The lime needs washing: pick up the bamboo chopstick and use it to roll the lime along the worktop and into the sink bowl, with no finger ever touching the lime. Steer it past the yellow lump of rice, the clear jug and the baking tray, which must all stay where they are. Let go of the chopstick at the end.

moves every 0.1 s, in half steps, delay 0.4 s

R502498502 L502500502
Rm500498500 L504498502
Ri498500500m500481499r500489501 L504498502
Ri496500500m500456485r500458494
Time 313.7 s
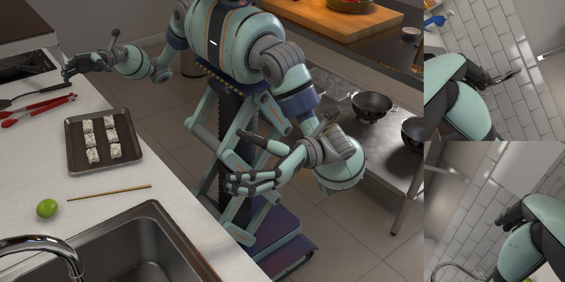C539 R410637505531489406405487470096t515488623i521606624m504606625r487607622e447697617 L511620390403486520522484596096t515512623i521394624m504394625r487393622e587690450

R504498502i495500500m502444462r502436467
Ri496500500m502457456r503447447
Rm502480467r502475456
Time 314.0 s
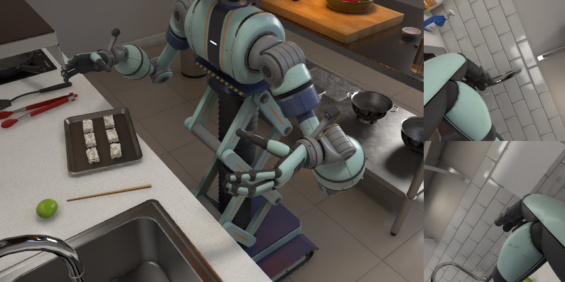C539 R410637505531489406405487470096t515488623i521606624m504605625r487607622e447697617 L511620390403486520522484596096t515512623i521394624m504394625r487393622e587690450

Rr501495477
Rm500498493r500499493
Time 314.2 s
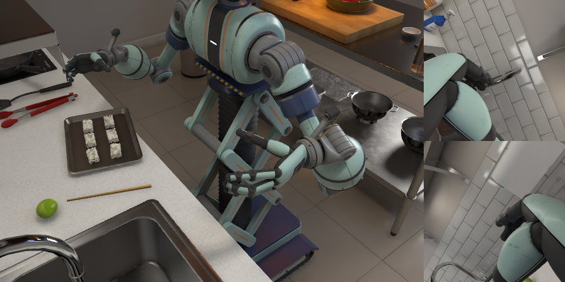C539 R410637505531489406405487470087t515488623i518605624m504575619r487580621e447697617 L511620390403486520522484596096t515512623i521394624m504394625r487393622e587690450

Ri500497501m500500495r500500494
R506500496502498502500t500503501i500492502r500501496 L510498500500498500500
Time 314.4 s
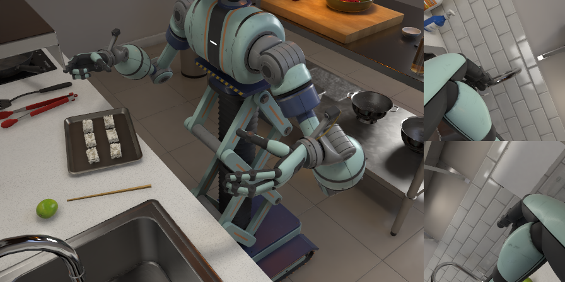C539 R410637505531489406405487470073t515488623i516605624m506546586r490540582e447697617 L511620390403486520522484596096t515512623i521394624m504394625r487393622e587690450

R514502486504496508500t500507501i500488501 L522498498500494500500
R523506470508492514500t500510501i500488500 L540500495500490500500
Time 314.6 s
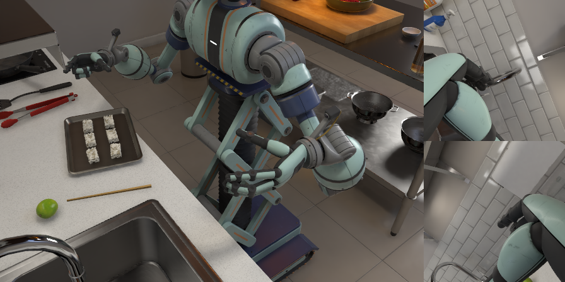C539 R410637505531489406405487470072t515488623i515605624m506544579r490540571e447697617 L511620390403486520522484596096t515512623i521394624m504394625r487393622e587690450

R533510453512488520500t500511501i500489494 L560500493500484500500
R541514443517486526500t500510499i500490489 L576500491500480500500
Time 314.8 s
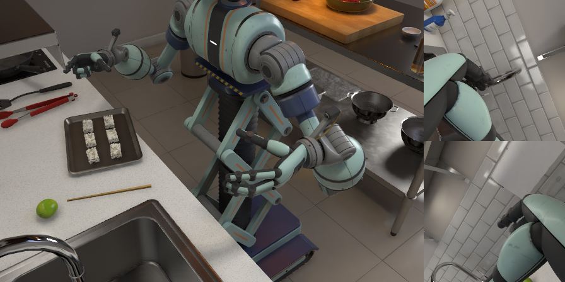C539 R410637504531489406405487470071t515488623i515604624m506543575r490540567e447697617 L512620390403486519522484596096t515512623i521394624m504394625r487393622e587690450

R543516441519486528500t500510495i500490485 L582498488500478502500
R543518441519484528500t500511488i501491487 L584498490500478502500
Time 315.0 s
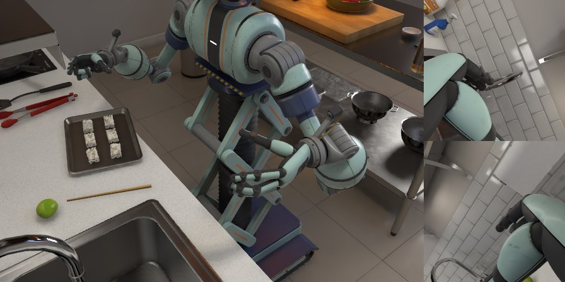C539 R411637502534492406407485468062t515492624i516595626m506544574r490540566e446696617 L514620390402486517519484597096t515512623i521394624m504394625r487393622e588690451

R541520443517484528500t501511484i501491493 L584500492500480500500
R541522447517484528500t500509486i501490497 L586500494500480500500
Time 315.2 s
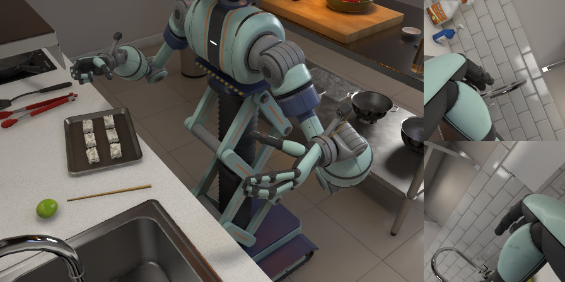C539 R415639496538500408410479463052t515499625i516587623m506544574r490540566e442695615 L521620388401487510512484598096t515512623i521394624m504394625r487393622e589691453

R539524449519484526500t501509492i501490499 L586500496500478500500
R539524451519484526500t501509497i501495500 L584498498500478500500
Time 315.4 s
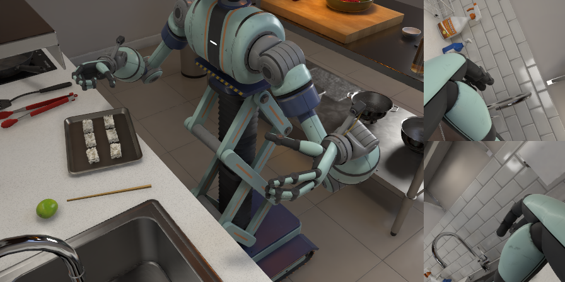C539 R420642490543510410415472456041t515506622i516580612m506544574r490540566e437693612 L530620387401486502504484599096t515512623i521394624m504394625r487393622e590692456

R537526453519484528500t501511499i500495500 L584498500500480500500
R535528455519484528500t500505500i500499500 L582500500500480502500
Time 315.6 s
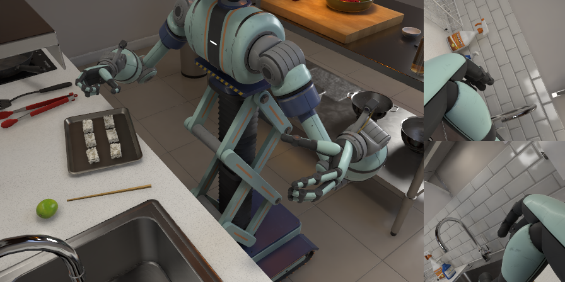C539 R425646482547523415422465448029t516515609i517574608m506544574r490540566e430689606 L541620385401486492494484599096t515512623i521394624m504394625r487393622e592693460

R533528457517484528500t500501499i501495498m500500499r500500498 L578500500500482502500
R529528459517484528500t499495500i500498500m500500501r500500499 L564500501500486500500
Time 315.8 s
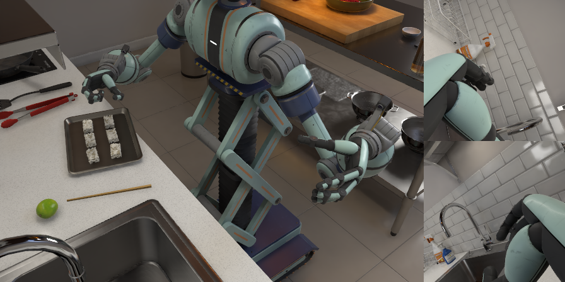C539 R428648478549531418427463442023t516518607i517569608m506544574r490540566e428688604 L548620385402486486488485598096t515512623i521394624m504394625r487393622e593693461

R527528461519484528500t500499500r501500500 L544500501500490500500
R525528462519484528500t501503500m500500501r500500501 L524498502500494500500
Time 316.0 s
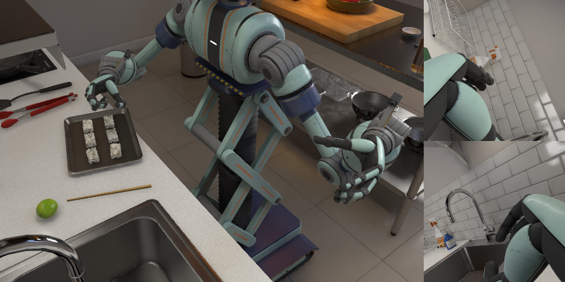C539 R432652473550541424435459435016t517525606i517567608m506544574r490540566e424685600 L557620385403486478480485597096t515512623i521394624m504394625r487393622e595693464

R523530464519484528500t501504500
R519530466519484528500t501505500
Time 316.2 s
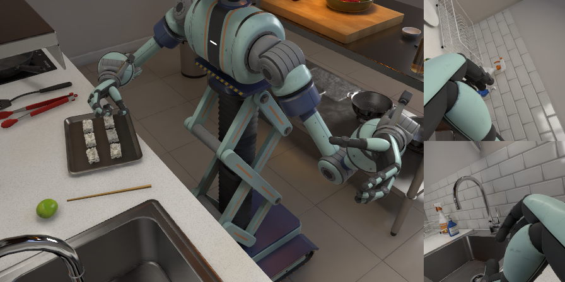C539 R435655469549551430444457429015t517525606i518565607m506544574r490540565e420682595 L565620384405486472474484595096t515512623i521394624m504394625r487393622e595694466

R517530468517484528500t500503499i501495498m500500499
R515530470517486526500t501508497i502490496m500500497r500500497 L504500502
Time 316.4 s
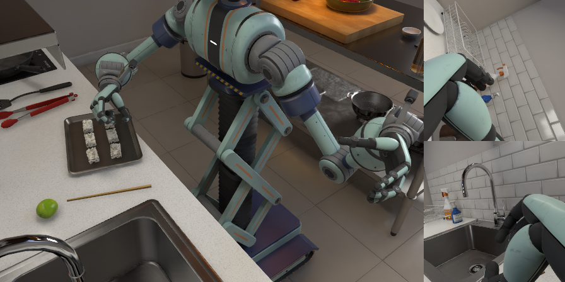C539 R438659465547561436453457423016t516523606i517565608m506543574r490540565e417678590 L568620384406486469471485594096t515512623i521394624m504394625r487393622e596694467

R513530470519486528500t500501500i500500501m500501500r500500501
R509528472519484528500i499503501m500500501r500500501
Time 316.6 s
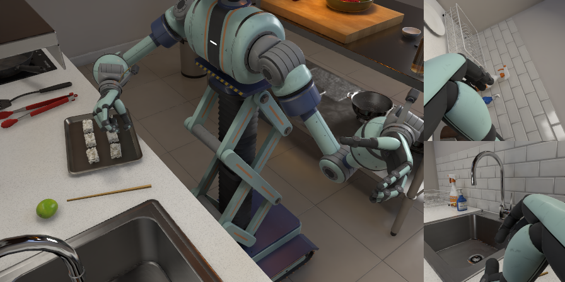C539 R440664460543572446464458416013t517527606i517565608m506543574r490540566e413673582 L568620384406486468471484594096t515512623i521394624m504394625r487393622e596693467

R507526472517484528500i499506502e495470446
R503526474517484528500e499472446
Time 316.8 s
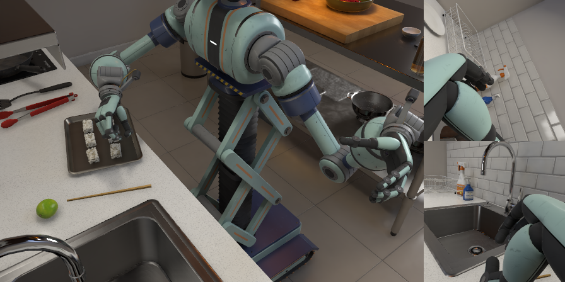C539 R441668457538579452473460412008t518530605i518561606m506543573r490540566e412669577 L569620384406486469471485594096t515512623i521394624m504394625r487393622e596693467

R501524474517484528500
R500522476519484528500
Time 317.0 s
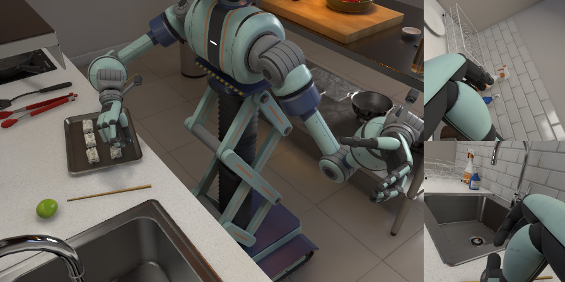C539 R441672454532586460483464408008t518530605i518562607m506544574r490540566e410665572 L569620384406486469471485594096t515512623i521394624m504394625r487393622e596693467

R498522476519484528500
R494522476517484528500
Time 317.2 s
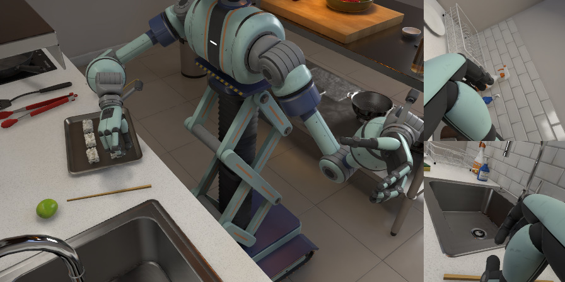C539 R441674452527590466490467406009t518529606i518564608m506543574r490540566e410664569 L569620384406486469471485594096t515512623i521394624m504394625r487393622e596694467

R492520478517486528500
R492516478517486526500
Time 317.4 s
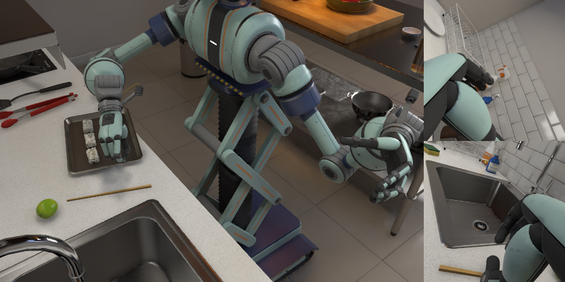C539 R441677449519594473499473404010t518529606i518565608m506543574r490540566e410661564 L569620384406486469471485594096t515512623i521394624m504394625r487393622e596693467

R490514478517484526500e509446446
R492512482514486524500e503428454
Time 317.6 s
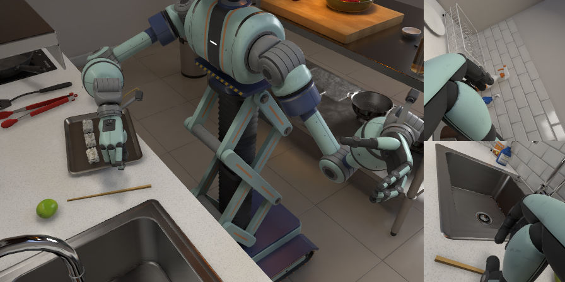C539 R439681446508598482509482402010t518529606i518565608m506543574r490540566e410655556 L569620384406486469471485594096t515512623i521394624m504394625r487393622e596693467

R494504486510490518500e501424466
R496502494506496510500e504448476
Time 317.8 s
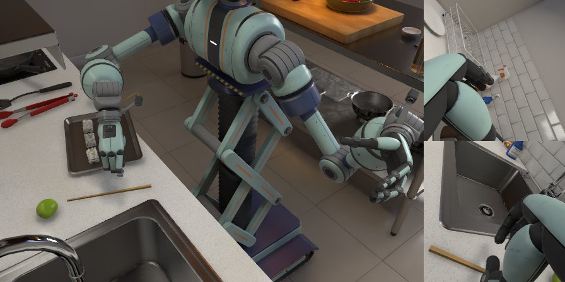C539 R438682444501599487514487402010t518529606i518565608m506543574r490540566e411653554 L569620384406486469471485594096t515512623i521394624m504394625r487393622e596693467

R498498500
hold
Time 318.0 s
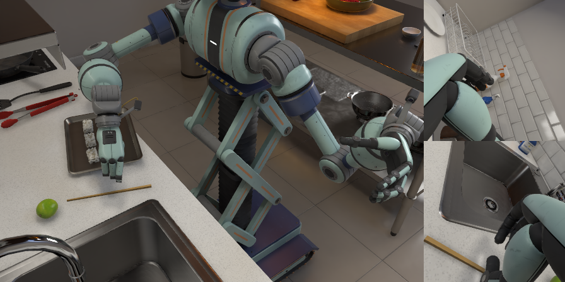C539 R435684441490599494522497402010t518529606i518565608m506543574r490540566e411642547 L569620384406486469471485594096t515512623i521394624m504394625r487393622e596693467

hold
hold
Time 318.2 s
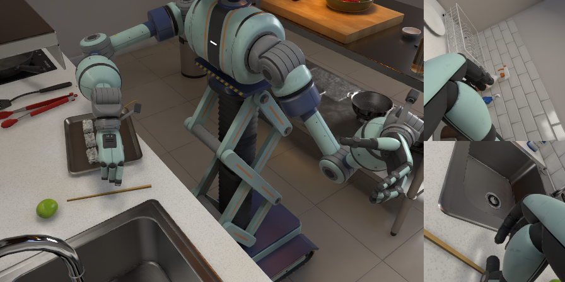C539 R434685440487599496524500403010t518529606i518565608m506543574r490540566e411638545 L569620384406486469471484594096t515512623i521394624m504394625r487393622e596694467

hold
R504498504
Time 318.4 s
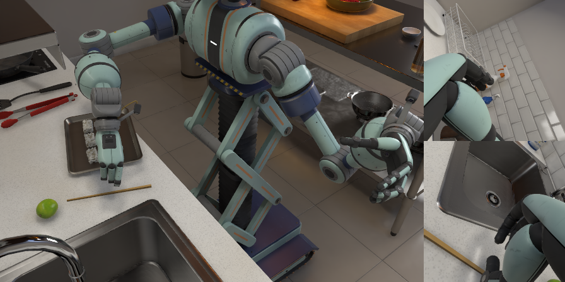C539 R434685440486599497524500403010t518529606i518565608m506543574r490540566e411635544 L569620384406486469471485594096t515512623i521394624m504394625r487393622e596694467

R506496506 L506498502
hold
hold
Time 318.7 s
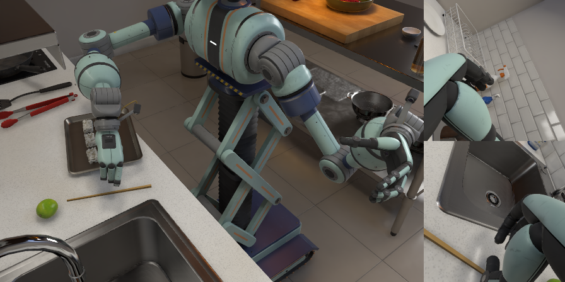C539 R434685440486599497524500403010t518529606i518565608m506543574r490540566e411635544 L569620384406486469471485594096t515512623i521394624m504394625r487393622e597694467

hold
R504512502
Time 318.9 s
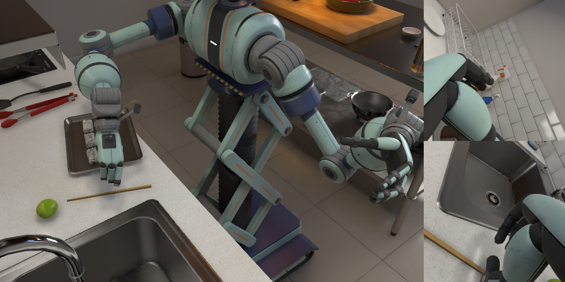C539 R434685441486599497523500403010t518529606i518565608m506543574r490540566e411635545 L569620384406486469471485594096t515512623i521394624m504394625r487393622e597694467

R502526504
R502542506
R500548504
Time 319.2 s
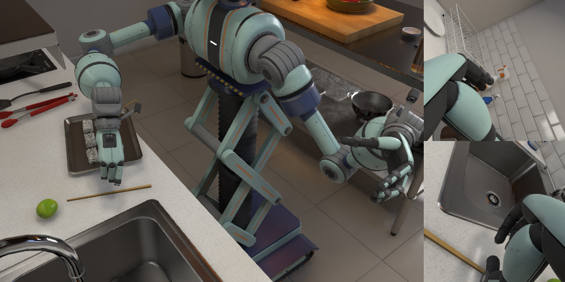C539 R434684441486599497523500403010t518529606i518565608m506543574r490540566e411635545 L569619384406486469471485594096t515512623i521394624m504394625r487393622e597693467

R502544504
R502532504
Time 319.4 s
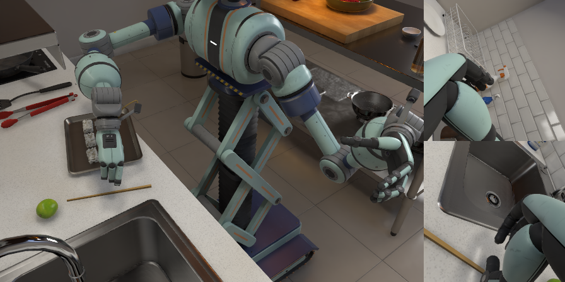C539 R434685441486599497523500403010t518529606i518565608m506543574r490540566e411635545 L569619384406486469471485594096t515512623i521394624m504394625r487393622e597693467

R502522502
R504518502
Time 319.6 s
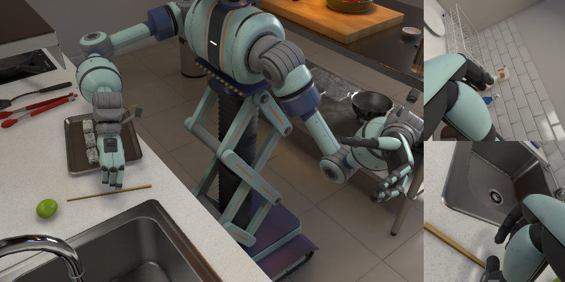C539 R434690441486599497524500403010t518529606i518565608m506543574r490540566e411638545 L569619384406486469471485594096t515512623i521394624m504394625r487393622e597693467

R504510502
hold
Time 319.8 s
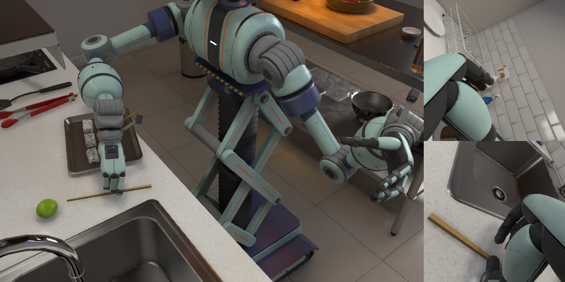C539 R434695441486599497524500403010t518529606i518565608m506543574r490540566e411641545 L569619384406486469471485594096t515512623i521394624m504394625r487393622e597693467

hold
hold
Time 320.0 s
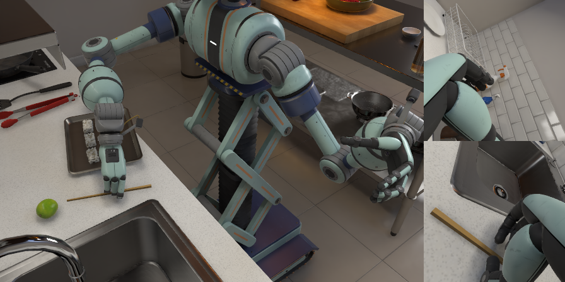C539 R434698441486599497524500403010t518529606i518565608m506543574r490540566e412643545 L569619384406486469471485594096t515512623i521394624m504394625r487393622e597693467

hold
hold
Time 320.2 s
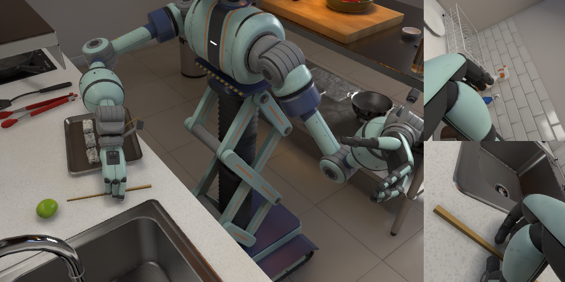C539 R434699441486599497524500403010t518529606i518565607m506543574r490540566e412643545 L569619384406486469471485594096t515512623i521394624m504394625r487393622e597693467

R502500504i499500501
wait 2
R502506502
R502510502
R502510504
hold
R502510504i499501502
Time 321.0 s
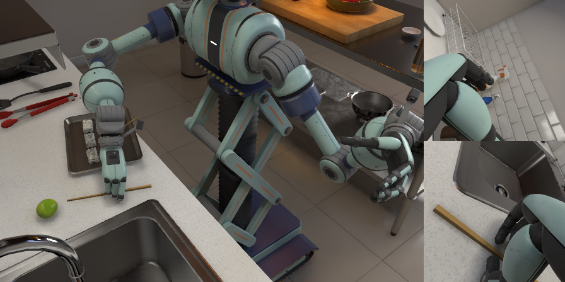C539 R434699441486599497524500403010t518529606i518564608m506543574r490540566e412643545 L569619384406486469471485594096t515512623i521394624m504394625r487393622e597693467

Rt500500501
hold
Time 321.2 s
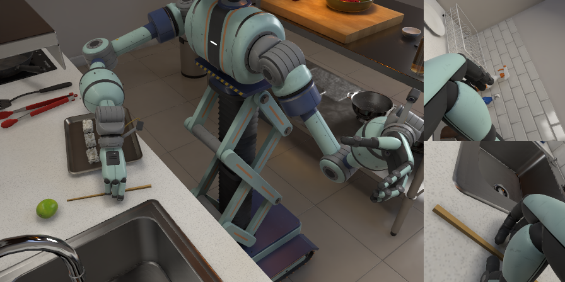C539 R434699441486599496524499403009t518529606i518564607m506543574r490540566e412643545 L569619385406486469471485594096t515512623i521394624m504394625r487393622e597693467

R502506504i499502502
R502502504
R502502504i499502502
hold
Rt500502500i500500501
Rt500505500i500496501
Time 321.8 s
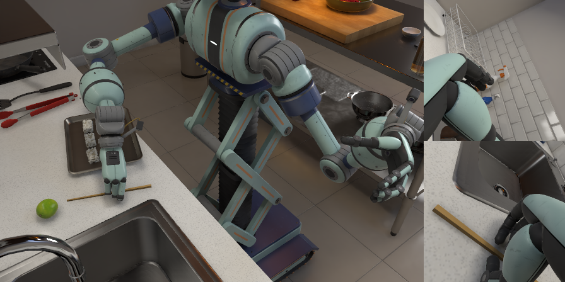C539 R434699441486599496524500403009t518530606i518564607m506543574r490540566e412643545 L569619385406486469471485594096t515512623i521394624m504394625r487393622e597693467

hold
Ri501495500
Rt500502500i501495500
Ri501495500
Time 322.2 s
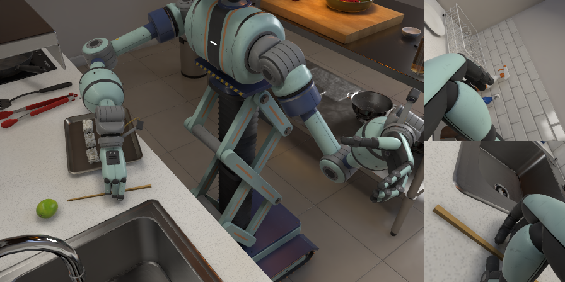C539 R434699441486599496524500403009t518530607i518564608m506543574r490540566e412643545 L569619385406486469471485594096t515512623i521394624m504394625r487393622e597693467

Rt500501500i500496501
Rt500502500i500496501
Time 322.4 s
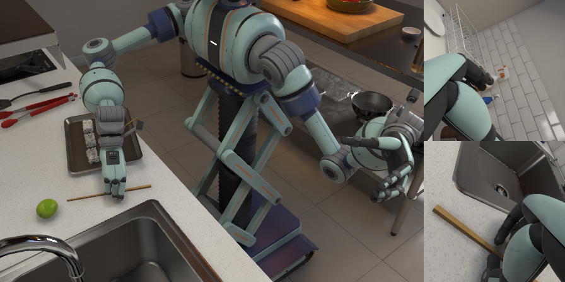C539 R434699441486599496524500403004t518533607i518562608m506543574r490540566e412643545 L569619384406486469471485594096t515512623i521394624m504394625r487393622e597693467

Rt500503500i500496501
Rt500503500i500495500
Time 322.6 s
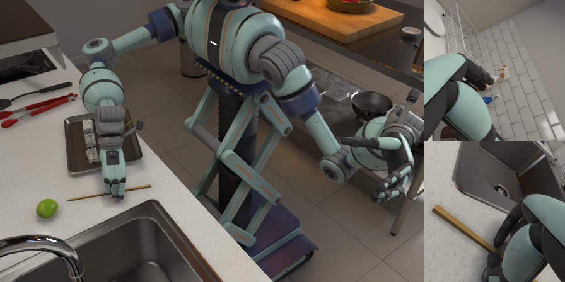C539 R434699441486599496524500403002t518534607i518560607m506543574r490540566e412643545 L569619384406486469471485594096t515512623i521394624m504394625r487393622e597693467

Rt500503500
Rt500500499i500499499r500500499
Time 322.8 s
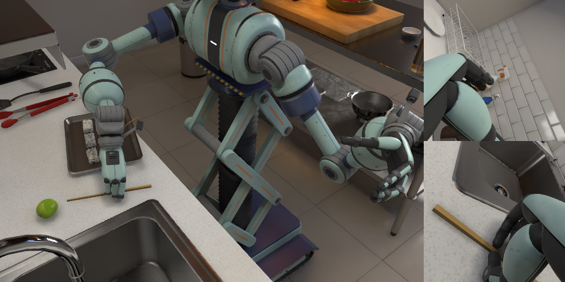C539 R434699441486599496524500403000t518535607i519557607m506543574r490540566e412643545 L569619384406486469471485594096t515512623i521394624m504394625r487393622e597693467

Rt501502497i501497498m500500497r500500497
hold
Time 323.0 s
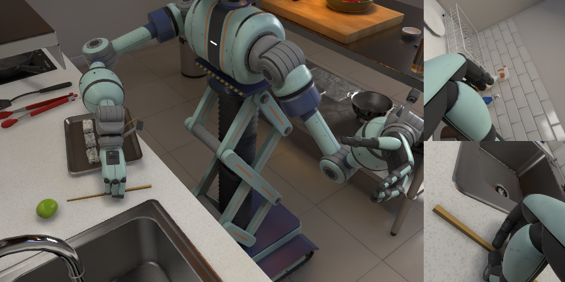C539 R434699441486599496524500403000t518537607i519555608m506543574r490540566e412643545 L569619384406486469471485594096t515512623i521394624m504394625r487393622e597693467

R502502504t501504498i501496499m500500497r500500497
R502498504t500504499m500500497r500500497
R502492504m500500497
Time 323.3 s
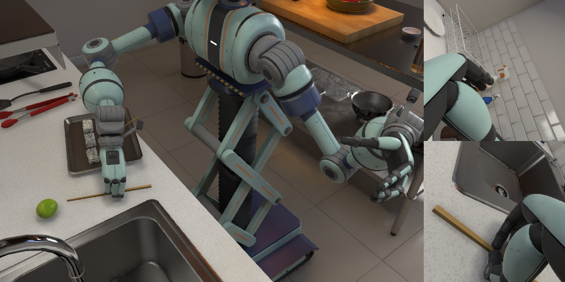C539 R434699441486599496524500403000t517537607i519554608m506543574r490540566e412643545 L569619384406486469471485594096t515512623i521394624m504394625r487393622e597693467

R504486504m500500497r500500497
R504478502i500496498m500500497r500500497
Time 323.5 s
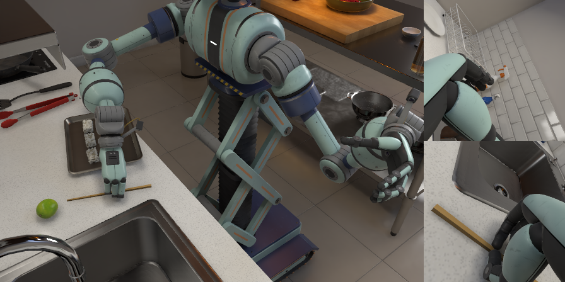C539 R434699441486599496524500403000t518537606i519554607m506543571r490540564e412643545 L569619384406486469471485594096t515512623i521394624m504394625r487393622e597693467

R506466500500504500500
R508458496500512498500m500500497r500501498
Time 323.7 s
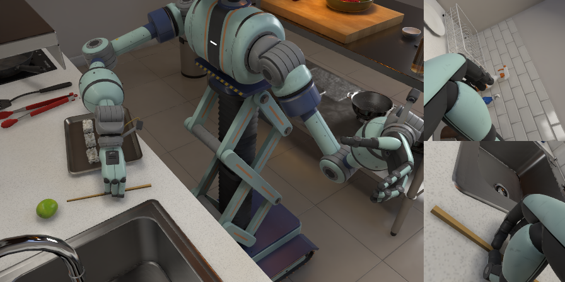C539 R434699441486599497524500403000t518537606i519554608m506543570r490540562e412643545 L569619384406486469471485594096t515512623i521394624m504394625r487393622e597693467

R514466490500524498500t501503499i501497498m500501498
R516480486500532498500t500502499m500501500r500501500
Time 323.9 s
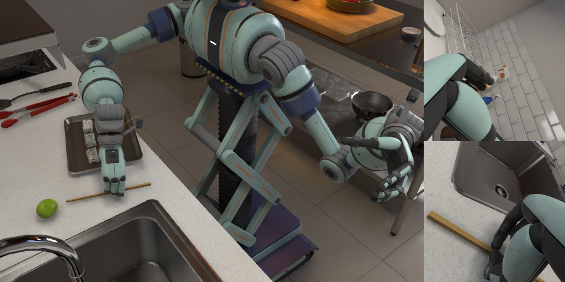C539 R434697441486599497524500403000t518537606i519554608m506543568r490540560e412642545 L569619384406486469471485594096t515512623i521394624m504394625r487393622e597693467

R520490486498536498500m500501502r500500501
R518494484498538498500m500500502r500500502
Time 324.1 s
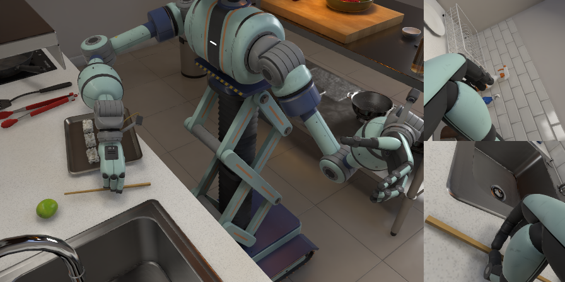C539 R434694441486599497521500402000t517537606i519554608m506543567r490540559e411640545 L569619384406486469471485594096t515512623i521394624m504394625r487393622e597693467

R518494484500538498500m500500502
R518494484500536498500
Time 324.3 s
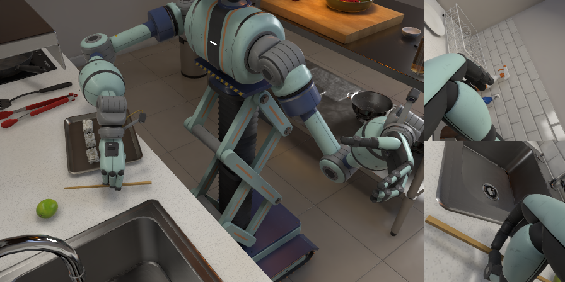C539 R435690439487599498511500401000t518537607i519553608m506544565r490541558e412638544 L569619384406486469471485594096t515512623i521394624m504394625r487393622e597693467

R518496486498536496500
R518496486498538496500
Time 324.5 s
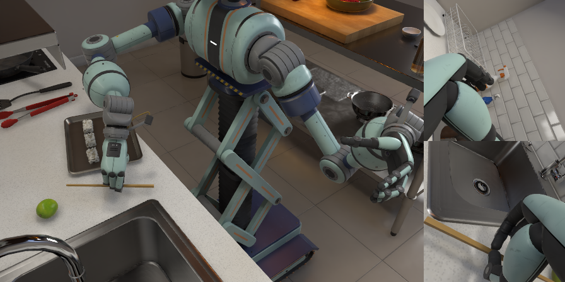C539 R437690437488599499493499400000t518537607i519553608m506544567r490541559e415638539 L569619384406486469471485594096t515512623i521394624m504394625r487393622e597693467

R518496484498538498500
R518498484500536498500
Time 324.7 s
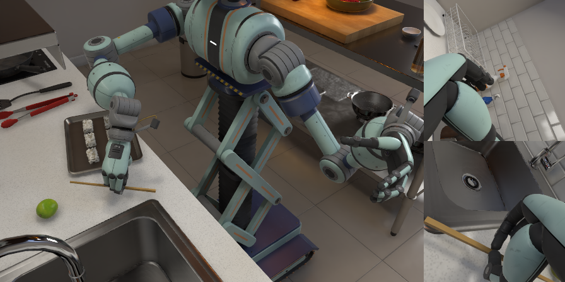C539 R438689436489599501483499401000t518537607i519553608m506544567r490541560e416638537 L569619384406486469471485594096t515512623i521394624m504394625r487393622e597693467

R518500486500536498500
R518502484500536498500
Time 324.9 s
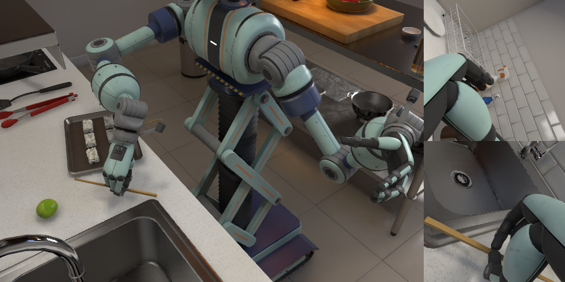C539 R440689434491600501469498405000t518537607i519553608m506544568r490541560e418638534 L569619384406486469471485594096t515512623i521394624m504394625r487393622e597693467

R518502484500538498500e547514461
R518502486498538498500
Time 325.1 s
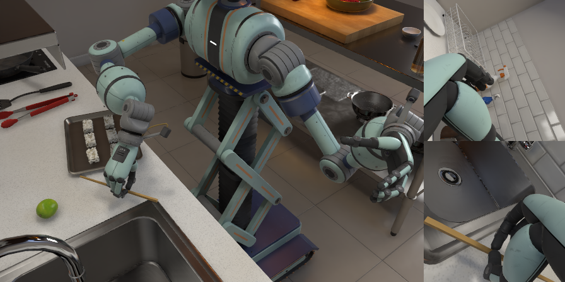C539 R442689432492600502456498410000t518537607i519553608m506544568r490541560e421638530 L569619384406486469471485594096t515512623i521394624m504394625r487393622e597693467

R518504486498536498500
R516504486500536498500 L504500502
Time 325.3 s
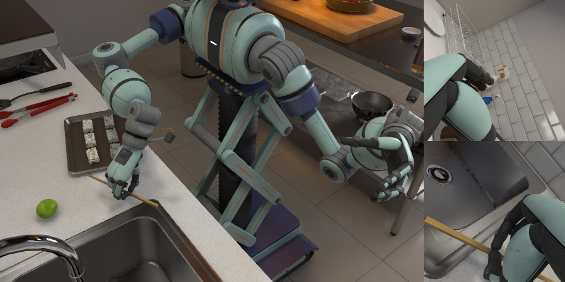C539 R443689430493600503444498417000t518537607i519553608m506544568r490541560e425638526 L569619384406486469471485594096t515512623i521394624m504394625r487393622e597693467

R518504486500536498500
R518502486498534498500
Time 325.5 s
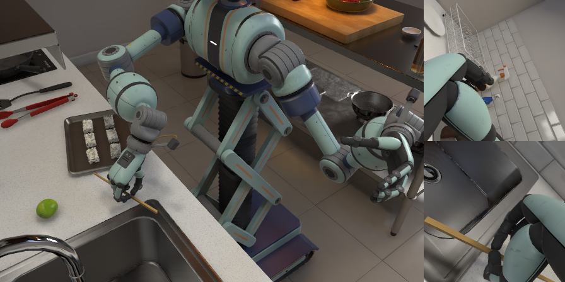C539 R445689428495600503433499426000t518537607i519553608m506544568r490541560e430638522 L569619384406486469471485594096t515512623i521394624m504394625r487393622e597693467

R514502490498528498500
R510502496500518498500
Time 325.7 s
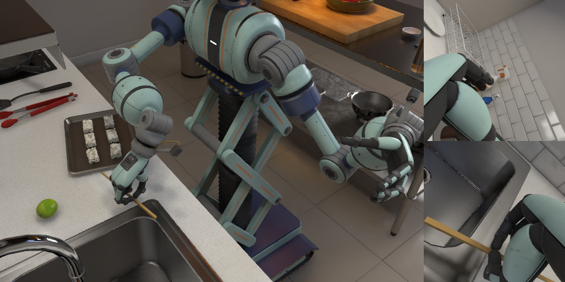C539 R447690426496600503423499436000t518537607i519553608m506544568r490541560e434639519 L569619384406486469471485594096t515512623i521394624m504394625r487393622e597693467

R506500502500510500500
hold
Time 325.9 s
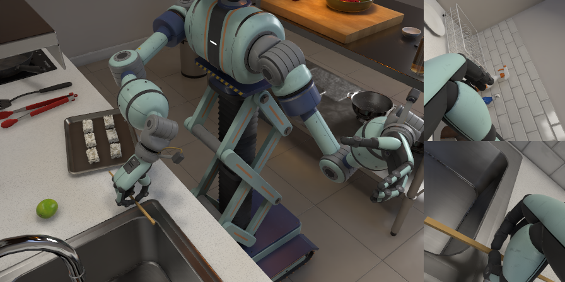C539 R448690424497600503415499447000t518537607i519553608m506544568r490541560e440639515 L569620384406486469471485594096t515512623i521394624m504394625r487393622e597693467

hold
R500506504498500498500
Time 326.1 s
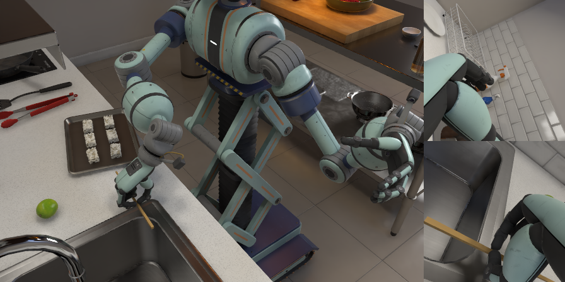C539 R450691423498600503411500455000t518537607i519553608m506544568r490541560e445639512 L569620384406486469471485594096t515512623i521394624m504394625r487393622e597693467

R500516504496504498500
R500524506494506498500
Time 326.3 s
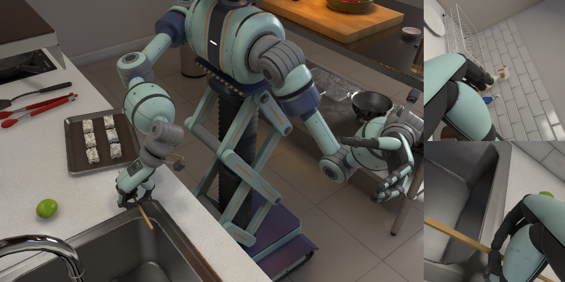C539 R450691423498600503409500458000t518537607i519553608m506544568r490541560e447639511 L569620384406486469471485594096t515512623i521394624m504394625r487393622e597693467

R500526506492506496500
R500522506
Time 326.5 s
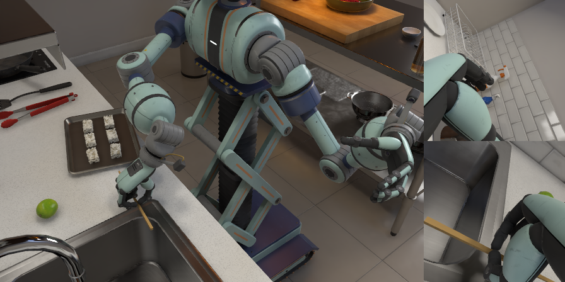C539 R450691423498600503409500458000t518537607i519553608m506544568r490541560e447639511 L569620384406486469471485594096t515512623i521394624m504394625r487393622e597693467

R502514504t501502499i500498499
Rt500501500i500499500
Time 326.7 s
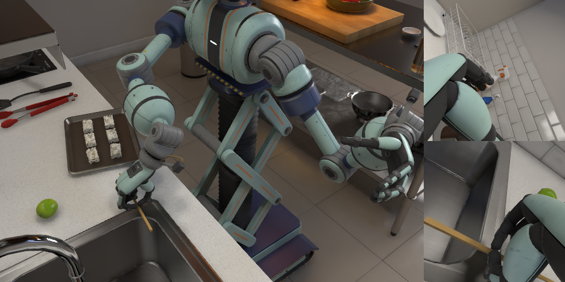C539 R450693423500600501409500459000t518537607i519553608m506544568r490541560e446640512 L569620384406486469471485594096t515512623i521394624m504394625r487393622e597693467

Rt500499500i500501500
hold
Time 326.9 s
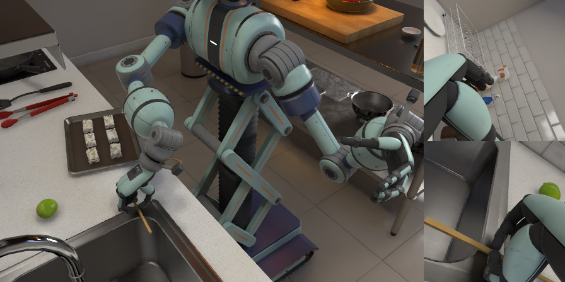C539 R449696423501600498408500461000t518537607i519553608m506544568r490541560e445642513 L569620384406486469471485594096t515512623i521394624m504394625r487393622e597693467

Rt500498500i500501500
Rt500498500i500502500
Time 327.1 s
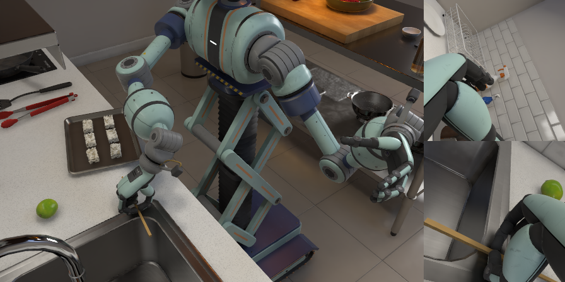C539 R449697423501600498408500461000t518537606i519553608m506544568r490541560e445643513 L569619384406486469471485594096t515512623i521394624m504394625r487393622e597693467

Rt500496500i500504500
Rt500494501i499508500m500500503r500499503
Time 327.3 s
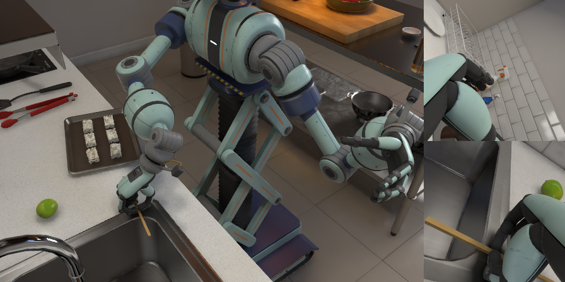C539 R449698423501600498408500461000t518536606i519554608m506544568r490541560e445643513 L569620384406486469471485594096t515512623i521394624m504394625r487393622e597693467

Ri499508500m500499505r500499504
Rt500498500r500499505
Ri499502500m500500503
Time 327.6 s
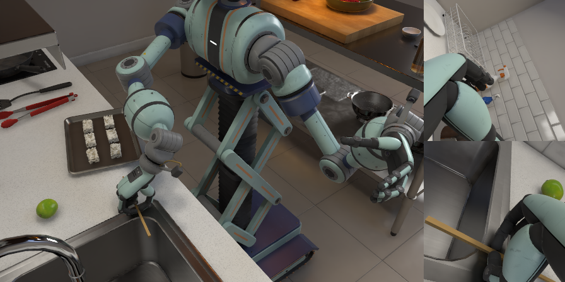C539 R449698423501600498408500461000t518535606i519555608m506544568r490541560e445643513 L569620384406486469471485594096t515512623i521394624m504394625r487393622e597693467

Rt500500499m500500502r500500502
R502498504
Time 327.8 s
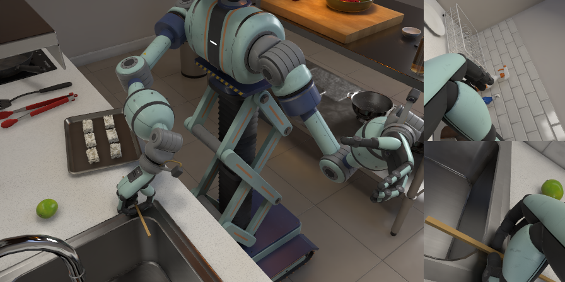C539 R449698423501600498408500461003t518533607i519558608m506544568r490541560e445643513 L569619384406486469471485594096t515512623i521394624m504394625r487393622e597693467

R500498508496500498500
R496498514490500496500
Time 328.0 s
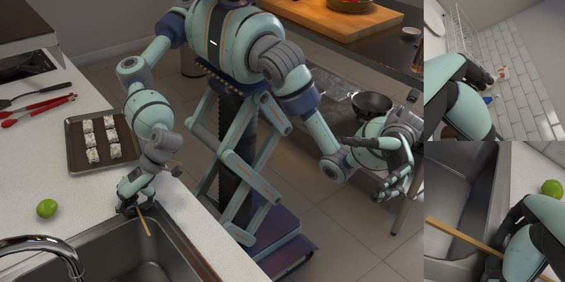C539 R449698423501600498408500461008t518530607i518563608m506543572r490540564e445643513 L569620384406486469471485594096t515512623i521394624m504394625r487393622e597693467

R490500522480498492500
R489500530474496489500
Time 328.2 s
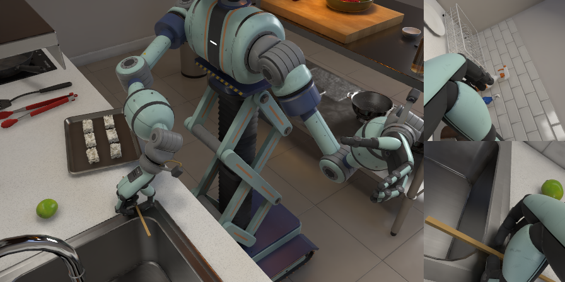C539 R449698423501600498408500461008t518531606i518563608m506543573r490540565e445643513 L569620384406486469471485594096t515512623i521394624m504394625r487393622e597693467

R489500536472496487500
R489498534472496489500
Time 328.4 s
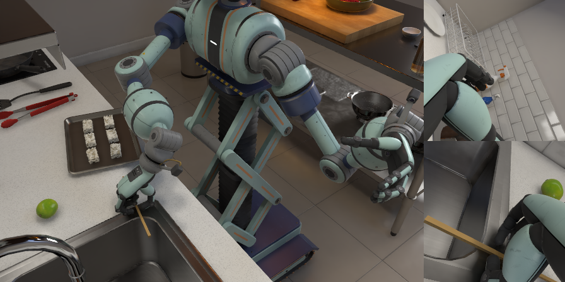C539 R449698424503600494408500461008t518530606i518563608m506543574r490540566e442644515 L569620384406486469471485594096t515512623i521394624m504394625r487393622e597693467

R491502530476498490500
R494506524482498492500
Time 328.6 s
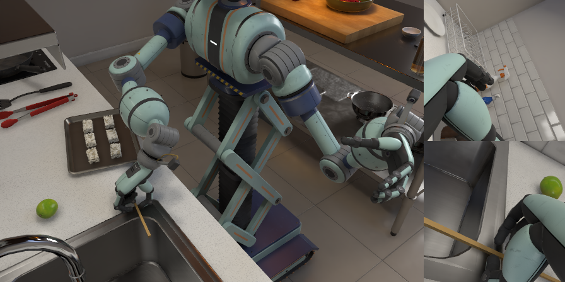C539 R448698426505599487408500460008t518530606i518563608m506543574r490540566e438645518 L569620384406486469471485594096t515512623i521394624m504394625r487393622e597693467

R496510516490498494500
R498510510
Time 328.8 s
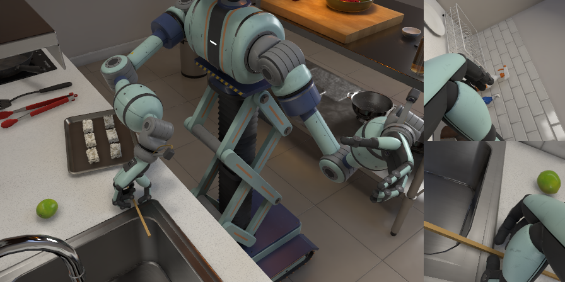C539 R447698429511597477409500459008t518530606i518563608m506543574r490540566e431648524 L569619384406486469471485594096t515512623i521394624m504394625r487393622e597693467

R500506504
hold
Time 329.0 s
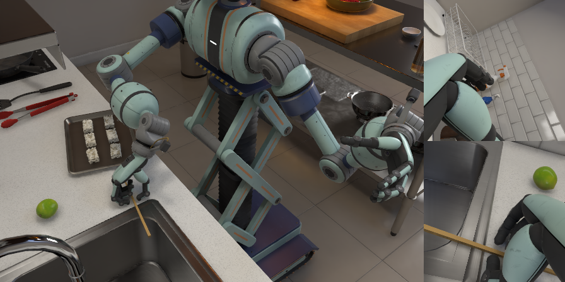C539 R446699432515593468409500457008t518530606i518563608m506543574r490540566e424652533 L569619384406486469471485594096t515512623i521394624m504394625r487393622e597693467

Ri500501501
Ri499501501
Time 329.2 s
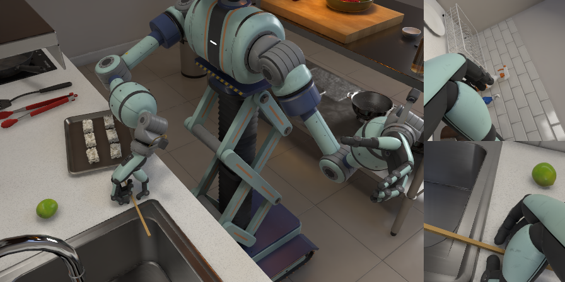C539 R445699433516593466410500457008t518530606i518563607m506543574r490540566e423653534 L569619385406486469471485594096t515512623i521394624m504394625r487393622e597693467

Ri499502501
R502502502t499500501
R502500504
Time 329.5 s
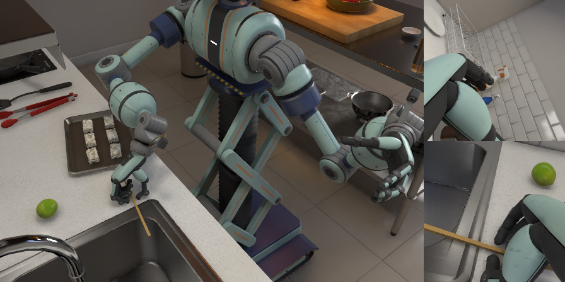C539 R445699433516593466410500457008t518530606i518563607m506543574r490540566e423653534 L569619385406486469471485594096t515512623i521394624m504394625r487393622e597693467

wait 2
Rt500502500i500499501
Rt500505500i501495500
hold
R504502502500500500500i501495500
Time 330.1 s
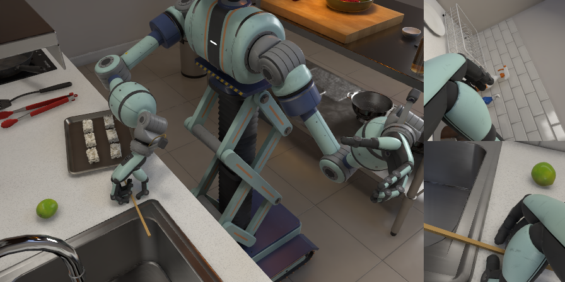C539 R445699433516593466410500457008t518531607i518564608m506543574r490540566e423653534 L569620384406486469471485594096t515512623i521394624m504394625r487393622e597693467

Ri500495500
Ri500495500
R502500500t500501500i500495500
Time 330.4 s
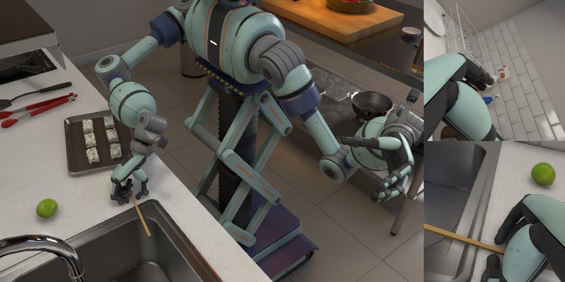C539 R445699433516593466410500457006t518532607i518563608m506543574r490540566e423653534 L569619384406486469471485594096t515512623i521394624m504394625r487393622e597693467

Rt500502500i501495500
Rt500503500
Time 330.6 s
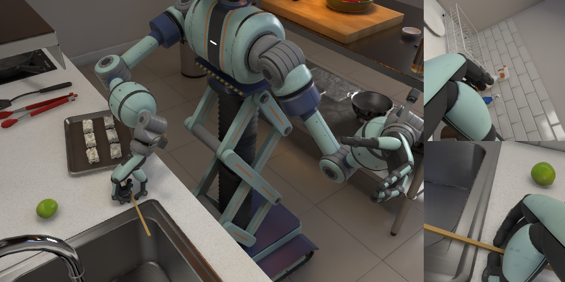C539 R445699433516593466410500457001t518535606i519559608m506543574r490540566e423653535 L569619384406486469471485594096t515512623i521394624m504394625r487393622e597693467

Rt500500499i500499499
Rt500502498i500498498m500500499r500500499
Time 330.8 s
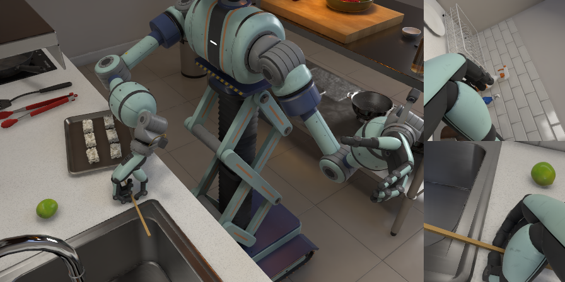C539 R446699433516593466410500457000t518536606i519556608m506543574r490540566e423653535 L569619385406486469471485594096t515512623i521394624m504394625r487393622e597693467

Rt501504497i501496497m500500497r500500497
Rt500503498i500497498
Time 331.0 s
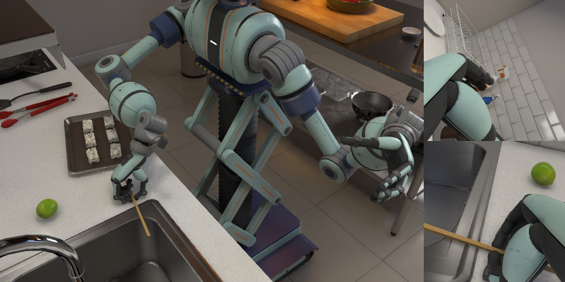C539 R445699433516593466410500457000t518536606i519554608m506543574r490540566e423653535 L569619384406486469471485594096t515512623i521394624m504394625r487393622e597693467

R502492502t500502500i500498500m500500497r500500497
R502484502m500500497r500500497
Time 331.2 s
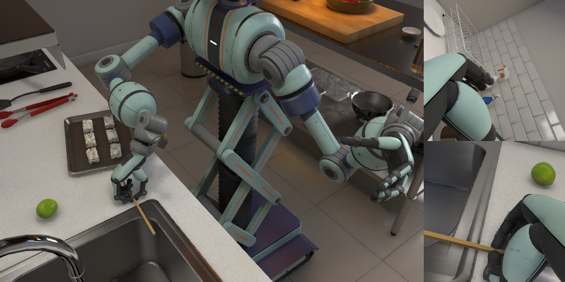C539 R445699433516593466410500457000t518536606i519553608m506543574r490540566e423653534 L569619385406486469471485594096t515512623i521394624m504394625r487393622e597693467

R496470506500504500500m500500497
R488458512502510498500t500503499i500497499m500500497r500501498
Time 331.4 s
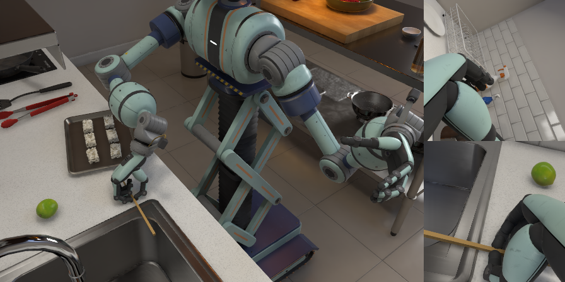C539 R445699433516593466410500457000t518537605i519553607m506543573r490540565e423653534 L569620384406486469471485594096t515512623i521394624m504394625r487393622e597693467

R476444520504518496500
R465436529506524494500
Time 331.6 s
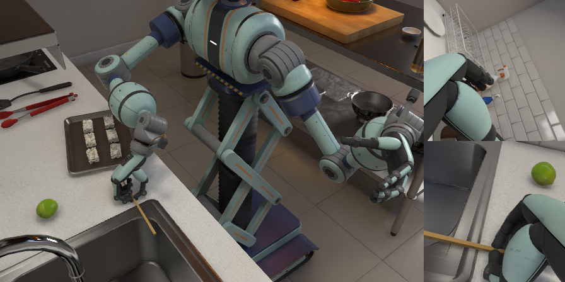C539 R445698433516593466410500457000t518536606i519553608m506543571r490540562e423652534 L569619384406486469471485594096t515512623i521394624m504394625r487393622e597693467

R455448537506530492500
R449468539508534492500
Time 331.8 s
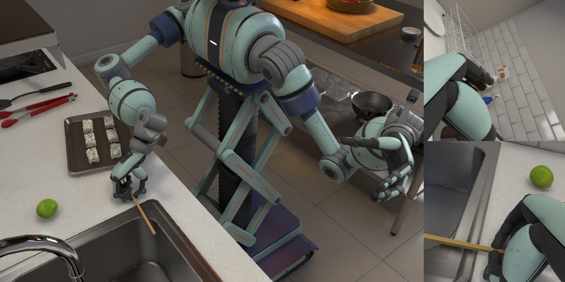C539 R445696433516593466409500458000t518536606i519553608m506543569r490540561e422651534 L569620384406486469471485594096t515512623i521394624m504394625r487393622e597693467

R449480539508534492500e486474508
R449484539508536492500t501503499i501497498e484472512
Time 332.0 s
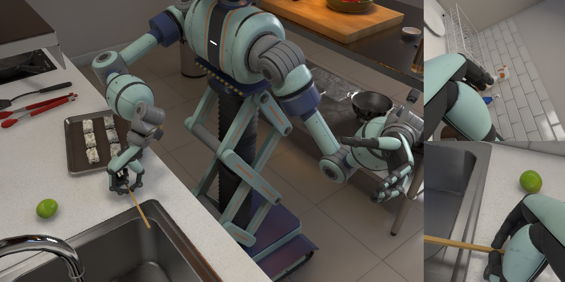C539 R442691435515593466407502464000t517537606i519553608m507543568r490541560e421648535 L569620384406486469471485594096t515512623i521394624m504394625r487393622e597693467

R449486541508536492500m500501500e486476512
R447488541508534492500e486474512
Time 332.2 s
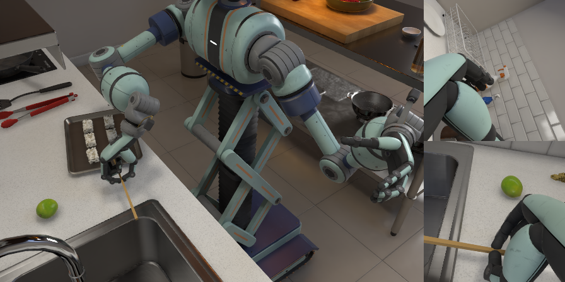C539 R436684440514593466403507478000t517537606i519553608m507543567r490541560e418644537 L569619384406486469471485594096t515512623i521394624m504394625r487393622e597693467

R447488539508534492500e488474510
R449488539508536492500e490474510
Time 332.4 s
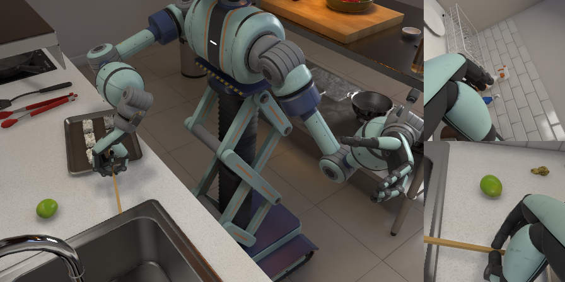C539 R430682444513594467401510491000t517537606i519553608m507543567r490541560e416641538 L569619384406486469471485594096t515512623i521394624m504394625r487393622e597693467

R449486539508536492500e492470506
R449486539508534492500e492468508
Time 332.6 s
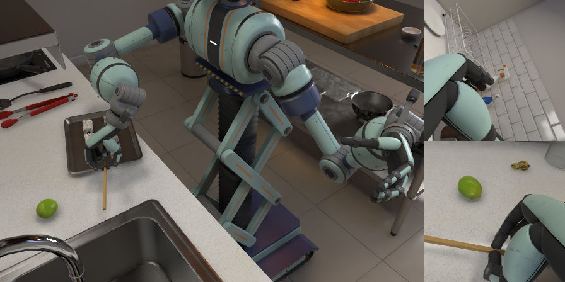C539 R425681447511594468401513502000t518537606i519553608m507544567r490541560e415640539 L569620384406486469471485594096t515512623i521394624m504394625r487393622e597693467

R449488539508534492500e494470506
R447492533508534492500e500470496
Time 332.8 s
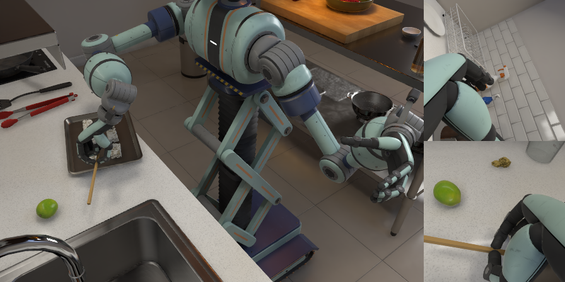C539 R419680451510594469402516515000t518537606i519553608m507544567r490541560e413636541 L569620384406486469471485594096t515512623i521394624m504394625r487393622e597693467

R444504515508534492500e512480478
R448514491506528492500e525496456
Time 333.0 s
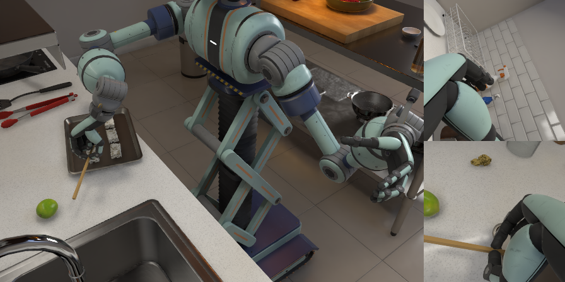C539 R411678456509595470407519532000t518537606i519553608m507544567r490541560e411631544 L569620384406486469471485594096t515512623i521394624m504394625r487393622e597693467

R463530467504516496500
R479536452502506500500t501504499i500496498m500500499r500501499
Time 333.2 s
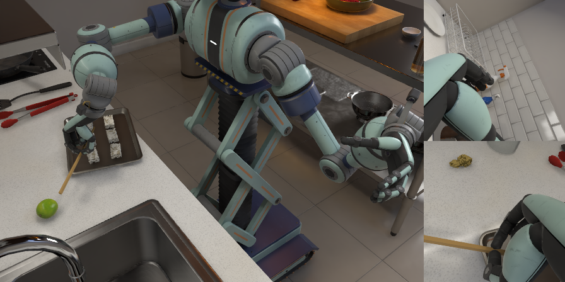C539 R407677459508595471411520541000t518537606i519553608m507544567r490541560e410629544 L569619384406486469471485594096t515512623i521394624m504394625r487393622e597693467

R489530458t501505498i500496497m500500498r500501498
R495520474i501495497m500500497
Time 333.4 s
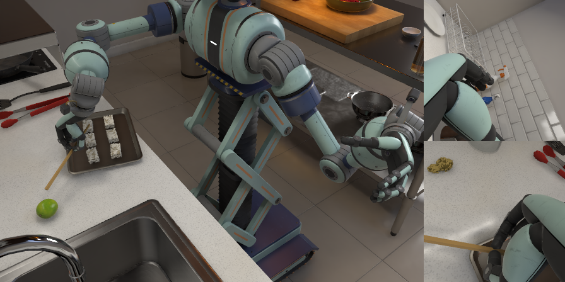C539 R400678461508596473418522553000t518537606i519553608m507544567r490541560e411626544 L569619385406486469471485594096t515512623i521394624m504394625r487393622e597693467

R502508490i501496497r500501498
R504500500498500500500t501502499i501497499r500500499
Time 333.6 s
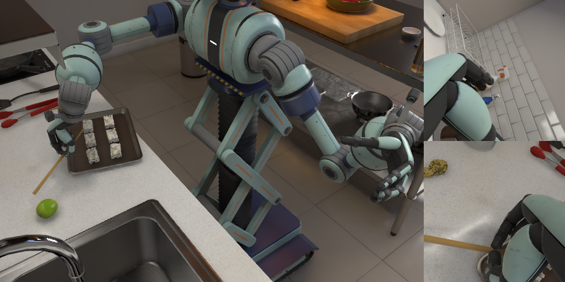C539 R395681458508596474422522559000t518537606i519553608m507544567r490541560e413626539 L569619384406486469471485594096t515512623i521394624m504394625r487393622e597693467

R504498502m500500501
Rr500499501
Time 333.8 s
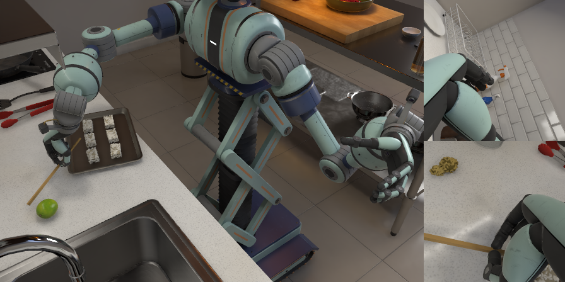C539 R393684453508596475423522560000t518537606i519553608m507544566r490542559e418628534 L569620384406486468471484594096t515512623i521394624m504394625r487393622e597693467

R506500502t500504498i500496497m500500502r500499502
R508506500496500502500t501507497i501494496m500500501r500500501
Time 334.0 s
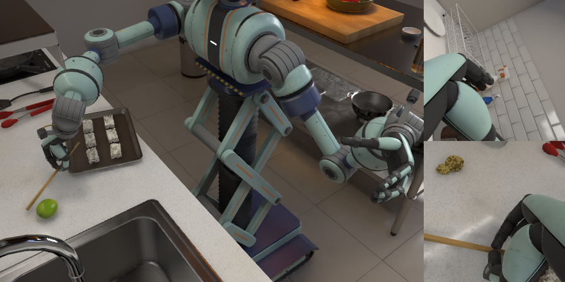C539 R393686451507596474423522560000t518537606i519553608m507544564r490543557e419629532 L569620384406486469471485594096t515512623i521394624m504394625r487393622e597693467

R510514498492500504500t501508496i501493495m500500499r500501499
R512526494488500506500m500500498
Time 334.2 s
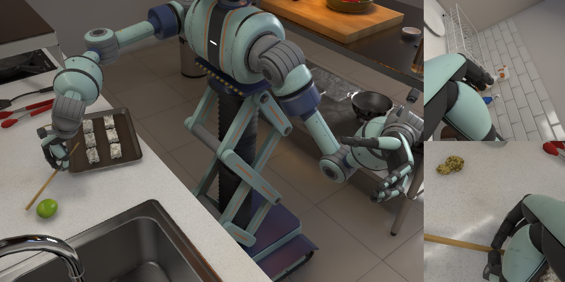C539 R393686451508596474423522560000t518537606i520553608m507544565r490542557e419629532 L569619385406486469471485594096t515512623i521394624m504394625r487393622e597693467

R518534488484500508500r500501498
R530526481488502504500m500501498
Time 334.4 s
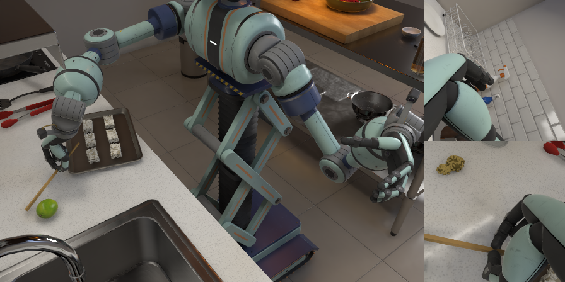C539 R393686451508596474423522559000t518537606i519553608m507544566r490542558e419629532 L569620384406486469471485594096t515512623i521394624m504394625r487393622e597693467

R540510475492502498500
R547502469492502494500
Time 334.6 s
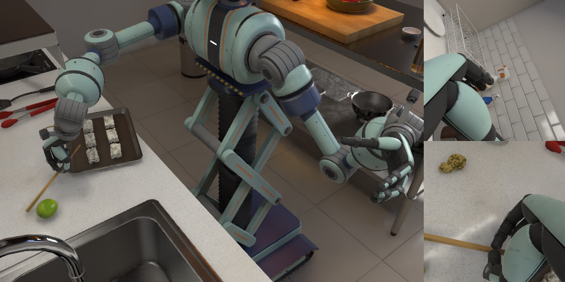C539 R394687450506596471422523559000t518537606i520552608m507544566r490542558e419630533 L569620384406486469471485594096t515512623i521394624m504394625r487393622e597693467

R551502467490502490500
R555504463486502488500t500508496i501492496r500500499
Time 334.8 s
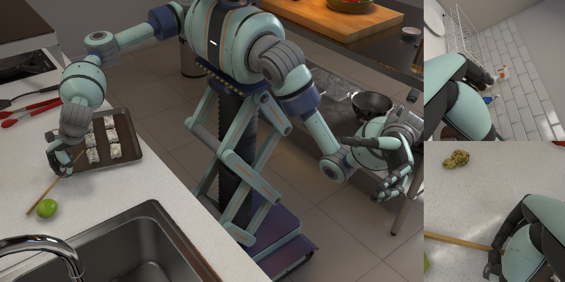C539 R396692447503594465422524557000t518537606i519552607m507544564r490543557e419633533 L569619384406486469471485594096t515512623i521394624m504394625r487393622e597693467

R559504459482502488500i501493496
R561504455482502488500
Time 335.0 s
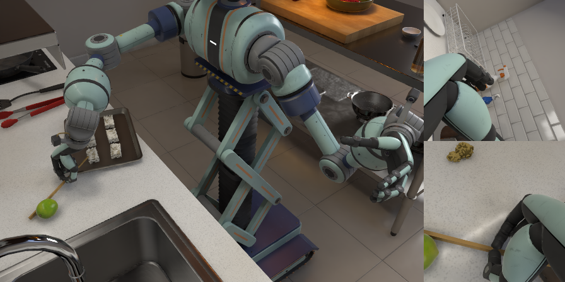C539 R399693445504593463422526557000t518537606i519552607m507545563r490543556e420633532 L569619384406486469471485594096t515512623i521394624m504394625r487393622e597693467

R565504453484502486500
R567502453488502484500
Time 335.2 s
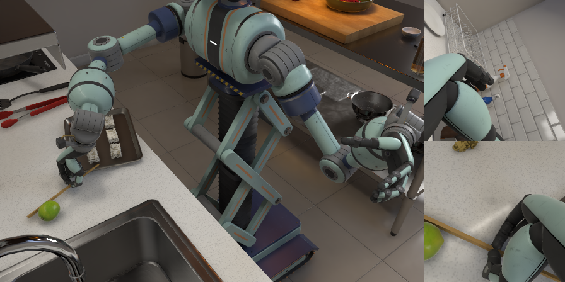C539 R406693440507591458424532557000t519537606i519552607m507545563r490543556e423635528 L569620384406486469471485594096t515512623i521394624m504394625r487393622e597693467

R565500455490500484500i502492495
R557498459494500488500i502493496
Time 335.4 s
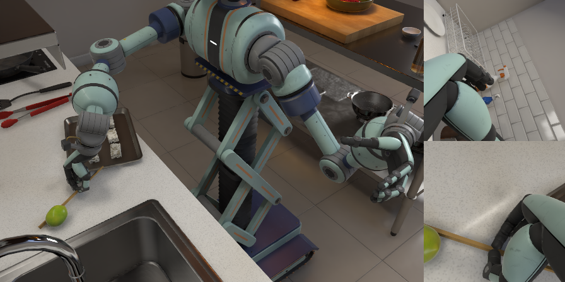C539 R410694436510588454426537555000t518537606i519552608m507545563r490543556e424636527 L569619384406486469471485594096t515512623i521394624m504394625r487393622e597693467

R549498467t501509496i502491495
R538498479498500498500t501507497i501493496
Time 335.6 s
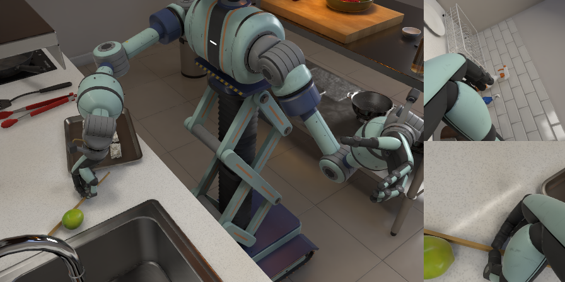C539 R417694430514584448428545553000t518538606i519552608m507545563r490543556e427637525 L569619384406486469471485594096t515512623i521394624m504394625r487393622e597693467

R524498492
R510498500
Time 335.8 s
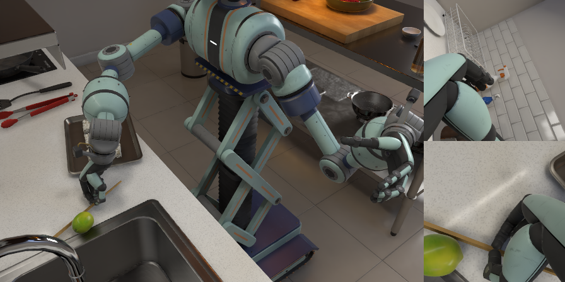C539 R424694424519581445431551552000t518538606i519552607m507545563r490543555e432638521 L569620384406486469471485594096t515512623i521394624m504394625r487393622e597693467

hold
hold
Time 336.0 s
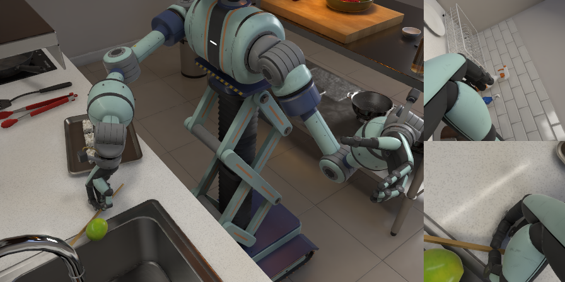C539 R430694420521581445432553551000t518538606i521552608m507545563r490543555e437638517 L569619384406486469471485594096t515512623i521394624m504394625r487393622e597693467

hold
hold
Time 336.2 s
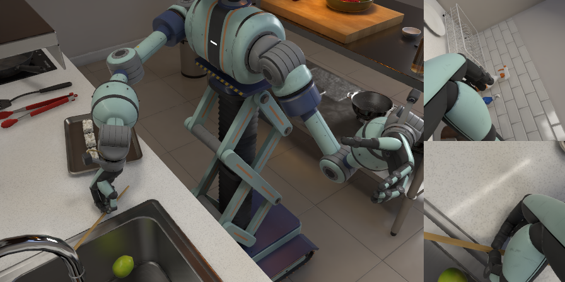C539 R432694418521580444433553551000t518537606i519552608m507545563r490543555e439638516 L569620384406486469471485594096t515512623i521394624m504394625r487393622e597693467

hold
R502496504
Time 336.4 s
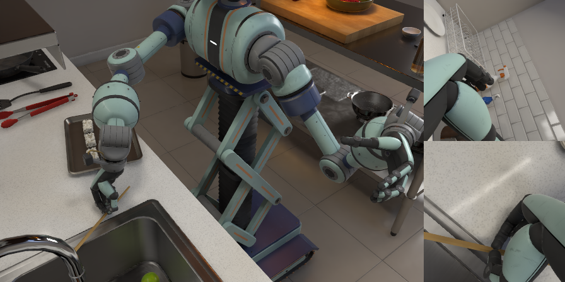C539 R432695418521580444433554551000t518537606i519552608m507545563r490543555e439638515 L569619384406486469471485594096t515512623i521394624m504394625r487393622e597693467

hold
hold
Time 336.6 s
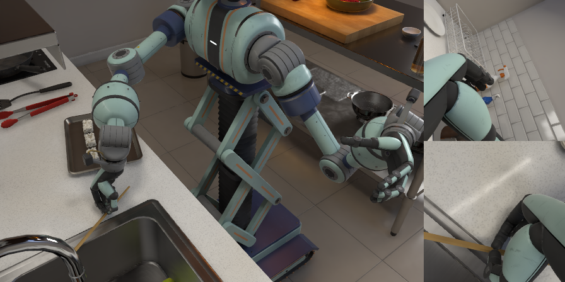C539 R432695418521580444433553551000t518537606i519552608m507545563r490543555e439638515 L569620384406486469471485594096t515512623i521394624m504394625r487393622e597693467

R504496506
hold
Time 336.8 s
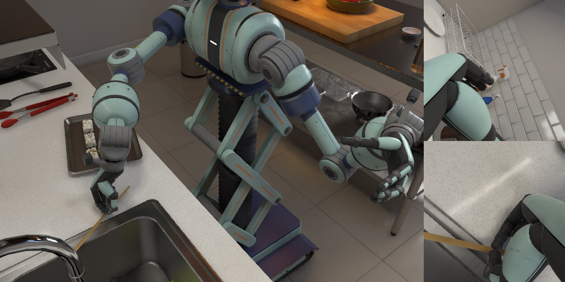C539 R432694418521580444432553551000t518537606i519552608m507545563r490543555e439638515 L569620384406486469471485594096t515512623i521394624m504394625r487393622e597693467

hold
hold
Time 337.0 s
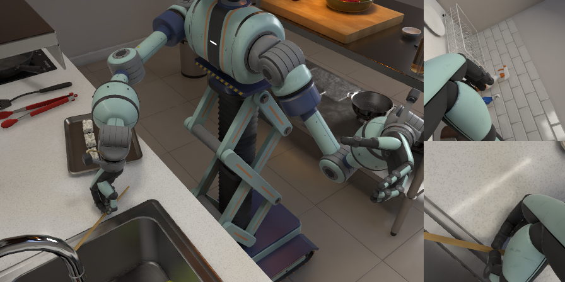C539 R432694418521580444433553551000t518537606i519552608m507545563r490543555e439637515 L569619384406486469471485594096t515512623i521394624m504394625r487393622e597693467

hold
hold
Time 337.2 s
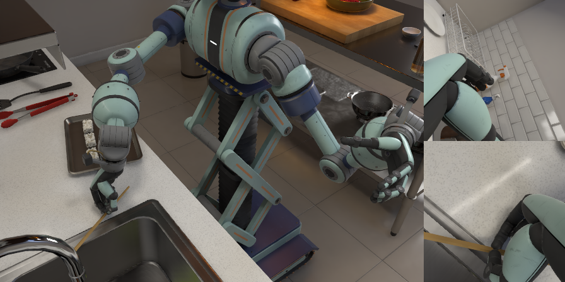C539 R432694418521580444432553551000t518537606i519552608m507545563r490543555e439637515 L569620384406486469471485594096t515512623i521394624m504394625r487393622e597693467

hold
hold
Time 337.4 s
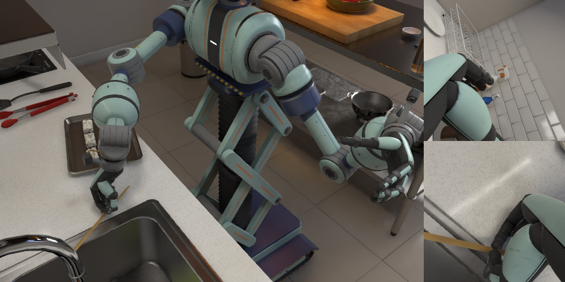C539 R432694418521580444432553551000t518537606i519552608m507545563r490543555e439637515 L569619384406486469471485594096t515512623i521394624m504394625r487393622e597693467

hold
hold
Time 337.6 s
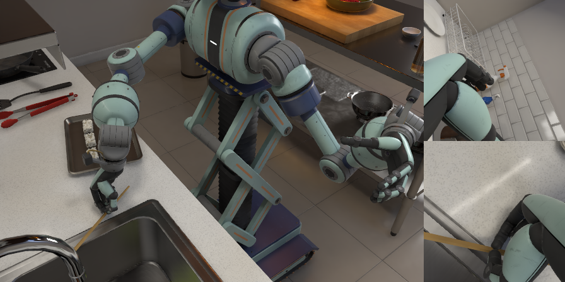C539 R432694418521580444432553551000t518537606i519552608m507545563r490543555e439637515 L569620384406486469471485594096t515512623i521394624m504394625r487393622e597693467

hold
hold
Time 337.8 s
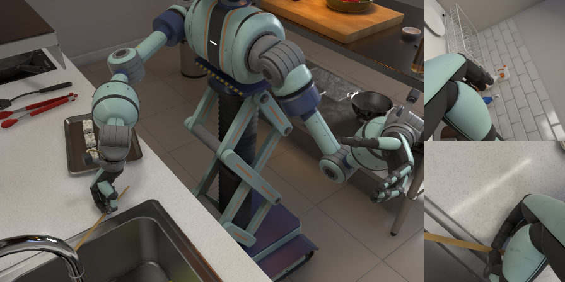C539 R432694418521580444433553551000t518537606i519552608m507545563r490543555e439637515 L569620384406486469471485594096t515512623i521394624m504394625r487393622e597693467

hold
hold
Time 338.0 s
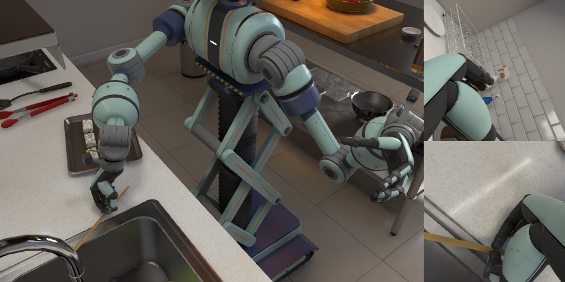C539 R432694418521580444433553551000t518537606i519552608m507545563r490543555e439637515 L569619384406486469471485594096t515512623i521394624m504394625r487393622e597693467

R498494514504500506500
R490488522506498514500
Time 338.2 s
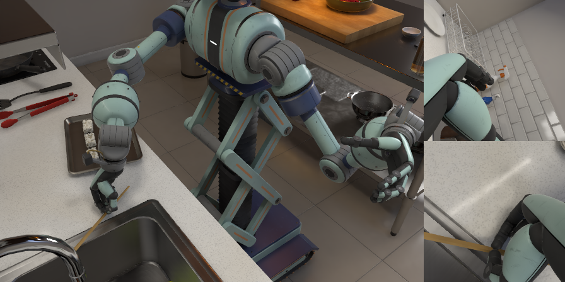C539 R432694418521580444433553551000t518537606i519552608m507545563r490543555e439637515 L569620384406486469471485594096t515512623i521394624m504394625r487393622e597693467

R481482532510496522500
R475478542515494528500
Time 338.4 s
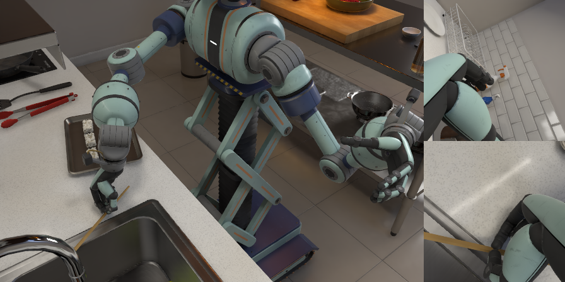C539 R432694418521580444433553551000t518537606i519552608m507545563r490543555e439637515 L569620384406486469471485594096t515512623i521394624m504394625r487393622e597693467

R475482542517492532500
R477490540517492534500
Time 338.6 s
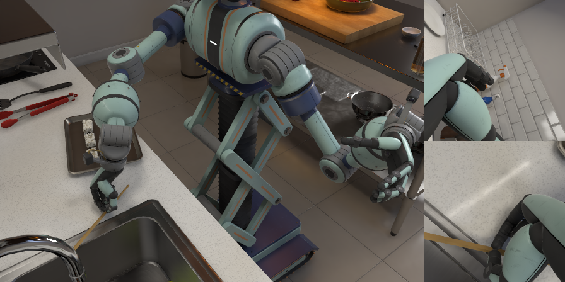C539 R431694419519582446431550552000t518537606i519552608m507545563r490543555e439637515 L569620384406486469471485594096t515512623i521394624m504394625r487393622e597693467

R481498536517494534500e508510496
R483506534517494534500e512524492
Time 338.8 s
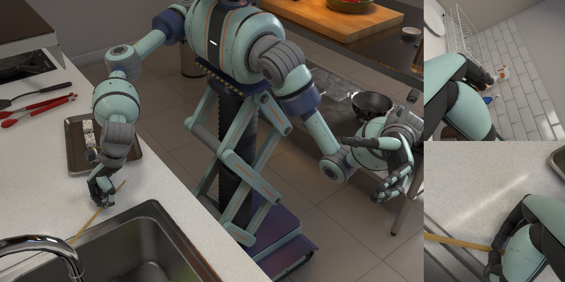C539 R427691424510586451424539552000t518537606i519552608m507545563r490543555e436634517 L569620384406486469471485594096t515512623i521394624m504394625r487393622e597693467

R483512532517494532500t502509496i502492496e512528496
R483514530515494530500t502508496i501493496e510526496
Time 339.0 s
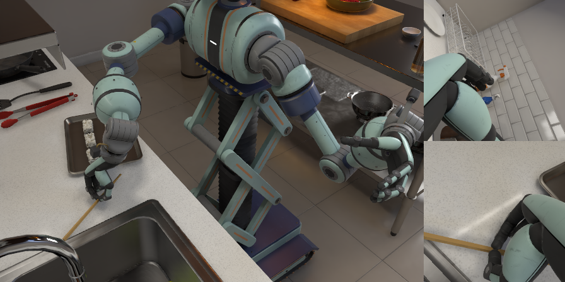C539 R425691427503589455420529552000t518537606i519552608m507545563r490543555e435633518 L569619385406486469471485594096t515512623i521394624m504394625r487393622e597693467

R488520524506496520500e506536500
R496528516498500508500i499492495
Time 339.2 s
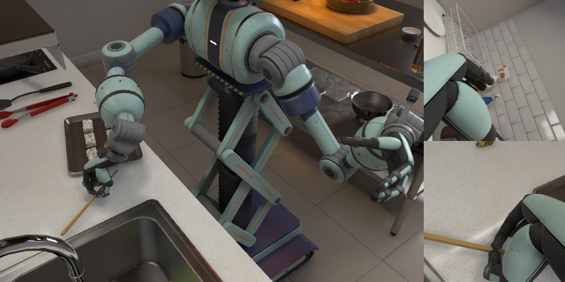C539 R422691431492591460416515552000t518537606i519552608m507545563r490543555e434633518 L569619384406486469471485594096t515512623i521394624m504394625r487393622e597693467

R500528508492500500500i502493496
R502522504492500496500t501506497i501495497
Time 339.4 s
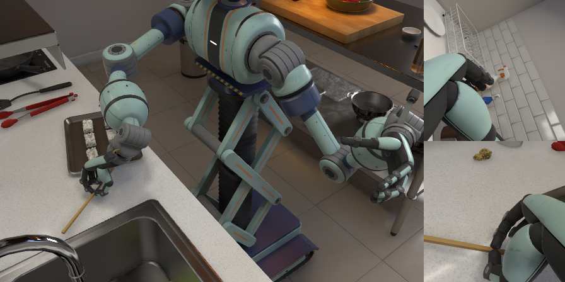C539 R419692434482592466413502550000t518537606i522552608m507545563r490543555e434635518 L569620384406486469471485594096t515512623i521394624m504394625r487393622e597693467

Rt500502499i500498499
R504502502t500499500i499500500
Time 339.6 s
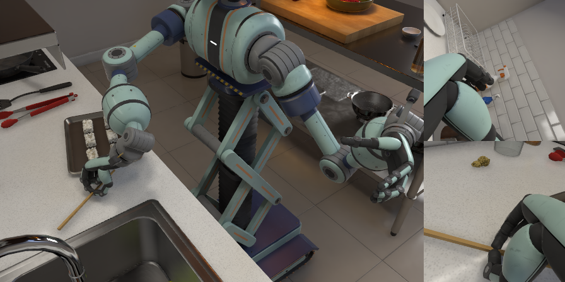C539 R418695436477592467413496549000t518538606i519552608m507545563r490543555e434638519 L569619384406486469471485594096t515512623i521394624m504394625r487393622e597693467

Ri500501500
R504502504500500500500t500499500i500501500
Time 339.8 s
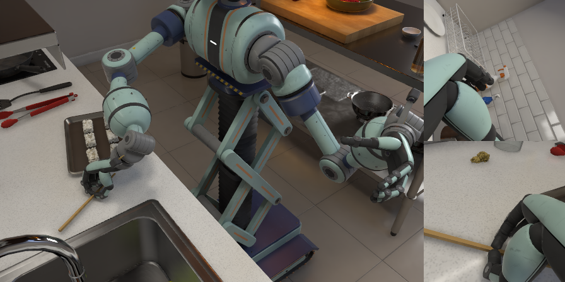C539 R418699436478590463413499549000t518538606i521552608m507545563r490543555e433641521 L569619384406486469471485594096t515512623i521394624m504394625r487393622e597693467

Rt500499500i499501500
Rt500497500i499503500
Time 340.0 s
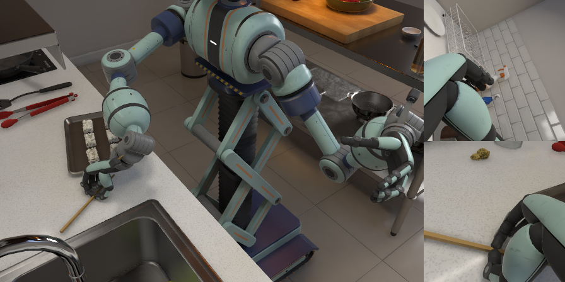C539 R418699436478590463413499549000t518537606i519553608m507545563r490543555e433641521 L569619385406486469471485594096t515512623i521394624m504394625r487393622e597693467

Rt500492501i498510500m500499503r500499503
Rt499489500i498515500m500497504r500499505
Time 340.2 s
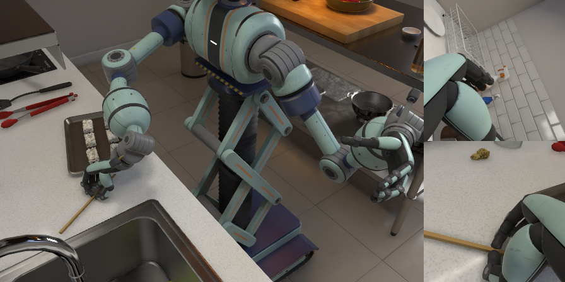C539 R418699436478590463413499549000t518536606i519553608m507545563r490543555e433641521 L569619385406486469471485594096t515512623i521394624m504394625r487393622e597693467

Rt499488501i498516500m500498508r500499506
Rt498490501i498512500m500499507r500499505
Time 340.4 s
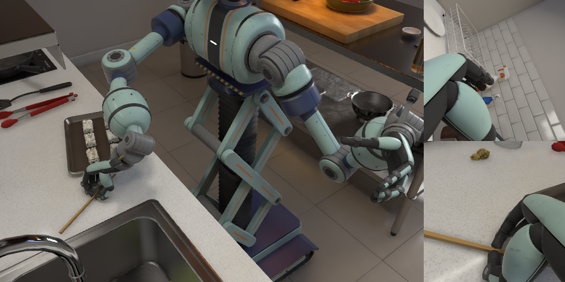C539 R418699436478590463413499549000t518536606i519553607m507545563r490543555e433642521 L569620384406486469471485594096t515512623i521394624m504394625r487393622e597693467

Rt499498501i499504501m500501507r500498506
Rt499502500i500497500
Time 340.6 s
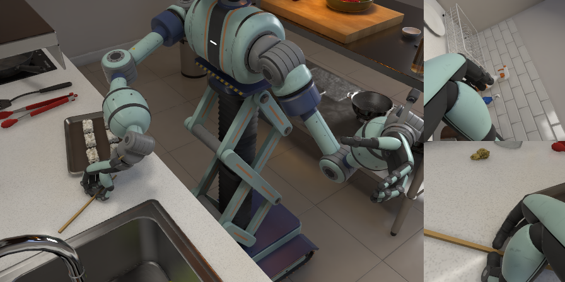C539 R418699436478590463413499549004t519532606i518558607m507545564r490542557e432642521 L569620384406486469471485594096t515512623i521394624m504394625r487393622e597693467

Rt500509498i502490498m500501500r500500501
Rt500515495i502485495m500500497r500500497
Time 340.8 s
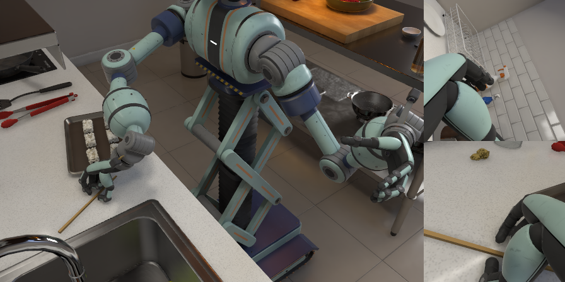C539 R418699436478590463413499549015t518525606i517568607m507543569r490542561e432642521 L569619385406486469471485594096t515512623i521394624m504394625r487393622e597693467

Rt501516495i503485494
Rt501511497i502491497m500500497r500500497
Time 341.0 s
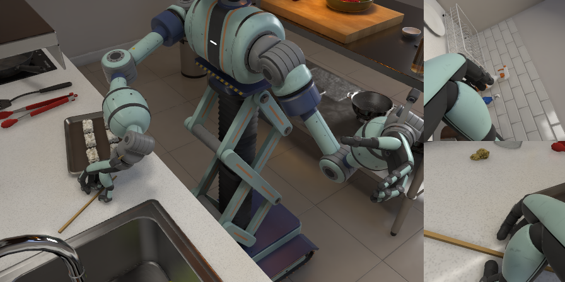C539 R418699436478590463413499549018t518524606i517570607m507543574r490540565e432641521 L569619385406486469471485594096t515512623i521394624m504394625r487393622e597693467

Rt499492503i498509505m500500502r500500503
Rt499489504i497511506m499500504r500500504
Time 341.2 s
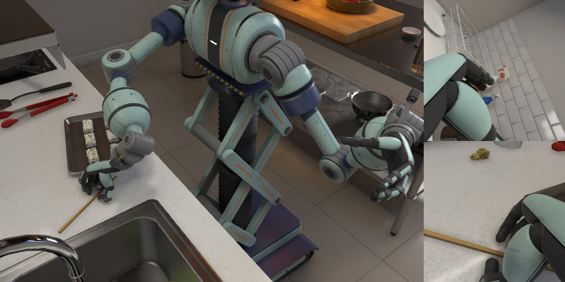C539 R418699436478590463413499549007t518531604i518562605m507544572r490541564e432642521 L569620384406486469471485594096t515512623i521394624m504394625r487393622e597693467

Rt499488504i497512505
Ri499506502
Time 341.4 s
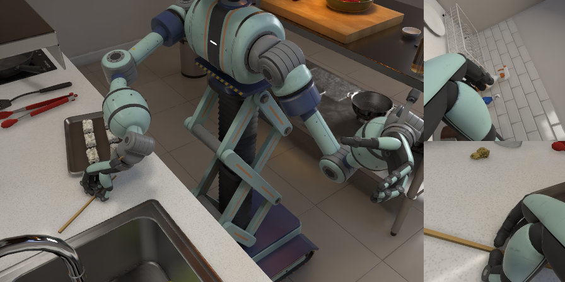C539 R418699436478590463413499549000t518537602i519556603m507544571r490540562e433642521 L569620384406486469471485594096t515512623i521394624m504394625r487393622e597693467

hold
R502502502
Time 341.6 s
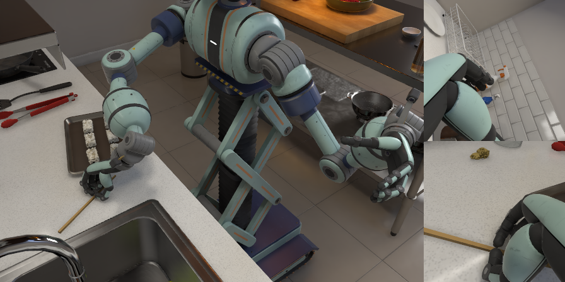C539 R418699436478590463413499549001t518535604i519559605m507544571r490540563e432642521 L569619385406486469471485594096t515512623i521394624m504394625r487393622e597693467

R502500502i499502501
R502490502t499499501
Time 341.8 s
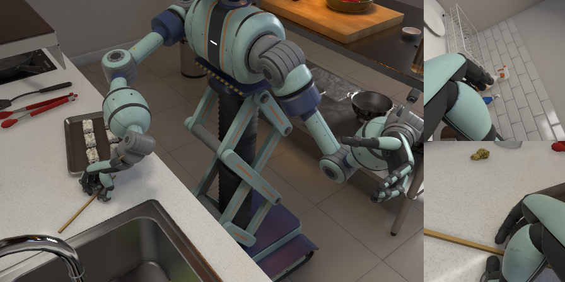C539 R418699436478590463413499549011t518528606i518565607m506543574r490540566e432641521 L569619384406486469471485594096t515512623i521394624m504394625r487393622e597693467

R502478504t499496501i499505501
R500454510t499494500i499506500
R496432518t499492501i499508499
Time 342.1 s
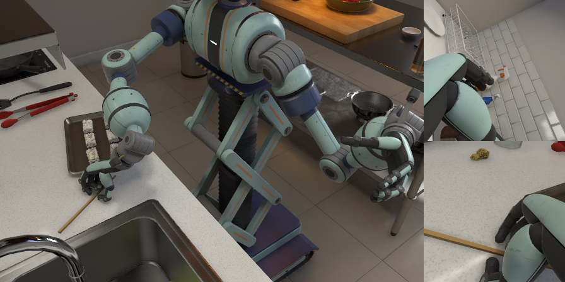C539 R418698436478590463413499549013t518527606i518566608m506544574r490540566e433641521 L569619385406486469471485594096t515512623i521394624m504394625r487393622e597693467

R493416526t499491501i499508500
R491410532t498490506i499509506
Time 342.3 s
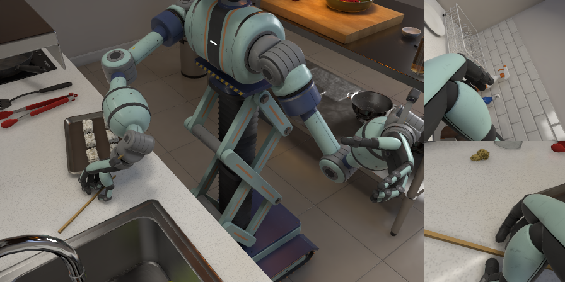C539 R418697436478590463413499549015t517526607i517568608m506544574r490540566e432641521 L569620384406486469471485594096t515512623i521394624m504394625r487393622e597693467

R491414534t498491507i499509508
R493424530
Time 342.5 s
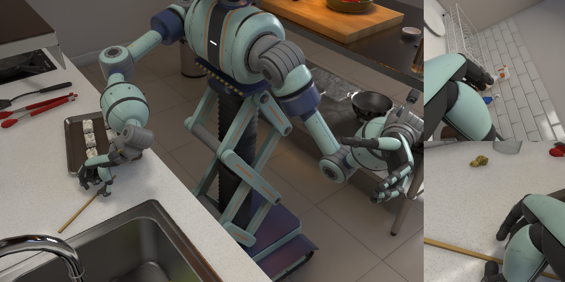C539 R417692437478590463413499549020t517522607i517572608m506544574r490540566e431639522 L569620384406486469471485594096t515512623i521394624m504394625r487393622e597693467

R494446522500500500500i500502503e486468512
R498468514t500499501e496474506 Le498496494
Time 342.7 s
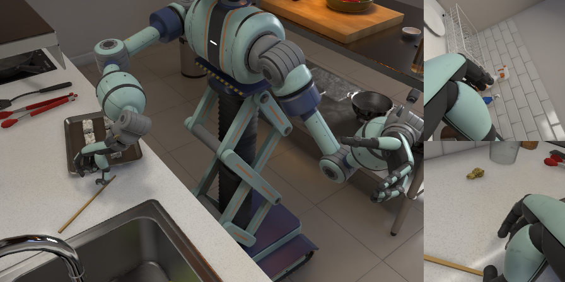C539 R416683440478590463413499549028t516517608i516577608m506544574r490540566e427634524 L569619384406486469471485594096t515512623i521394624m504394625r487393622e597693467

R500484506t501500501e500488502
Re504498498
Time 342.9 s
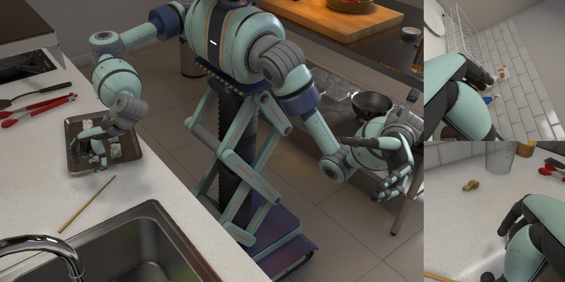C539 R415674444478590463413499549038t515511613i515583615m506544574r490540566e424629527 L569619384406486469471485594096t515512623i521394624m504394625r487393622e597693467

hold
hold
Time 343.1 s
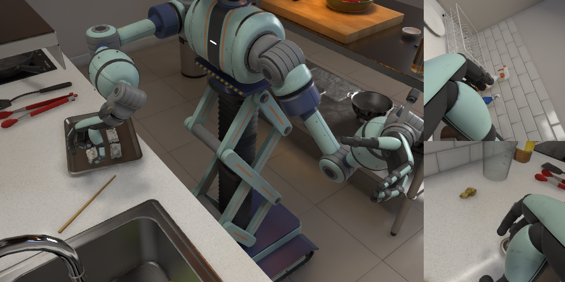C539 R414669446478590463413500549040t514509615i515585616m506544574r490540566e422624529 L569619384406486469471485594096t515512623i521394624m504394625r487393622e596693467

hold
hold
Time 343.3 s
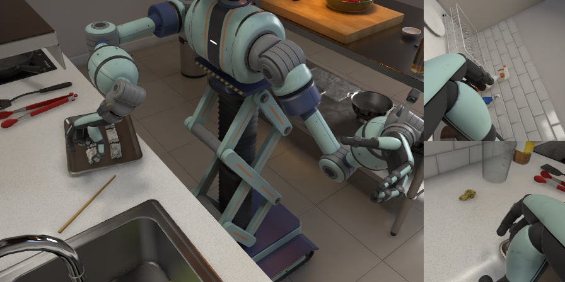C539 R414667446478590463413500549040t515509615i515584616m506544574r490540566e421622529 L569619384406486469471485594096t515512623i521394624m504394625r487393622e596693467

R504502504
R506502504
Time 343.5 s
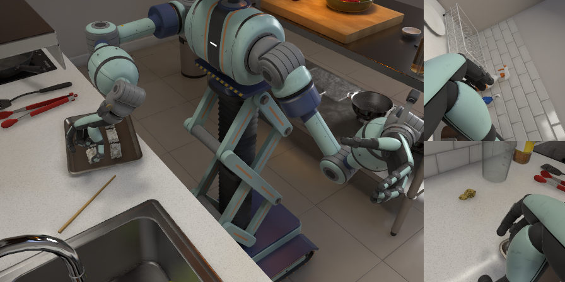C539 R414668446478590463413500549039t515509616i515584616m506544574r490540566e421622529 L569620384406486469471484594096t515512623i521394624m504394625r487393622e597694467

hold
hold
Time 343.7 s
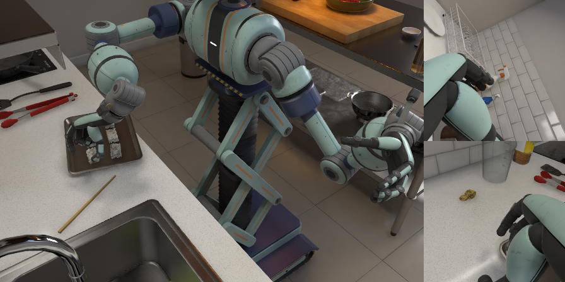C539 R414667446478590463413500549039t515509616i515584616m506544574r490540566e421621529 L569619384406486469471485594096t515512623i521394624m504394625r487393622e597694466

hold
hold
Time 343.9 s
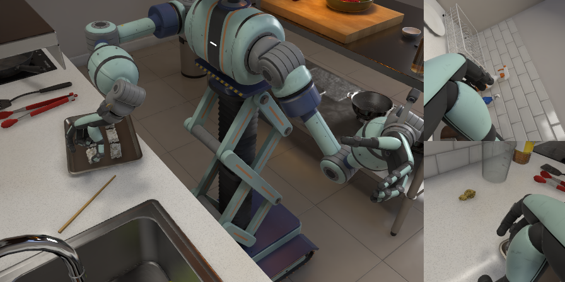C539 R414668446478590463413500550039t515509616i515584616m506544574r490540566e421622529 L569619384406486469471485594096t515512623i521394624m504394625r487393622e597694466

hold
hold
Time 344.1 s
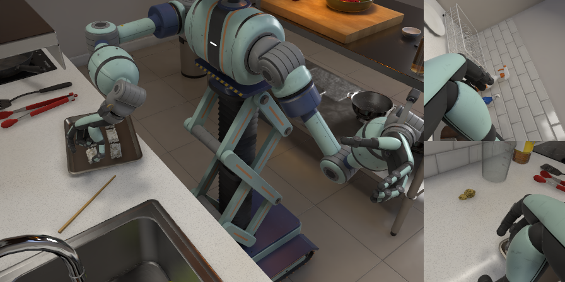C539 R414668446478590463413499550039t515509616i515584616m506544574r490540566e421622529 L569620384406486469471485594096t515512623i521394624m504394625r487393622e597694466

hold
hold
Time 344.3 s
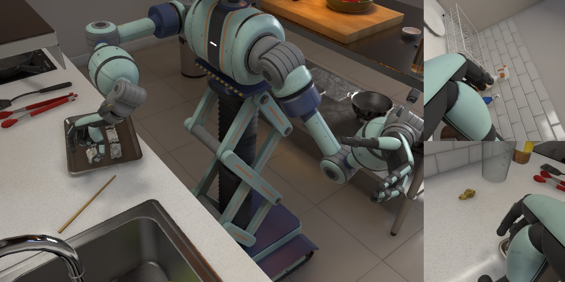C539 R414668446478590463413499550039t515509616i515584616m506544574r490540566e421622529 L569619384406486469471485594096t515512623i521394624m504394625r487393622e597694466

hold
hold
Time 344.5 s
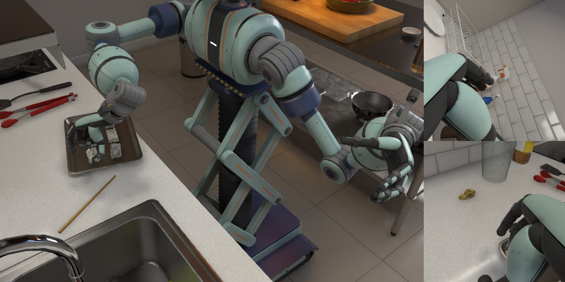C539 R414668446478590463413499550039t515509616i515584616m506544574r490540566e421622529 L569620384406486469471485594096t515512623i521394624m504394625r487393622e597694466

hold
hold
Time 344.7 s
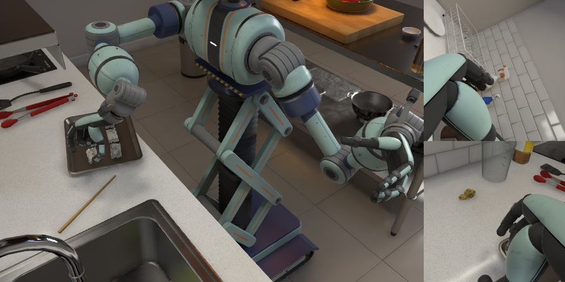C539 R414668446478590463413499550039t515509616i515584616m506544574r490540566e421622529 L569620384406486469471485594096t515512623i521394624m504394625r487393622e597694466

done
